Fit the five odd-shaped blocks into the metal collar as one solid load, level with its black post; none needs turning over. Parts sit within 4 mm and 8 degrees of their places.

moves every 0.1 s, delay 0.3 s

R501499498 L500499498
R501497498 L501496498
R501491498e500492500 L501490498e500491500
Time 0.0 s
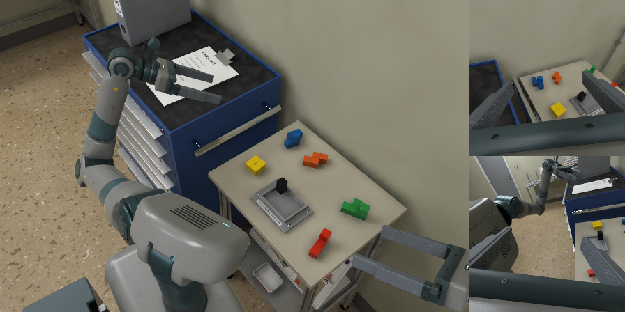C550 R565675343422529555562543566128e616729263 L487693476591541510521476405128e395736436

R500482499e499483500 L501481499e500482501
R500473499e499474501 L500472499e500473501
R500467498e500469502 L500467498e499468502
R501466498e500468503 L500466498e498468502
R501469498e500470502 L501468498e499470502
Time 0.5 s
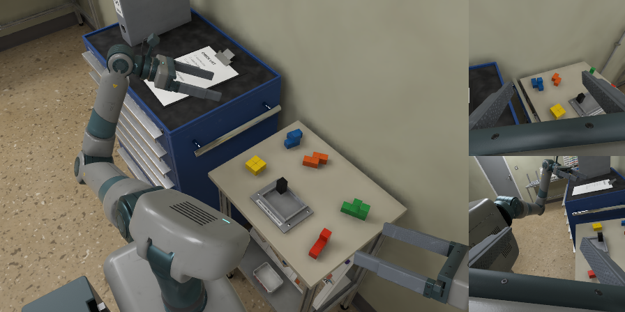C550 R565671343422529555562543566128e616726263 L487689476591541509521476405128e395734436

R501472499e500473501 L501471499e499472501
R500474499e500475500 L501473499e500474500
R500476498e499477499 L500476499e501476499
R500482498e499482497 L500482498e502481497
hold
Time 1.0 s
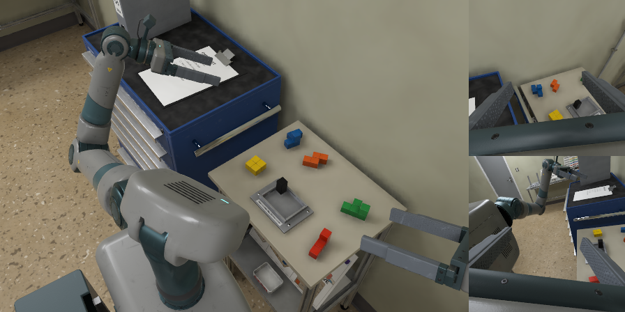C550 R565658343422529555562543566128e617713264 L487675476591541509521476405128e395721437

hold
hold
L501498499
hold
hold
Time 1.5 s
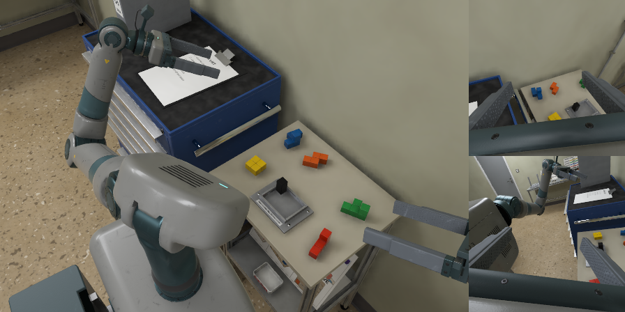C550 R565653343422529555562543566128e616707263 L487670476591541509521476405128e395714436

B500500502
B500500510
B500500523
B500500537
B500500550
B500500561
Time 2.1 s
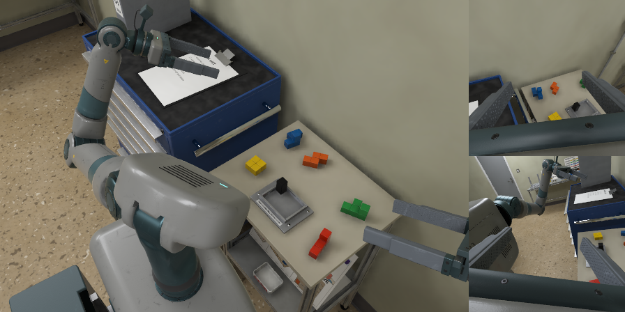C550 R565653344421529554561543566128e617707265 L485670476590541510522476405128e393714435

B500500569
B500500573
R501499498 B500500575
B500500574
B500500569
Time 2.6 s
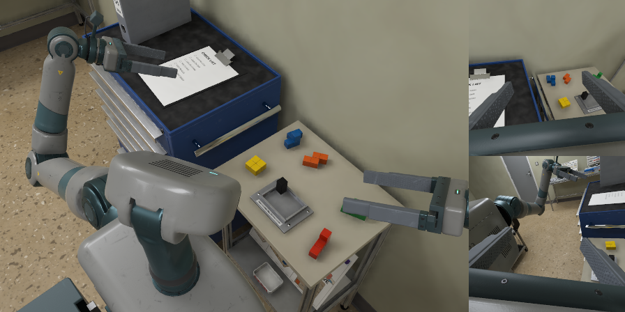C550 R555653361412529538548543577128e621707293 L452670476587541527539476411128e370714418

B500500561
B500500551
B500500539
B500500524
hold
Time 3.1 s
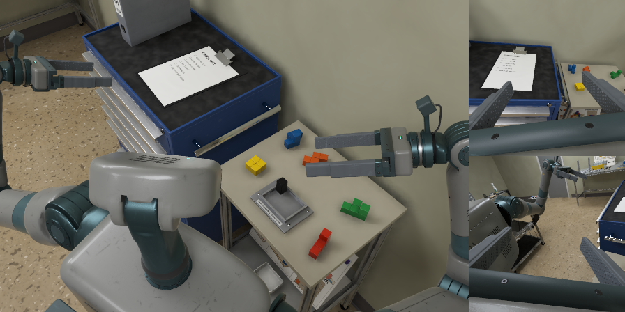C550 R536653382405529513525543587128e618707337 L405670464576541550562476425128e341714384

hold
R502501498500500500494 B500500500
R503506499501501499500
R506514499502502497484
R512527500503504495500
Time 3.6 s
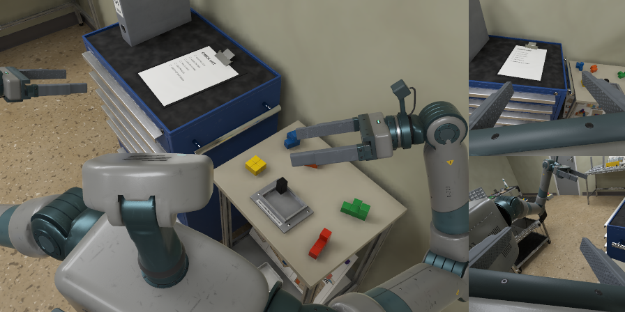C550 R531653385404529507520543588128e616707343 L396670459573541555566476429128e337714378

R519539500505506493485
R523550501505507491500
R525556501506508490488
R526559502506508489500
R526560502506508488490
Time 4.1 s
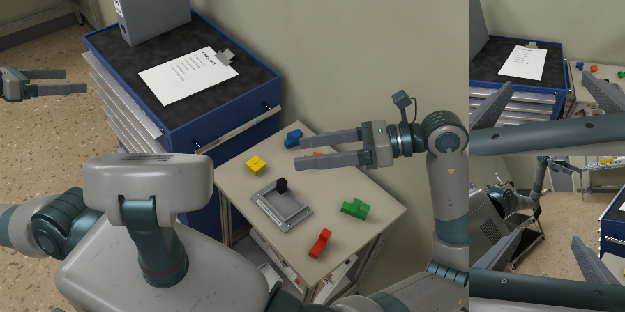C550 R535661386406533512525539589092e618710337 L396670459573541555566476429128e337714378

R527560502505507488500e500523458
R527561501504507488492e498522459
R527561501504507488500
R526561501504507488494
R526560501504506489500
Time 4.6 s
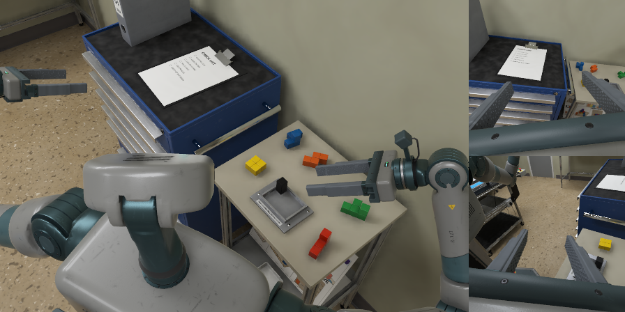C550 R546686387415546526541526588070e619721318 L396670459573541555566476429128e337714378

R526561501503506489497
R525561501502506489500
R525561501502506488500
R524558500502505489500e490514469
R523555500502505489500e489513472
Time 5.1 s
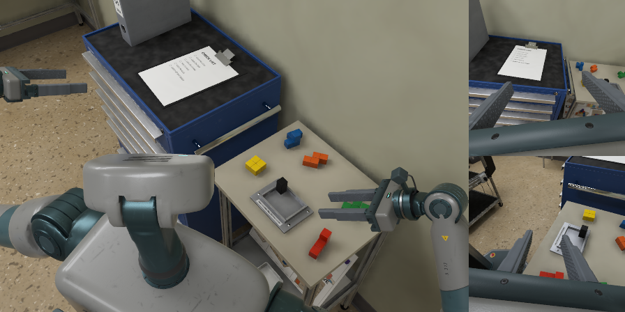C550 R557712388426557536552514584053e617729300 L396670459573541555566476429128e337714378

R519547500501504491500
R516538500501504493497
R511527499500502495500
R508518499500502496500
R505509499
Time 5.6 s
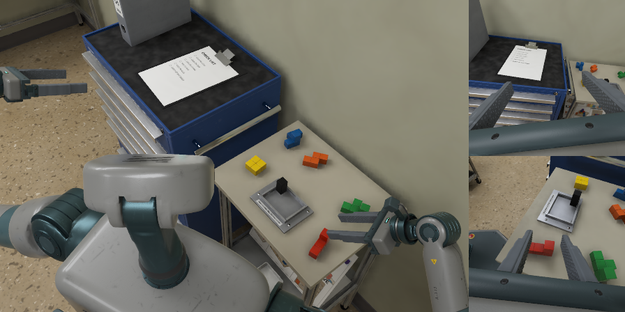C550 R567737388439566543559503580053e612735286 L396670459573541555566476429128e337714378

hold
hold
hold
hold
hold
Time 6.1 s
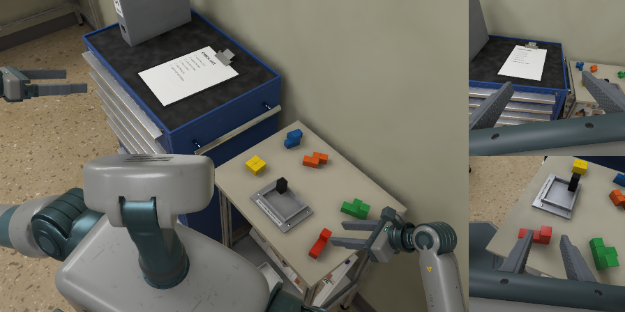C550 R570745388443569544562500579050e611736282 L396670459573541555566476429128e337714378

hold
hold
R500499498
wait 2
R496501502
R491505506
R485511510501499500500
R482515513
R483518512
R487518510
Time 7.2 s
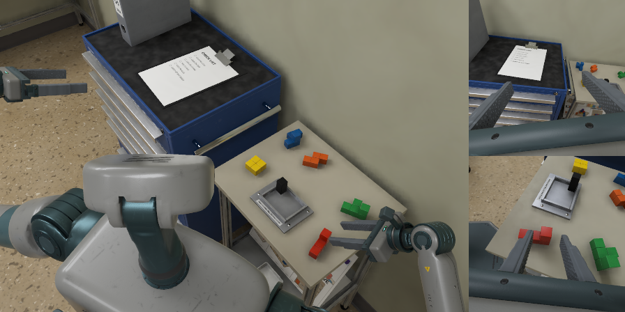C550 R569746389443570544562500579050e610737283 L396670459573541555567476429128e337714378

R491516506
R495511503
R497506500
R499502499
hold
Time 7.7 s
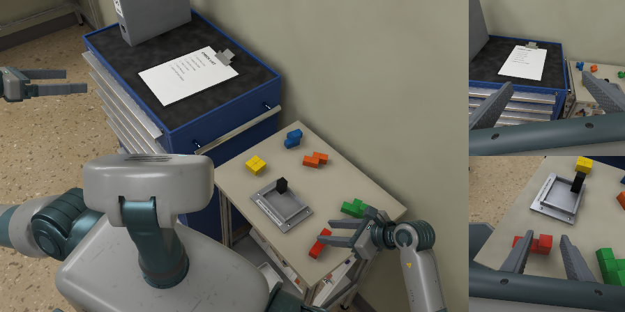C550 R563753394443569544561500579050e606742287 L396670459573541555567476429128e337714378

R501499499500500500463
hold
hold
R500500499
hold
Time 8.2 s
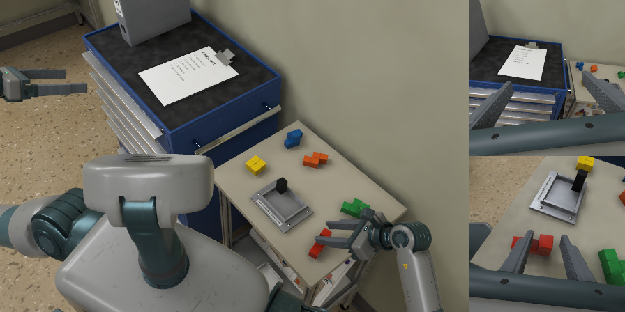C550 R562755395443569544561500579048e605742287 L396670459573541555566476429128e337714378

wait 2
R499493500500502500500
R497486502500505500500e498502505
R494482506500510500500
R491482509500515500500
R489486511500520500500
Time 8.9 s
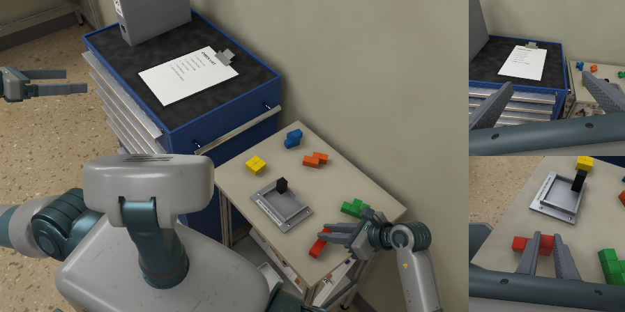C550 R562754395444569545562500579023e605742287 L396670459573541555566476429128e337714378

R488489513501523501500
R487492513501524501500
R488493513500524501500
R488494512500524500500
R489495512500524500500e463523522
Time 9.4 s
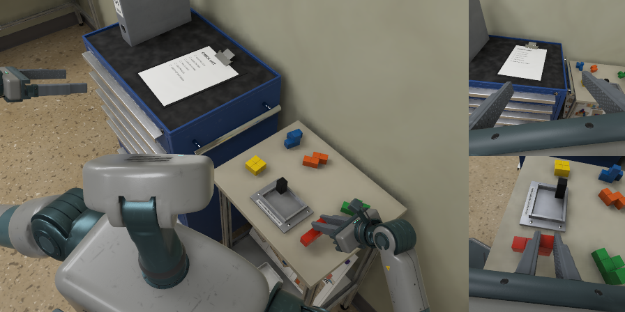C550 R558748400457569558580500560023e601746290 L396670459573541555567476429128e337714378

R488497512500524500500
R488498512500524500500
R488498511500524500500
R489498510500523500500
R492498508500518500500e477507522
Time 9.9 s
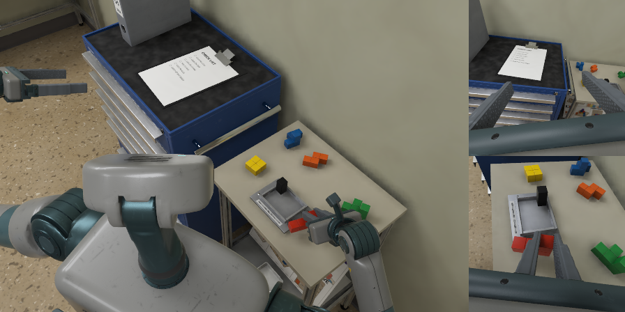C550 R553746406479569569596500528023e587755298 L396670459573541555567476429128e337714378

R495498505500512500500e500497516
R496497504501507500500e525486513
R493496504501504500500e552470518
R494497503501504500500e574451524
R496499501500504500500e583436530
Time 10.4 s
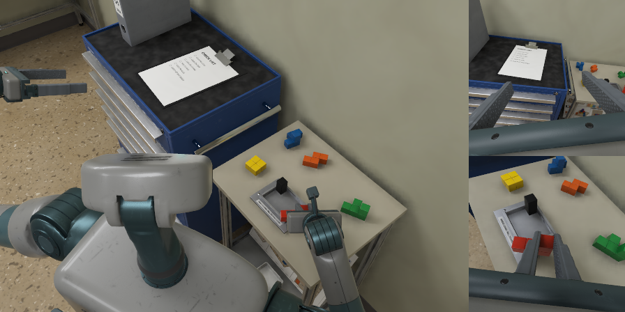C550 R549746410499569572600500501023e574761308 L396670460573541555566476429128e337714378

R496501500499504501500e577427537
R498502499499504502500e566419541
R500502499498506502500e554417546
R501502499498506501500e541416550
R502502499498507500500e525426549
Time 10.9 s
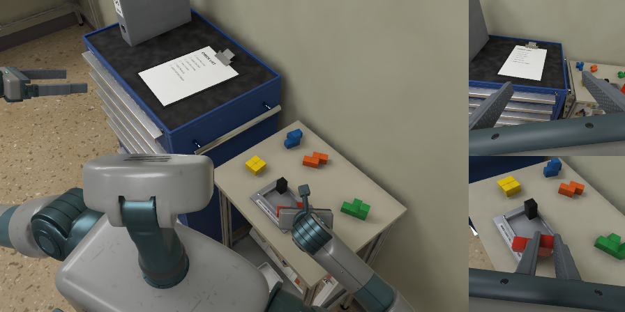C550 R546745412506568573600499493023e607735321 L396670459573541555567476429128e337714378

R501501500498507500500e510446542
R499500501499508500500e498470533
R498499501499508500500
R496499502500509500500e484499525
R493499504500514500500e474501536
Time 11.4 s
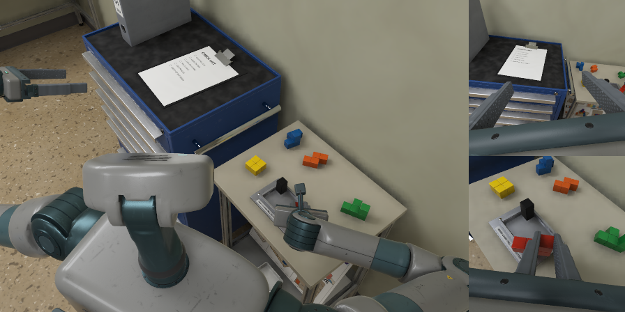C550 R546746412512569571599500483023e618710337 L396670460573541555567476429128e337714378

R490500507500519500500e465496548
R488499508500523500500e458491556
R487500508499524500500e456480558
R487500508500524500500e455457563
R488499507500524500500e453439564
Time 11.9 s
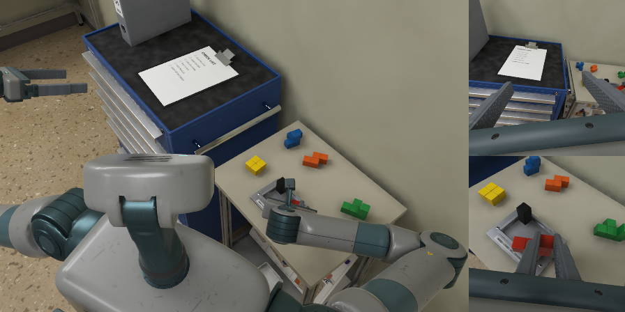C550 R543746414526569567593500464023e611707351 L396670459573541555567476429128e337714378

R489500507500523500500e451434558
R490500505499522500500e454447545
R491500504499520500500e460464532
R493501503500516501500e467478521
R495502502500511501500e478487513
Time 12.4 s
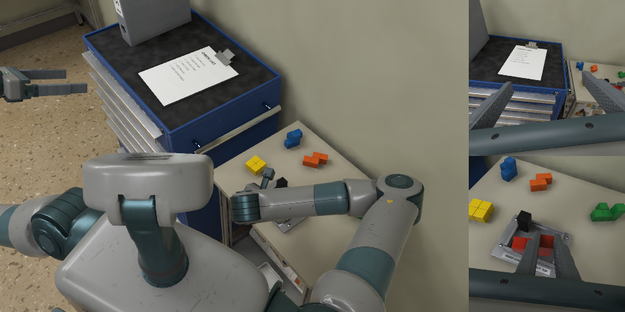C550 R538747419547569555576500435023e592690377 L396670460573541555567476429128e337714378

R496502500500507501500e486492508
R498501499
hold
hold
hold
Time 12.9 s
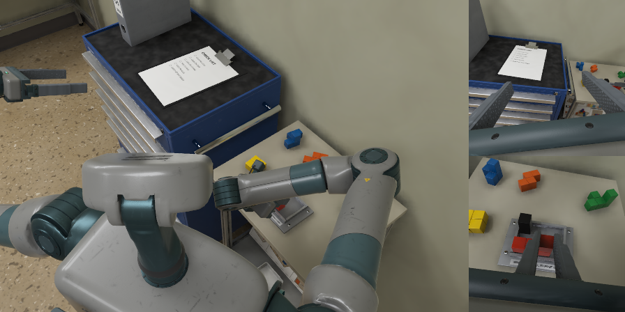C550 R535748420557569544561500421023e579679387 L396670459573541555567476429128e337714378

hold
R502500500500500499500e497495502
R503501500e495491503
R503502500e493488504
R502503499e493488504
R501503499e494491503
R500504498500500500500e493490504
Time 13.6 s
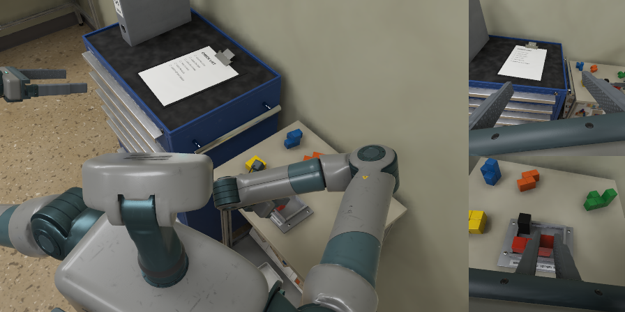C550 R536749420558569544561499421023e578678388 L396670459573541555567476429128e337714378

R500504499e492491504
R500505498e493491504
R500505499e491491504
R500505498e491490504
R500504499e493491503
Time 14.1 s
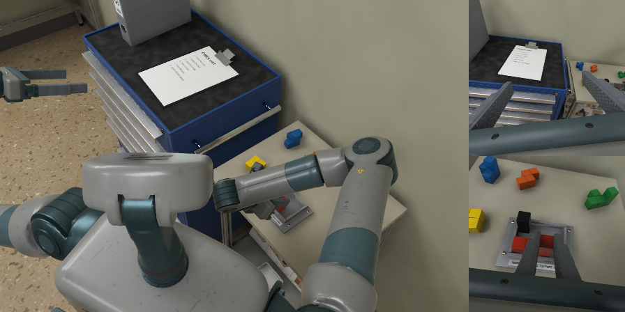C550 R536751420558569544561499421023e575673389 L396670459573541555567476429128e337714378

R500503499e492492503
hold
hold
R500499499
hold
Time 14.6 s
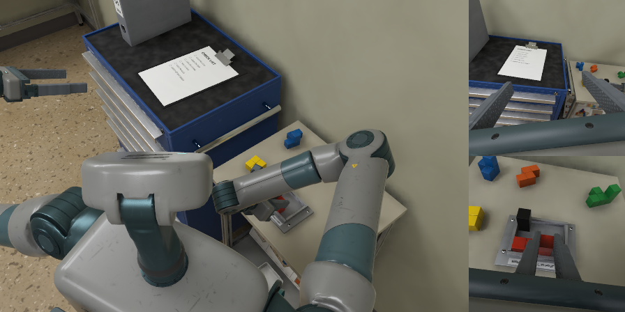C550 R536753420558569544561499421023e573669391 L396670459573541555566476429128e337713378

hold
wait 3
R501499498501500500519
hold
hold
R501499499500500500500
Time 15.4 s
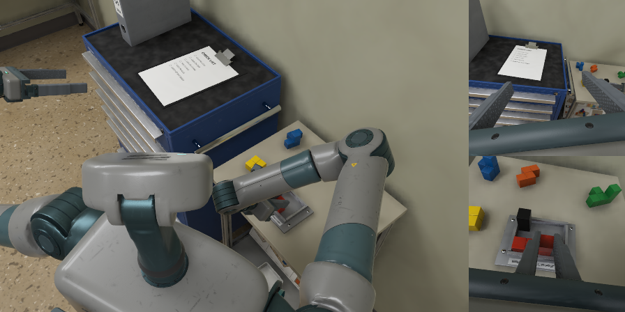C550 R536753421558569544561499420023e572668391 L396670459573541555566476429128e337714378

R500498498
R497491496
R493483496
R490472502500501500500e488471505 Le500500499
R490467514499502501500e487462504
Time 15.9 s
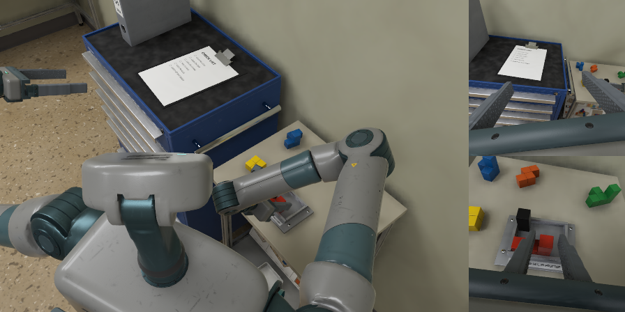C550 R536752420558569544561500420042e572668391 L396670459573541555566476429128e337714378

R495470534499504501500e489465503
R501480550499505502508e494479501
R507488561499505502500
R510494564499505502500
R511497565499505502500
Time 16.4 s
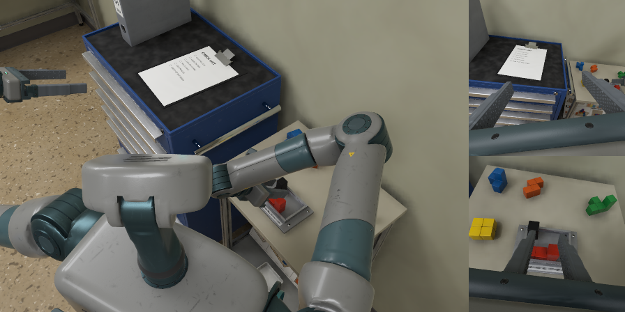C550 R532741427559569542558499419045e569658392 L395670459573541555567476429128e337714378

R511498565500505503500
R511500565500505503500
R512501564500504502500
R512502563500504502500
R511504559501504502500
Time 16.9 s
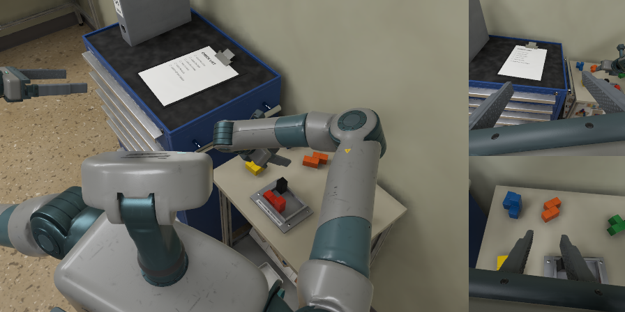C550 R537739455560572534551499414050e566656393 L396670459573541555567476429128e337713378

R509506550501503502500
R507509538501502501500
R505512523
R503512510
R502508502
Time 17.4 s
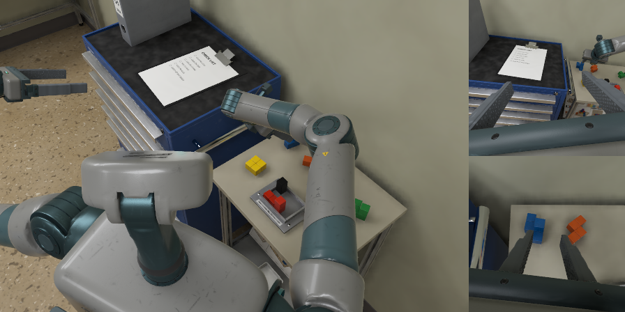C550 R542742481560575529544499410050e551665397 L396670460573541555567476429128e337713378

hold
R500501498
R500500498
hold
R501500499
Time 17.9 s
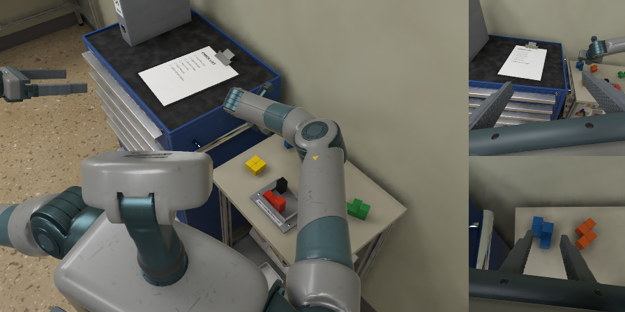C550 R543745484560574530544500410050e549668397 L396670459573541555566476429128e337713378

R505502501
R510506503
R516512505
R519517507
R517519507501500501500
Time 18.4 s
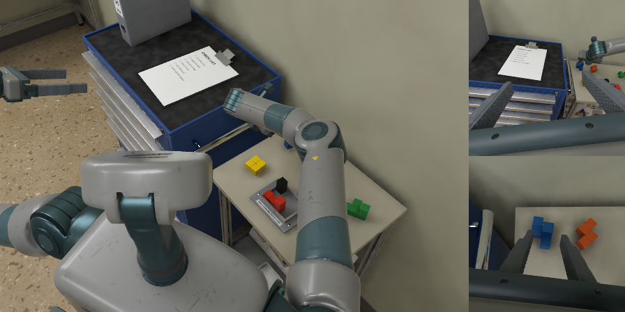C550 R544746485560574530544500410050e549669397 L396670459573541555566476429128e337713378

R513518505
R508514503
R506509501
R502504499500500500500
R501501499
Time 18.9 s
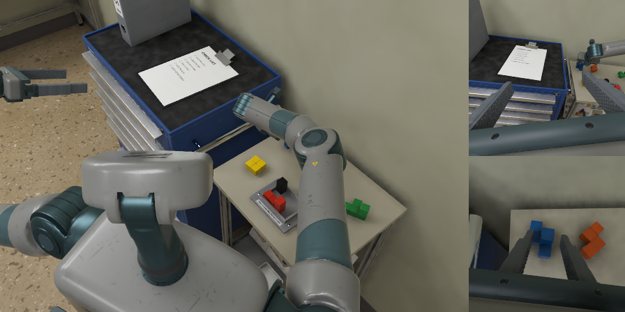C550 R550753488560575530544500410050e549674397 L396670460573541555567476429128e337713378

hold
R501499498500500500463
hold
R501498498
hold
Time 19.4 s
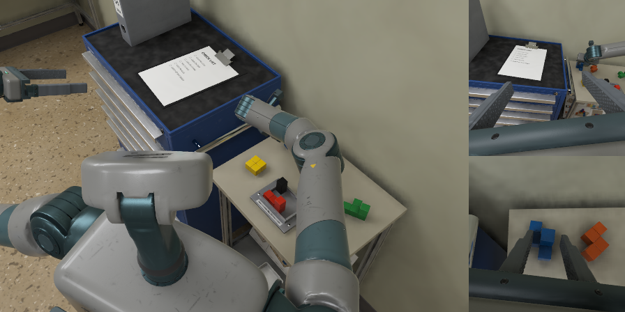C550 R551755488560575530544500410044e548676397 L396670459573541555566476429128e337713378

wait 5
R500498498
hold
hold
hold
R501490498
R501480497500499500500
R500468492500494500500
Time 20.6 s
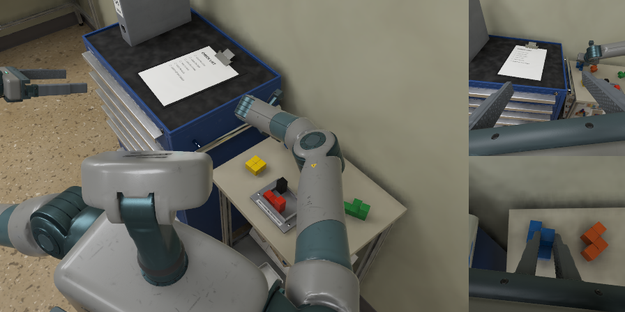C550 R551755488560575530544500410023e549676397 L396670459573541555566476429128e337713378

R499462486500487500500e538460496
R500464480500482500500
R499471476500479500500
R498480474499477501500
R497485474499476500500
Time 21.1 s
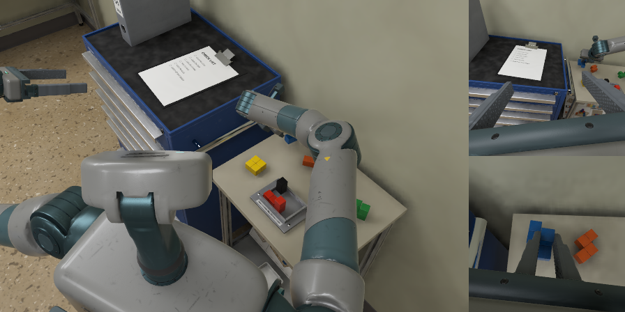C550 R551745486557574536552501415023e556668396 L396670460573541555566476429128e337713378

R496490474499476500500
R496492473500476500500
R496494473500477501500
R497495473500477501500
R496497473499476500500e535489478
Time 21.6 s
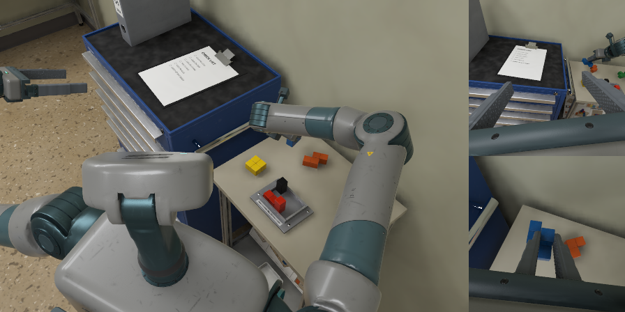C550 R549737474540574554580500440023e581652387 L396670459573541555566476429128e337714378

R496497473499476500500e534489477
R495498472499476500500e533491476
R495499472500476501500e534493474
R496499472500476501500e530494475
R496499472500476500500
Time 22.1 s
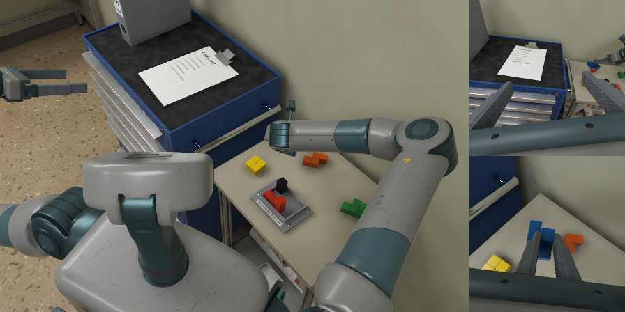C550 R547736465521574563595500468023e594648379 L396670459573541555566476429128e337714378

R496499471500476500500
R495500471500476500500
R495499471500476501500
R495500470500476501500e526503472
R496500470500477501500e526509471
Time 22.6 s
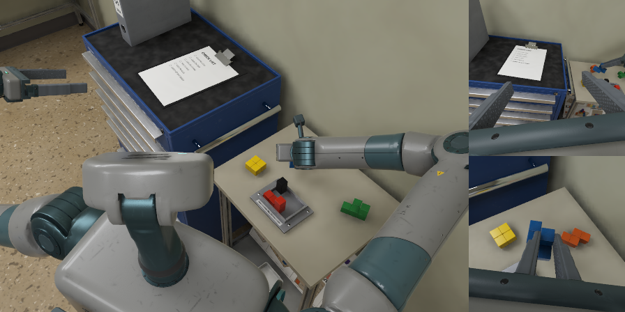C550 R545736453498574567600500504023e607646367 L396670459573541555566476429128e337714378

R496501469500477500500e523507473
R496501471500477500500e516497478
R496502471500477500500e511490482
R497503475500480501500e508491486
R498504479500484501500e508495488
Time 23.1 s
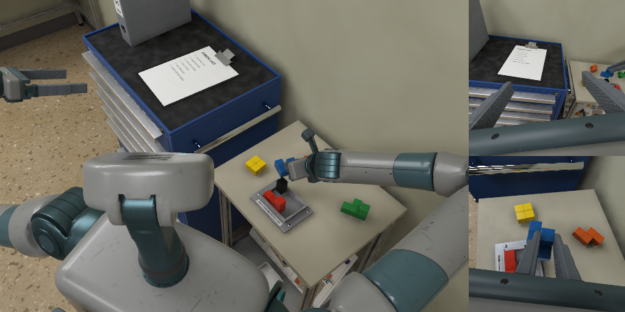C550 R542737439473575561591500541023e620647352 L396670459573541555566476429128e337714378

R499504485500489500500e505499493
R499504489500493500500e502502497
R499504493e500502500
R500502496500498500500e499501501
R500500498e499500501
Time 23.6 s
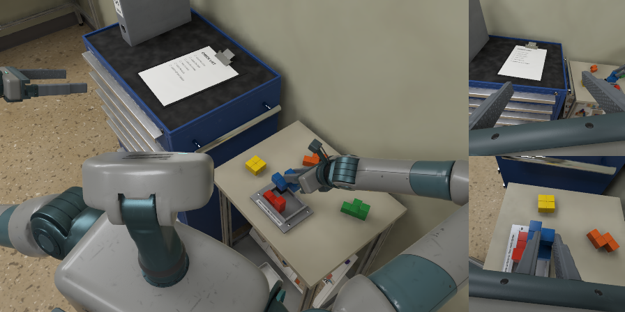C550 R541738432460574554580500560023e623645347 L396670459573541555566476429128e337713378

Re498500502
hold
hold
R500500499
R500502499
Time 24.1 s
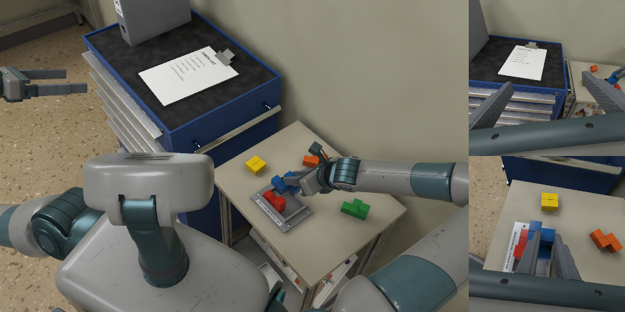C550 R541739431459574552579500562023e623645347 L396670459573541555566476429128e337714378

R500504499
R501505498
R501506498
R501506498
R500506499
R500505499
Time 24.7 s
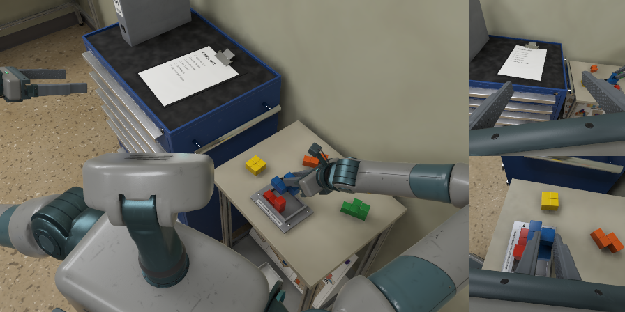C550 R541741431459574552579500562023e623647347 L396670459573541555566476429128e337714378

R500505499
R500506499
R500506499500501500500
R500506499
R501505499
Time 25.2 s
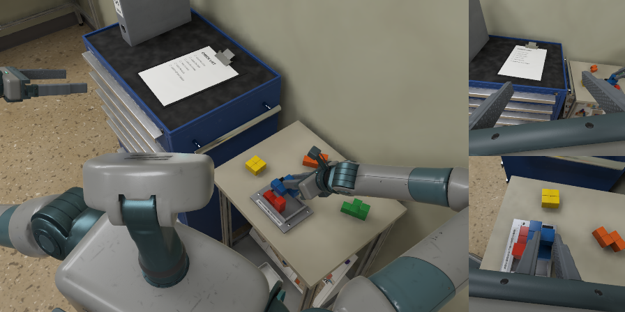C550 R540744431459575552579500562023e624651347 L396670459573541555566476429128e337714378

R501506498
R501506498
R500506499
R500505499
R500506499
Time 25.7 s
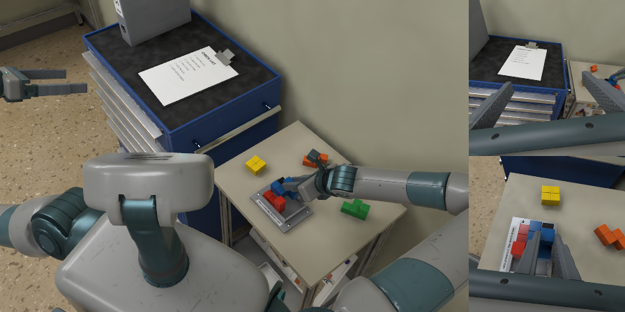C550 R540747431459575553579500561023e624653347 L396670459573541555566476429128e337714378

R500506499
R501506499
R501505499
R500505498
R500505498
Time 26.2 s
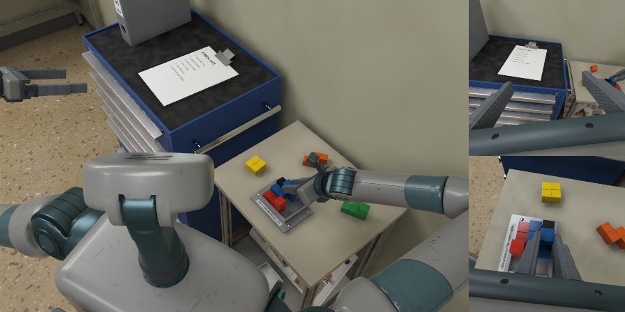C550 R540750431459575553579500561023e624657348 L396670459573541555566476429128e337714378

R500506499
R501505499
R500504499
hold
hold
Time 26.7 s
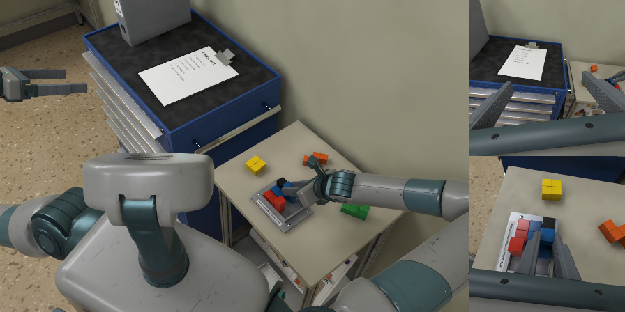C550 R540752431459575553579500561023e624660348 L396670459573541555566476429128e337714378

hold
hold
hold
R501500499
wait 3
R500500499500500500519
Re497497504
hold
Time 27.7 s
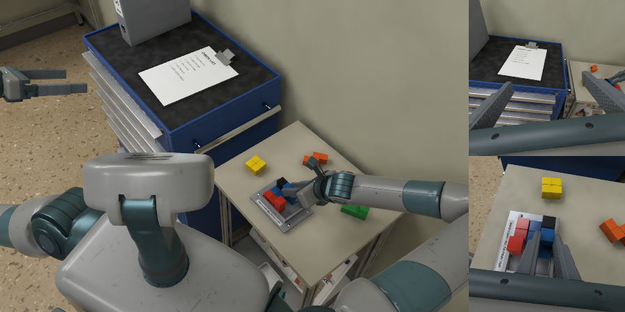C550 R541753431459575553579500561023e624661348 L396670459573541555566476429128e337714378

hold
R501497498
R503492496
R508486492500502500500
R517480488500507500500
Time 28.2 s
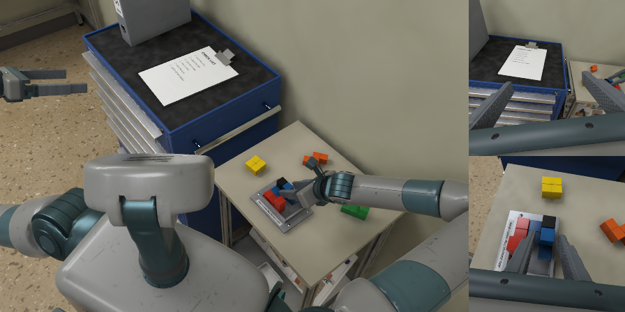C550 R540754431459575553579500561042e624660348 L396670459573541555566476429128e337714378

R526477484500512500500e518499469
R532480483500517500500e520507464
R535485483500520500508e518512465
R536491484500522500500e515515469
R536492486501523500500e512515471
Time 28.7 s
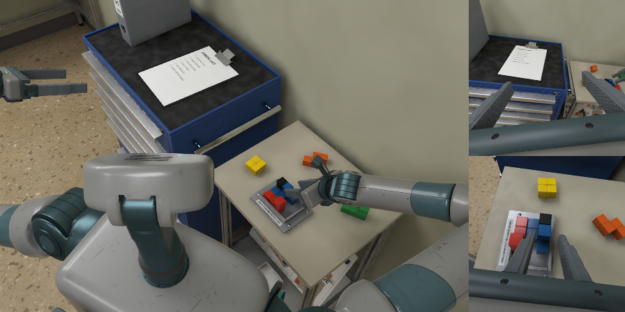C550 R545748428463575555583500556042e628658342 L396670460573541555566476429128e337714378

R535495487501523500500e510513476
R535497487501522500500
R534498487500522500500
R534499486500522500500
R534499487500522499500
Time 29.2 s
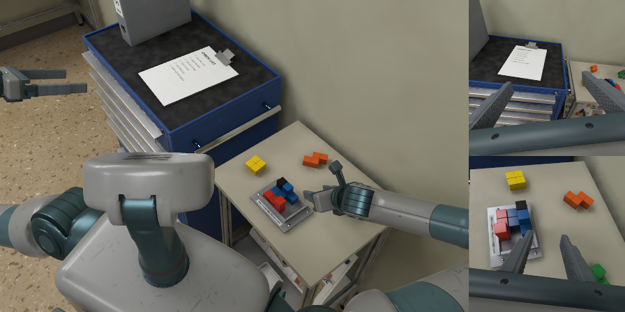C550 R560744421482575564596500527050e634664328 L396670459573541555566476429128e337714378

R534499486500522499500e502509491
R534499487501523499500e502506494
R534500486500523500500
R533501486500522500500
R531501486500520500500
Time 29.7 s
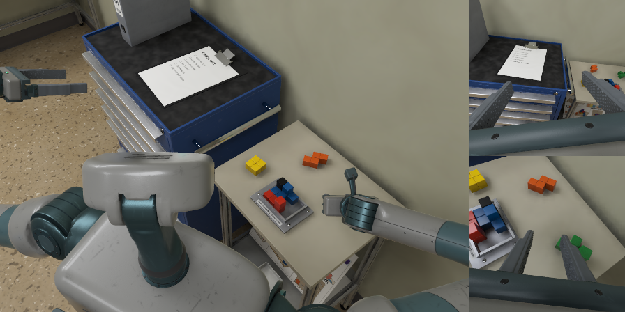C550 R574743416504575567600500495050e636669320 L396670459573541555566476429128e337714378

R526502488500517499500
R521502490500514499500e500502501
R515503492500510500500
R510503495500507500500
R506502496
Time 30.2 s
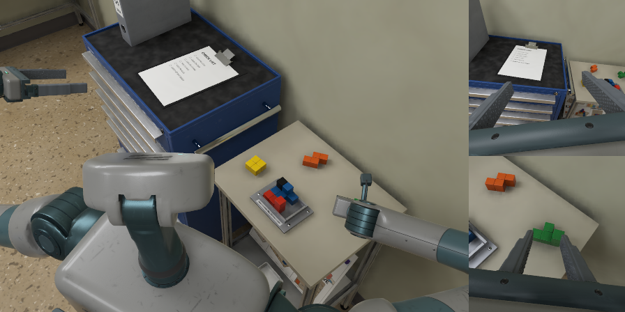C550 R588744410524574562593500464050e637672318 L396670459573541555566476429128e337714378

hold
hold
hold
R502502503
R505506508501500500500
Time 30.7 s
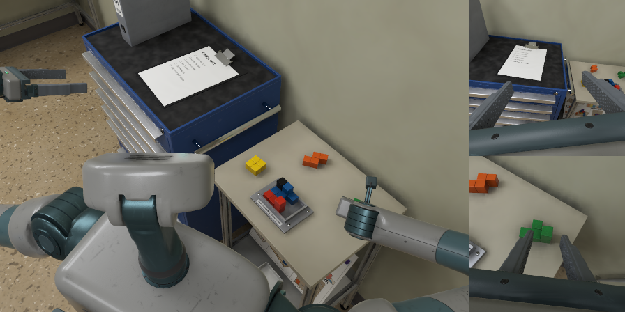C550 R592745408530575559589500455050e637672318 L396670459573541555566476429128e337714378

R508513514
R510517518
R509520516
R507519513
R504515507e497507506
R502511504e498504505
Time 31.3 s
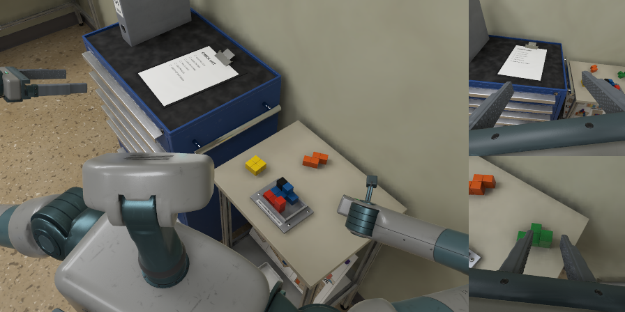C550 R595750413530574560589500455050e636675320 L396670459573541555567476429128e337714378

hold
hold
hold
R501499499501500500463
hold
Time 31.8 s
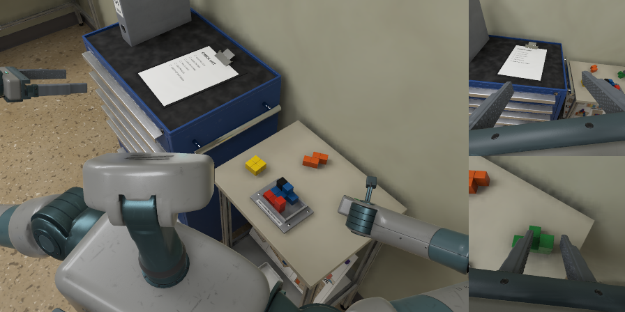C550 R596755416530574560589500455050e635677321 L396670459573541555567476429128e337714378

hold
R500499499
hold
hold
R498492499500499500500
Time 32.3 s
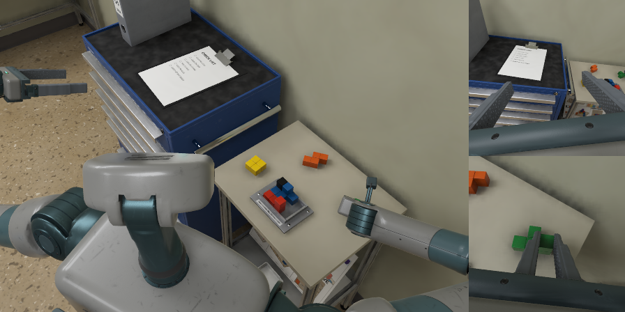C550 R596755416530574560589500455023e635677321 L396670459573541555566476429128e337714378

R495484500500497500500
R487477501500491500500
R479476503500486500500
R471479504500481500500e503482498
R468482504500479500500e501484500
R466486504500477500500e501485500
R465488504500477500500e501486501
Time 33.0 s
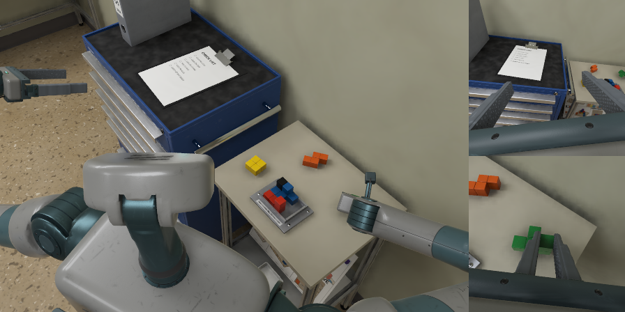C550 R593749417525574563593500463023e636674320 L396670459573541555566476429128e337714378

R465489504500477501500e500485503
R465490503501477501500e498486505
R466491503501477501500e499485505
R466492503500477500500e498485509
R466493503500477500500e496485511
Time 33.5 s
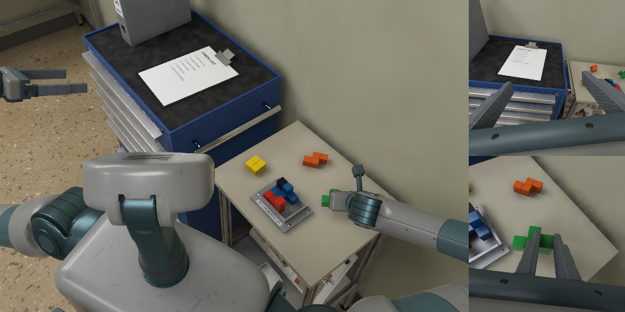C550 R577743420502574567600500498023e636666321 L396670459573541555566476429128e337714378

R465493502500477500500e495482515 Le500499500
R465494501500477500500
R466494501500477501500
R467494501500478501500
R470497501500479501500e487472525
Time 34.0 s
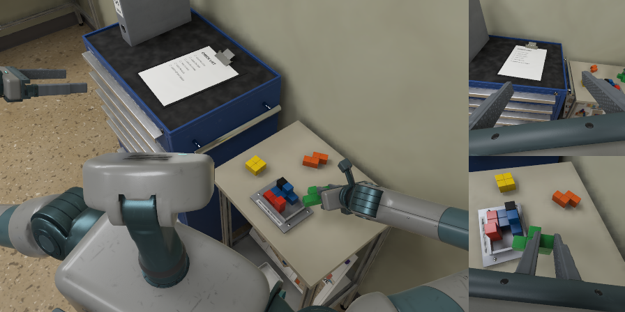C550 R562740422479574564595499531023e634659326 L396670459573541555567476429128e337714378

R477506500500484500500
R485514500500490500500
R491518499500495500500
R496515499
R498509499
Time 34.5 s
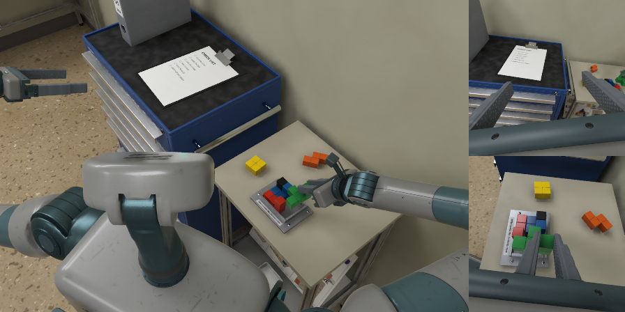C550 R550739423462574556582500557023e631651334 L396670459573541555567476429128e337713377

hold
hold
hold
R500499498
hold
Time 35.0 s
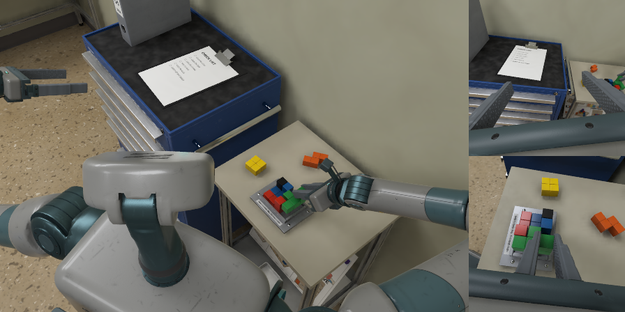C550 R547745423459574554580500560023e630655337 L396670459573541555566476429128e337713377

R500500498500499500500
R500501498
R499503499500498500500
R498504499
R498505499
R499506498
R500506498501501500500
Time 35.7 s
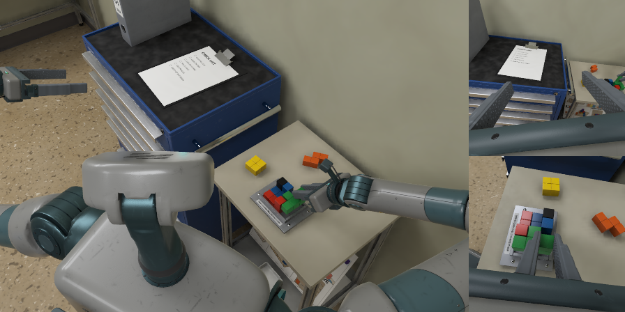C550 R547746423458574553579500562023e630655337 L396670459573541555566476429128e337713377

R501506499
R500505499
R500506499e499505502
R500506499e499502503
R500506498e499504502
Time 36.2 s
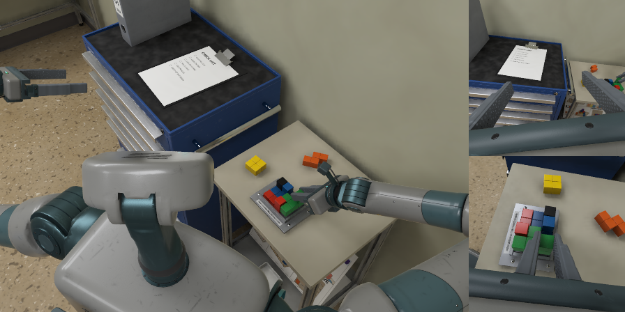C550 R546749423459574554579500561023e630659337 L396670459573541555566476429128e337713377

R501505499
R501507498
R501505499
R500504499
hold
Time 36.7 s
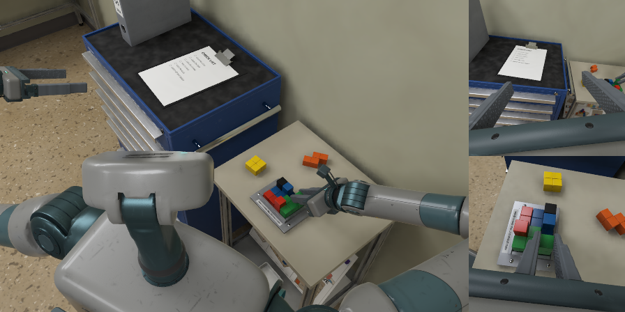C550 R546751423459574554579500561023e630661338 L396670459573541555566476429128e337713377

hold
hold
R501500498500501500519 L508502498501501500500
R501499498 L517506497502503501495
R504494495 L532513496503505501500
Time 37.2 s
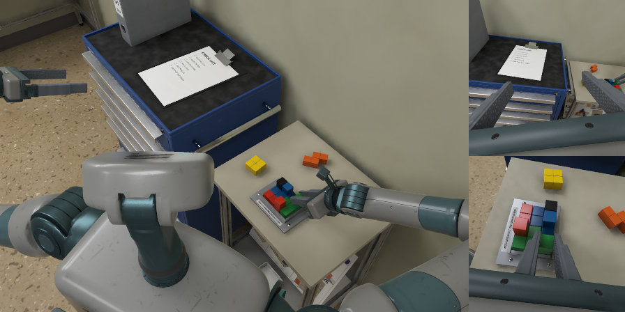C550 R546753423459574554579500561023e630663338 L396670459573541555566476429128e337713377

R508487489 L543518495504507502496
R516478479501501501500 L553522495505508502500
R524471470502503502500 L558524495505509502496
R530467462503504503500 L561526495504510502500
R533465457503505503540 L562526495504511502496
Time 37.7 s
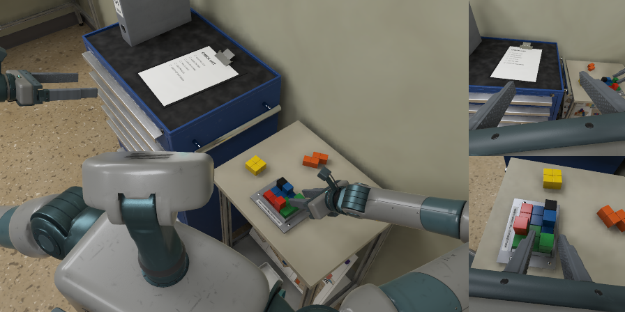C550 R547752422459574554580500561042e631662336 L405674459575541552563479425119e339716377

R534465455503505502540e517491424 L562527497504511503500
R535465455503505502540e513497417 L562527498504511503497
R535465455504504503540e507503412 L561527499503511503500
R535465455504504503525e502502409 L561527499502511503496
R534467456504504503500e495509411 L560527500502511503500
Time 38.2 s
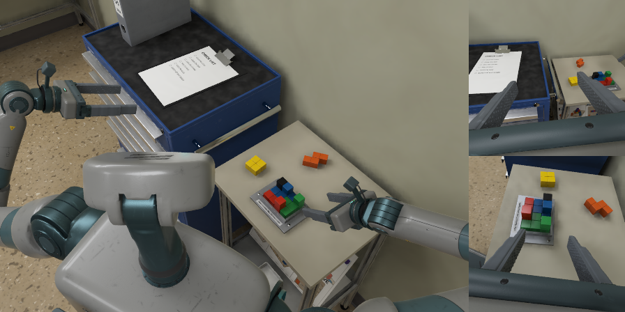C550 R559738406460570559583500556082e639657310 L430686457581540543552486416111e343720380

R533469458503505502500 L560527501502511504497
R529474463503504502500 L560527502502511504500
R523479469502503502500 L560527503502511504497
R516487478 L559528504501511504500
R511493486501501501500 L559528505501511505497
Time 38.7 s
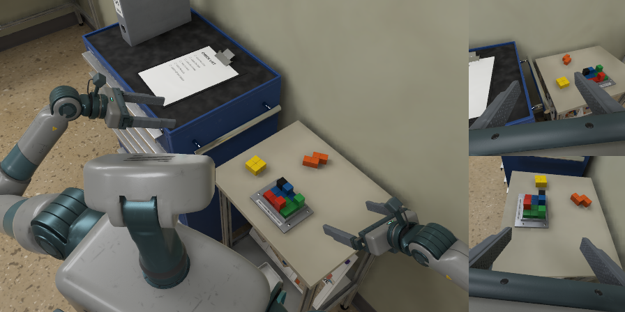C550 R574724387463565566587500550128e638659271 L457698457585543531538491408101e346718391

R506497493 L559527506501511505500e553518542
L560527506501511506497e559521539
R500499498 L560527506501512506500
L559527506501512506497
L559527507501512506500
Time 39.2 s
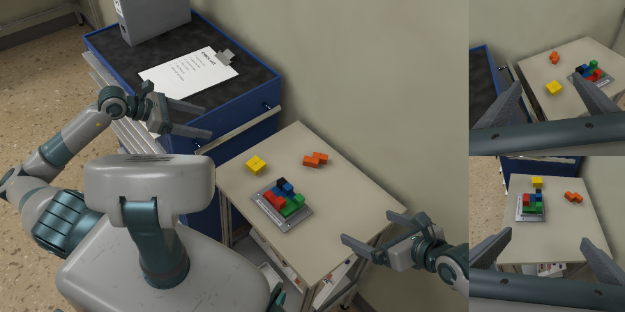C550 R581719378463563568588500547128e633663253 L483710458586548518523495403095e361719409

L558527507501511507497
L558527508501511507500
L558527509501511508497
L558527509502512508500
L557527510502512508497
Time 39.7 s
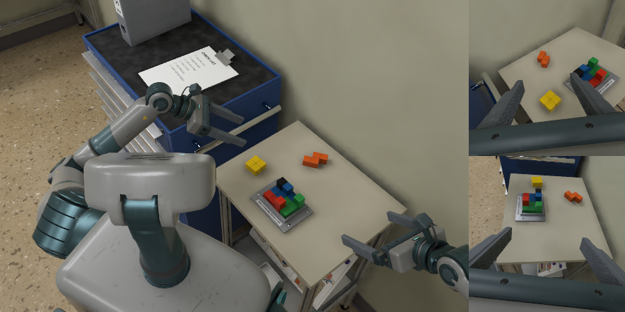C550 R581719378463563568588500547128e633663252 L509722460583556503505498400086e387726423

L556527510502512508500
L556527511502511508500
L554526511502511508500
L551524511502510508496
L544520510502509507500
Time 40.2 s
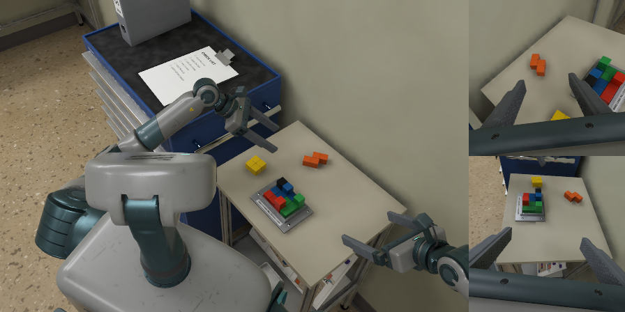C550 R581719378463563568588500547128e633663252 L534734464576565490487499401080e415725432

L536517509503507506500
L525512507502505505500
L516508504502503503500
hold
L502501500
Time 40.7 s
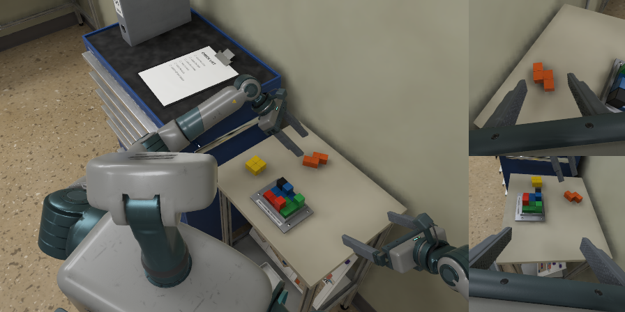C550 R582719378463563568588500547128e633663252 L556745468566573480472499404076e441717437

L499499501500500500500
hold
hold
hold
hold
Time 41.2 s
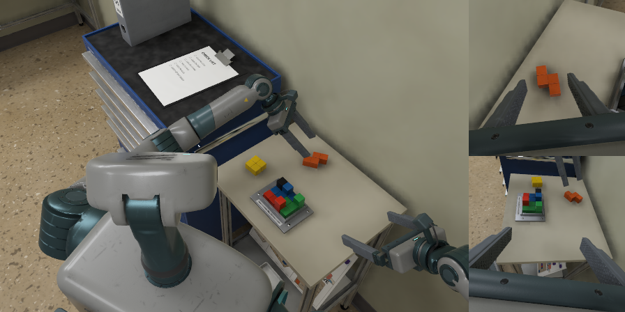C550 R581719378463563568588500547128e633663252 L560747469563575480469500405076e447714437

hold
R498499500 L498498499
R497499500 L498497499
hold
L498498499
R498498500
hold
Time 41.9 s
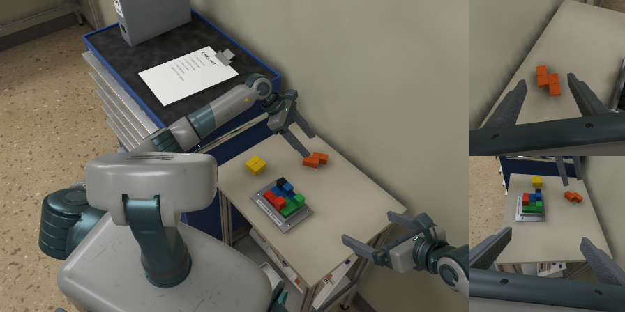C550 R581719378463563568588500547128e633663252 L560747469563575479469500405076e448714437

hold
L503503499e508503497
L507508497
L514516495
L517521494
L516524494
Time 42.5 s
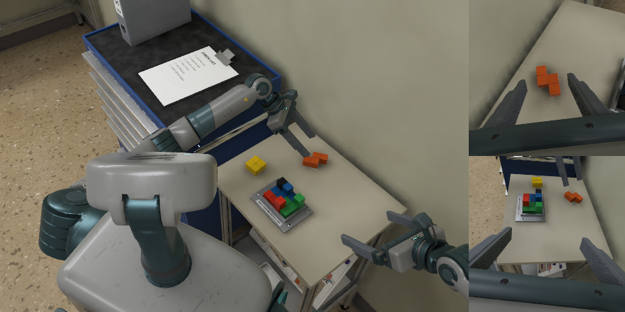C550 R581719378463563568588500547128e633663252 L560747469563575479469500405076e448714437

L513522495
L508517497
L504512498
hold
L500502499
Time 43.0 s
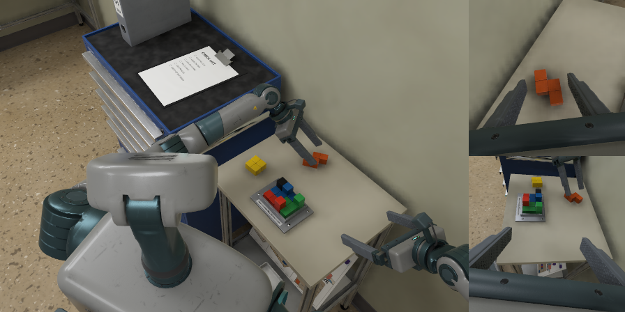C550 R581719378463563569588500547128e633663252 L567755467563575479469500405076e454717434

hold
L499499500501500500463
hold
hold
hold
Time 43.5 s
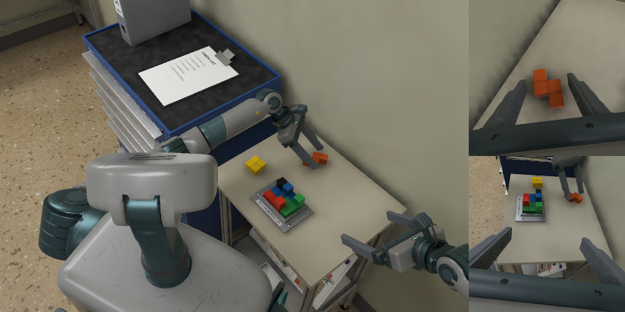C550 R581719378463563568588500547128e633663252 L568759466563575479469500405076e455718433

L499499499
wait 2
L499491499
L498481498500499500500
L496467493500496500500
L492458486500492500500
L487459476499486500500e476509500
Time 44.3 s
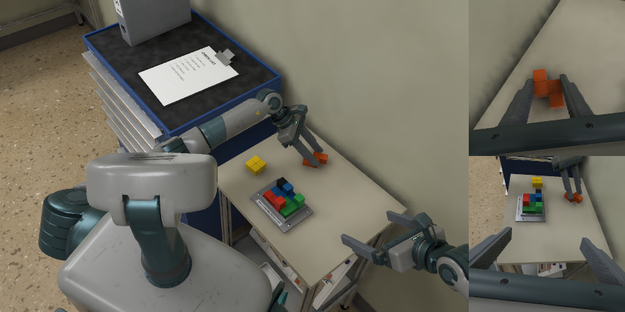C550 R581719378463563568588500547128e633663252 L568759466563575480469500405049e455718433

L483466469499482500500
L481476464499479499500
L480483462499478499500
L480490462499478499500
L480494462499478500500
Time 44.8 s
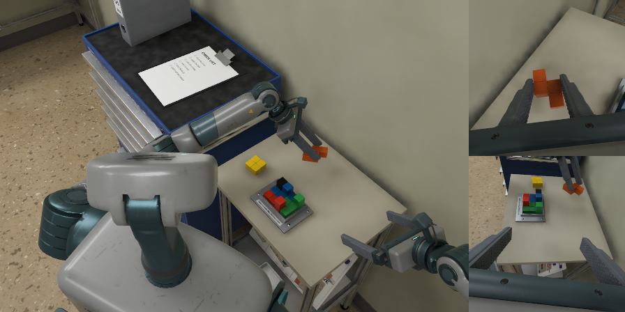C550 R581719378463563568588501547128e633663252 L565744460565575489483500401049e447719434

L479498462500478500500e494525481
L479499462500477500500
L479500462500477500500
L479500463499477500500
L479501464499478500500e511518481
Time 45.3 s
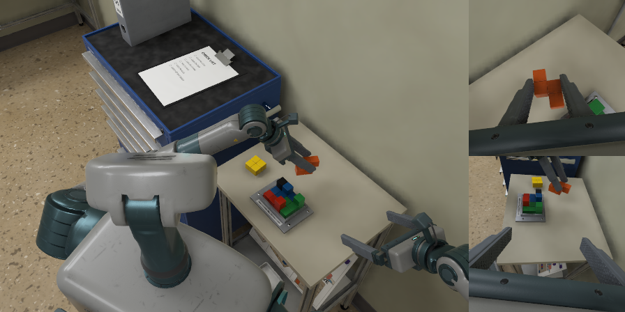C550 R581719378463563568588501547128e633663252 L556739444565575511516500401049e438729429

L480502466499479500500e510509490
L482504470500482501500e508500499
L484505475500485501500e506495504
L489506482500490501500e504494505
L492506489500494500500e501494505
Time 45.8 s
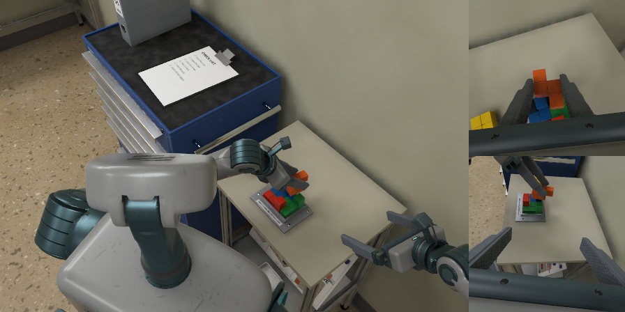C550 R581719378463563568588501547128e633663252 L547740428559574532548499412049e440739420

L496505494499497500500
hold
hold
hold
hold
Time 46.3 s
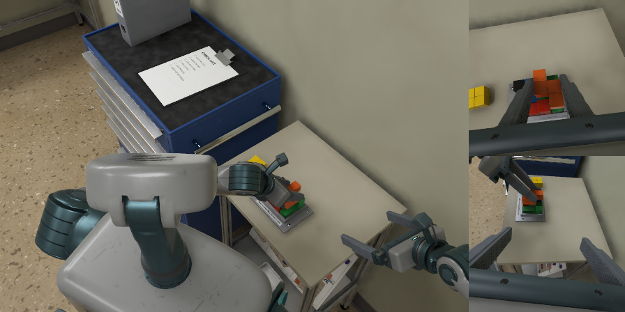C550 R581719378463563568588501547128e633663253 L542742421553575540561500421049e441737422

L498499500501500500500e499496504
L498500501e497492508
L498502501502501500500e495490510
L498505500501501500500e494491509
L499506499e494492508
L499506499e495492508
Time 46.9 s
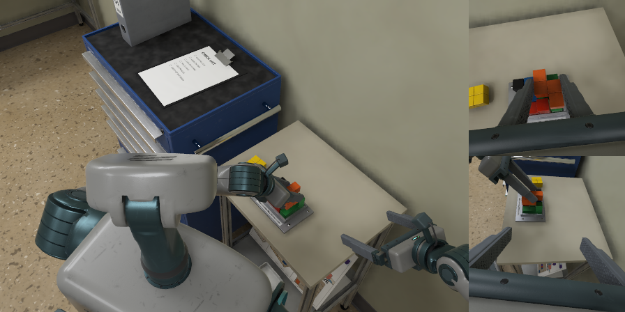C550 R581719378463563568588500547128e633663252 L542743421553575541561500421049e440736423

L499506500e495492508
L498506500e495492507
L498506500e496495504
L499506499
L499506499
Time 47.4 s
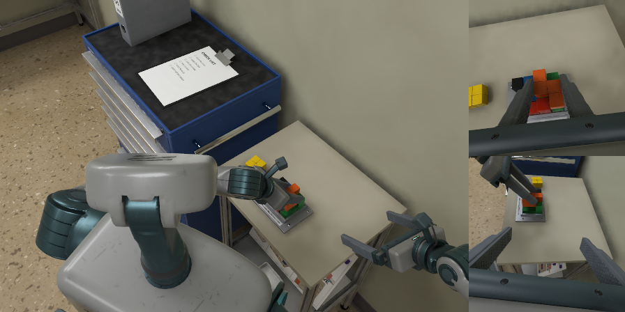C550 R581719378463563568588500547128e633663252 L542745421553574541561501421049e438733426

L499506499
L498506500
L498506500
L499505500
L499504499
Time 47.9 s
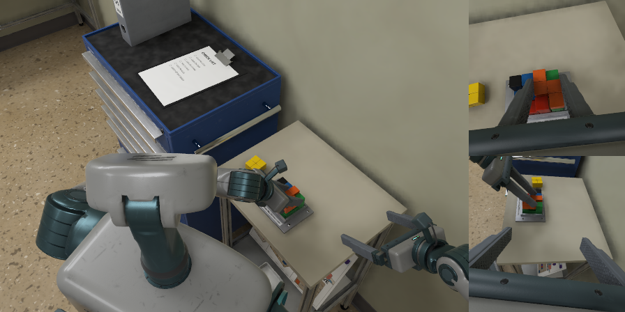C550 R581719378463563568588500547128e633663252 L542748421553574541561501420049e436732427

hold
L499499499
hold
hold
hold
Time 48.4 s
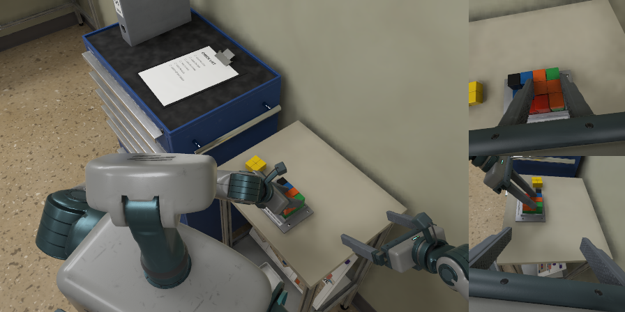C550 R581719378463563568588500547128e633663252 L542750421553574541561501420049e435733426

hold
hold
L499499500500500500519
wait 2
L498499499
hold
L496495499
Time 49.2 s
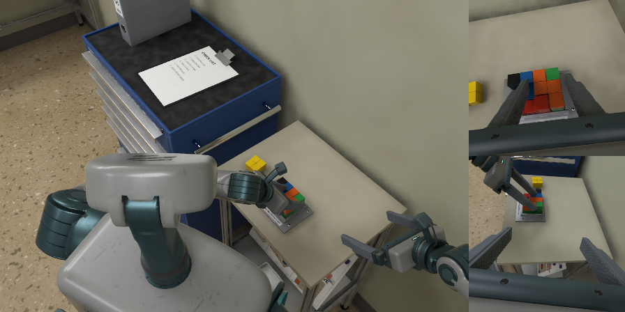C550 R581719378463563568588500547128e633663252 L542750421553575541561501420068e436733426

L493489499
L484484506500499500500
L474482516500498500500
L465484529500497499500
L460488539501496499508
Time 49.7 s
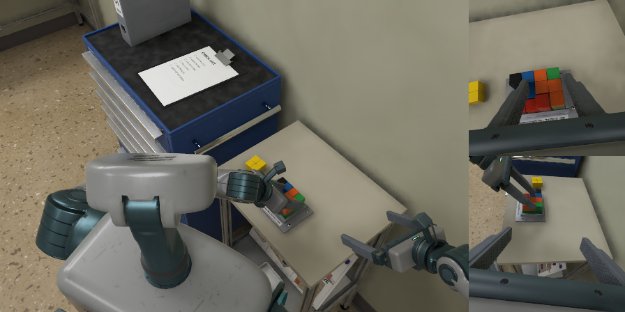C550 R581719378463563568588500547128e633663252 L541748421553575541561501420068e435732427

L458493545501496499500
L458497547501495499500
L460500546500496499500e447483503
L462502544500496499500e450483501
L467503539500496499500e458485500
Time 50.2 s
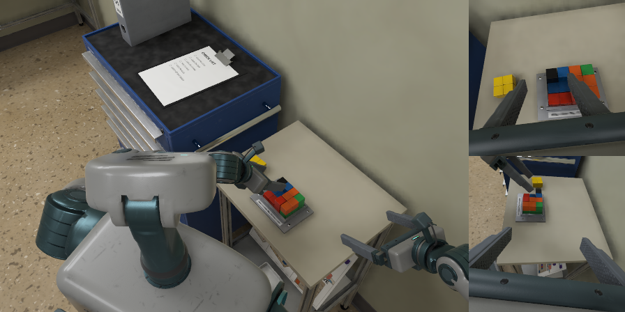C550 R581719378463563568588500547128e633663252 L525743438551574544565500424076e416726432

L473505531
L481506522501498500500
L488507513
L494505506501499500500
L496503503
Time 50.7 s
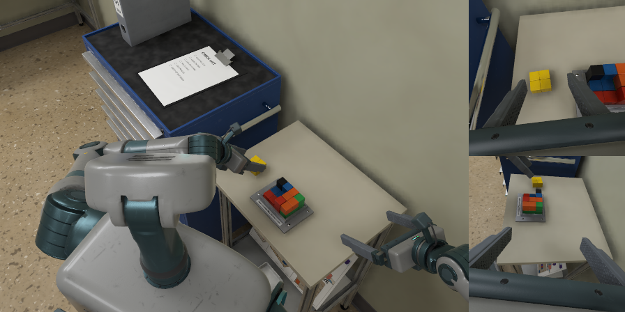C550 R581719378463563568588500547128e633663252 L513745453550573546568500427076e400721432

hold
hold
hold
L502504502
L506509506
L511518511
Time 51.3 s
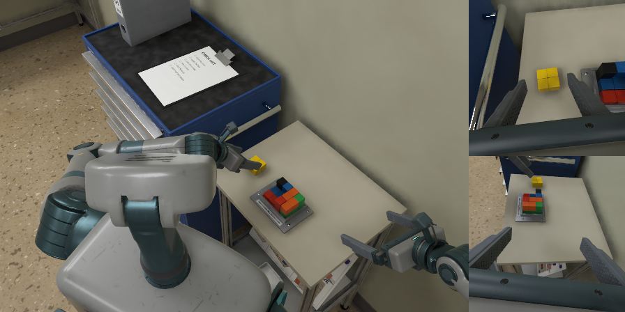C550 R581719378463563568588500547128e633663252 L511747456549573547569500428076e396721431

L513524514
L512527513
L510525510
L506519507500500499500
L504513504
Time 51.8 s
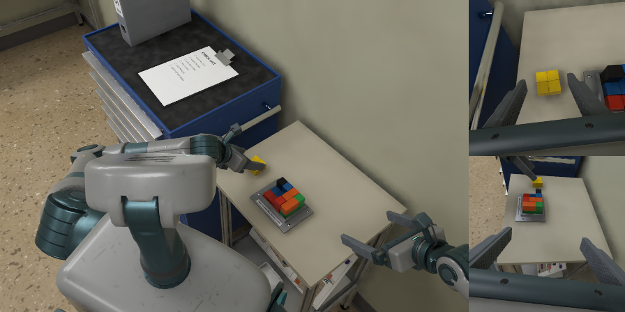C550 R581719378463563568588500547128e633663252 L514752459549573547569500428076e399723430

hold
hold
hold
L499499500500500500463
hold
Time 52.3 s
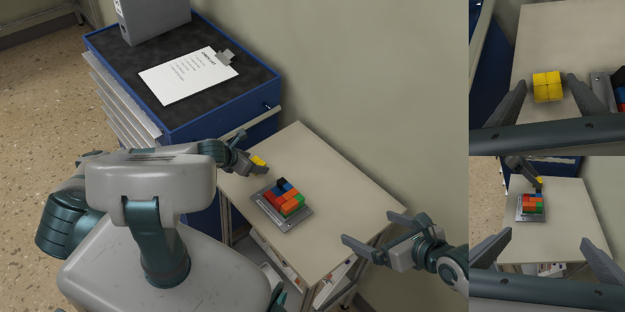C550 R581719378463563568588500547128e633663252 L518761462549573547569500428076e401727428

hold
hold
hold
hold
L499492499
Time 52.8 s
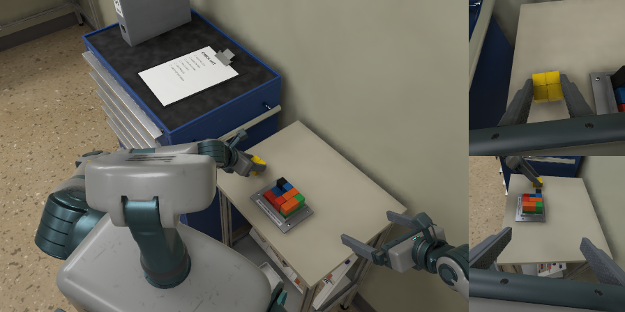C550 R581719378463563568588500547128e633663252 L518761462549573547569500428049e401727428

L499484499
L500470496e504487510
L502461491500501500500e508484514
L506456480500502500500e514485514
L511460467500503500500e521491512
L516471455500504500500
L518484448500505500500
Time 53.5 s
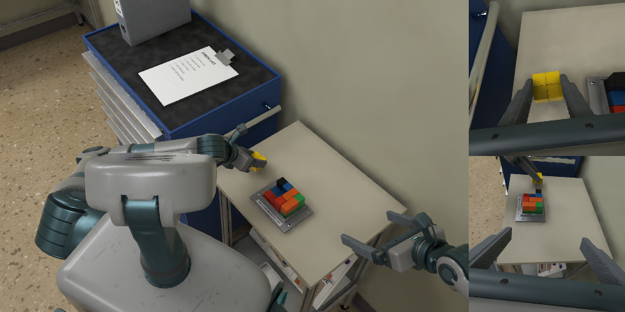C550 R581719378463563568588500547128e633663252 L518752461550573547569500428049e402723431

L518497447500505500500
L517506451500505500500
L513514461500504500500
L509518473500503500500
L504517485
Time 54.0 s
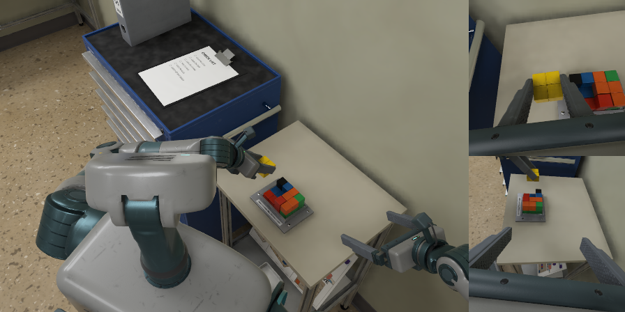C550 R581719378463563568588501547128e633663252 L524741443552573544565500424049e412723433

L501514492
L500507497
hold
hold
hold
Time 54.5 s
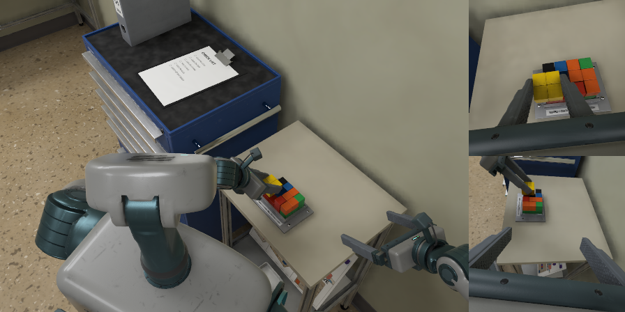C550 R581719378463563568588500547128e633663252 L528748432554573542562500421049e417730429

L499500500
L499502501
L500504501
L500504502
L501504501
L501504501
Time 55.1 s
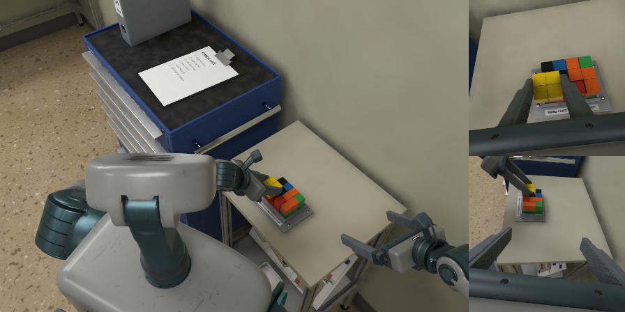C550 R581719378463563568588500547128e633663252 L528750432554573542562500421049e417730428

L500504500
L500503500
L499502500
hold
hold
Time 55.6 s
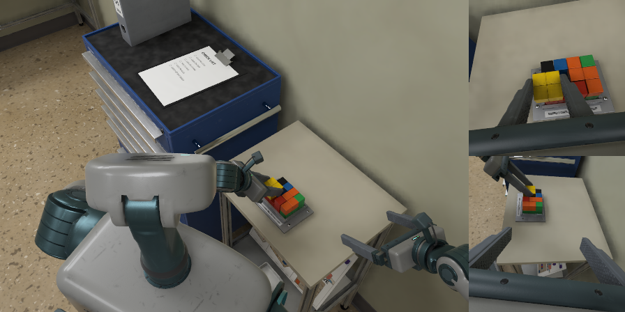C550 R581719378463563568588500547128e633663252 L529752433554573542562500421049e416731428

L498501500500500500510
L499501500500500500507
hold
L499499499
L499497499
L499492499
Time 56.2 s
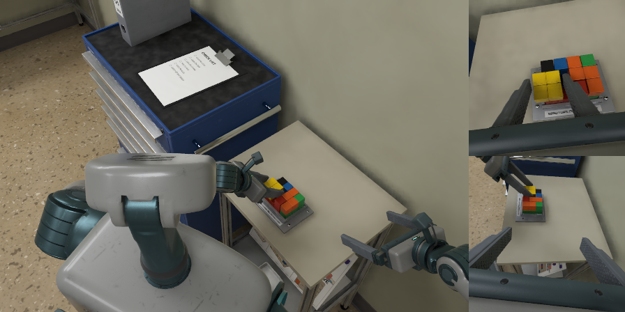C550 R581719378463563568588500547128e633663252 L529753433554573542562500421059e416732427

L499486499e504491508
L501480497e509490510
L504479493500501500500
L510486487
L513495484
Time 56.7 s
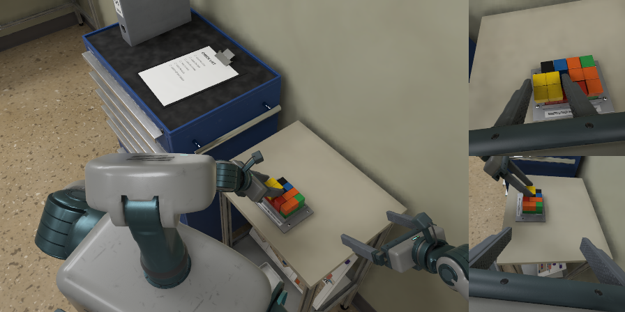C550 R581719378463563568588500547128e633663252 L529751433554573542562500421056e417731428

L512502485
L509503488500500500540
L504502493500500500540
L501500497500500500540
L499499499500500500539
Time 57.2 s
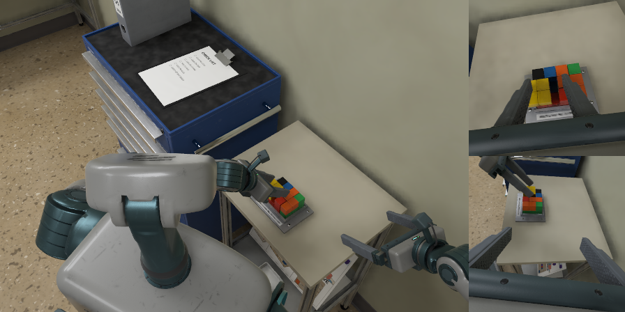C550 R581719378463563568588501547128e633663252 L533746428554573541561500421056e424730429

hold
hold
hold
hold
L499501500
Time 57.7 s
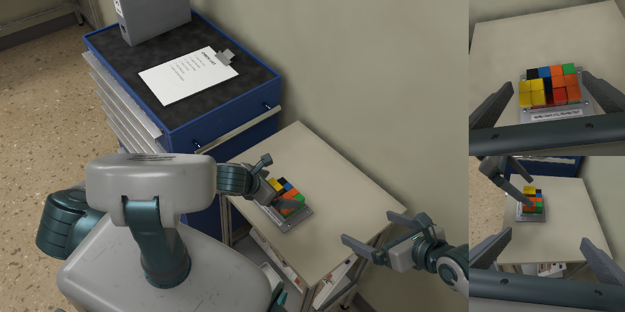C550 R581719378463563568588500547128e633663252 L534747426554573541561500421128e426731429

L499503500
L499505500
L499505499
L499505499
L499505499500500499500
L500505498
L501505497
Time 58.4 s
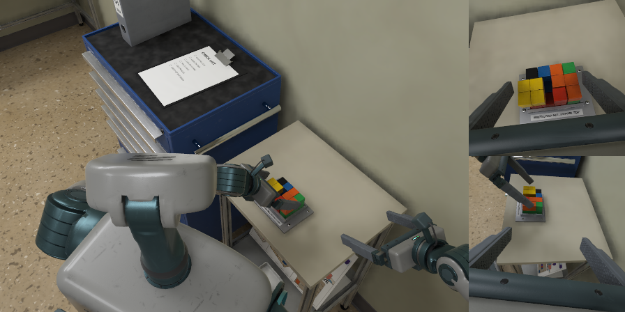C550 R581719378463563568588500547128e633663252 L535748426554573541561500421128e426732428

L502504496
L503503495
L503501495
L503500495
L503500495
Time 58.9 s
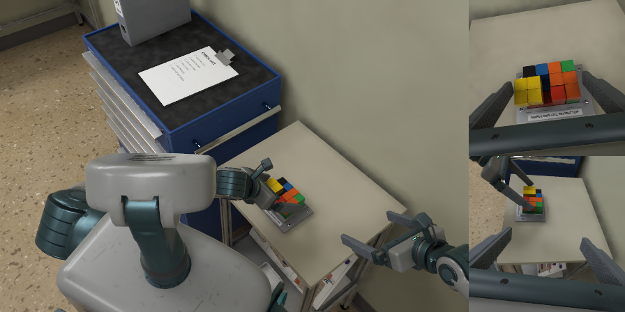C550 R581719378463563568588500547128e633663252 L535751425554573541561500421128e426733426

L503500494
L503500494
L502499495
L501499497
hold
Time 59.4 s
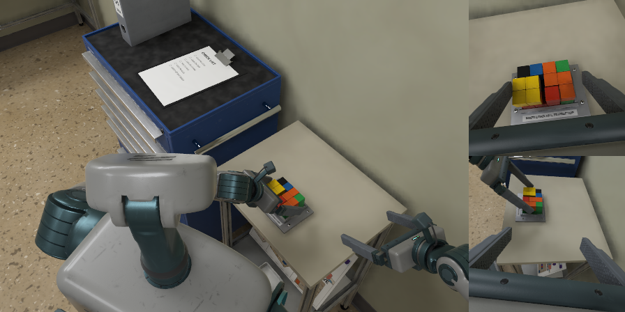C550 R581719378463563568588500547128e633663252 L537751423555573541561500421128e428734426

L499499499
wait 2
L498491500
L496482501500501500500
L492468503500503500500
L488460505501506500500
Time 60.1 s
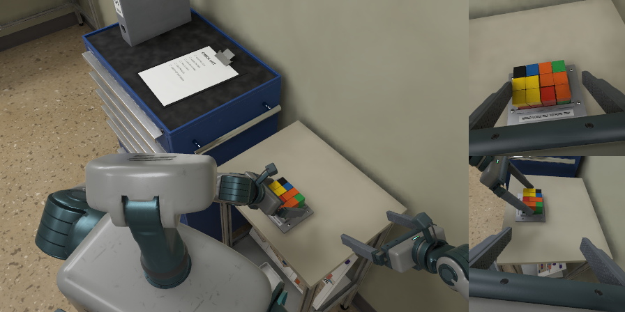C550 R581719378463563568588500547128e633663252 L538751422554573541561500421128e429735425

L484459511501512500500
L481465517501518499500
L479472522500521499500
L478477523500522499500
L478481523500523499500e443462512
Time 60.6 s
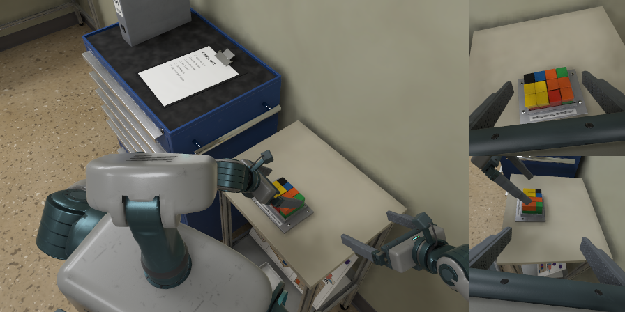C550 R581719378463563569588501547128e633663252 L535739424557573538555500417128e428728431

L479483523500523499500e446463508
L479485523500523499500e451465505
L479486523500522498500
L479487523500521498500
L480488522500520498500
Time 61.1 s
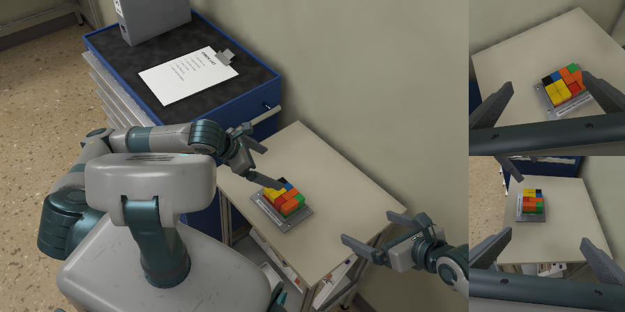C550 R581719378463563569588500547128e633663252 L526730434567572518526500403128e404712438

L483489519500518499500
L486491516500515499500
L489494510500511499500
L492496506500507499500
hold
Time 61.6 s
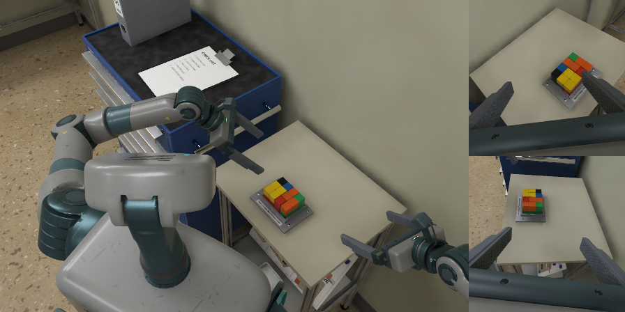C550 R581719378463563568588500547128e633663252 L518725444570571496495500400128e390701439

L498499501
L499499500
hold
hold
hold
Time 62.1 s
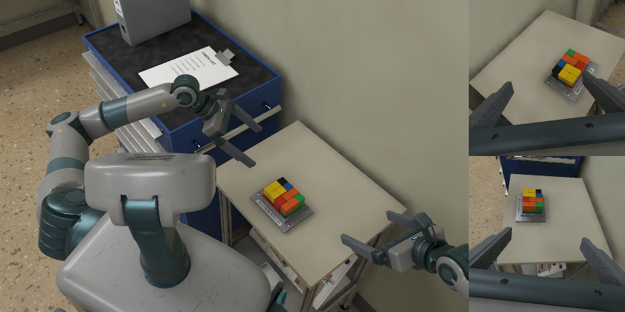C550 R581719378463563568588500547128e633663252 L515723447570570489484500401128e388699439

hold
L500500499
hold
hold
hold
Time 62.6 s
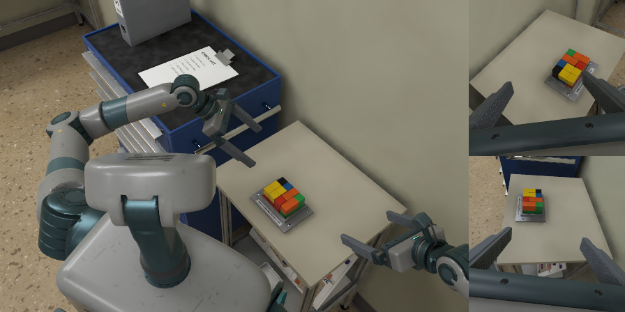C550 R581719378463563568588500547128e633663252 L516723447570570489484500401128e388699439

hold
hold
hold
hold
hold
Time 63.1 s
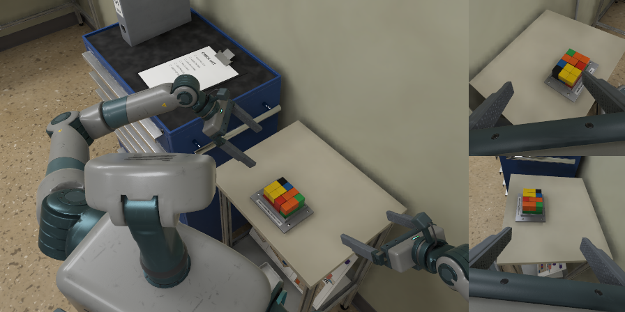C550 R581719378463563568588500547128e633663252 L516723447570570489484500401128e388699439

done
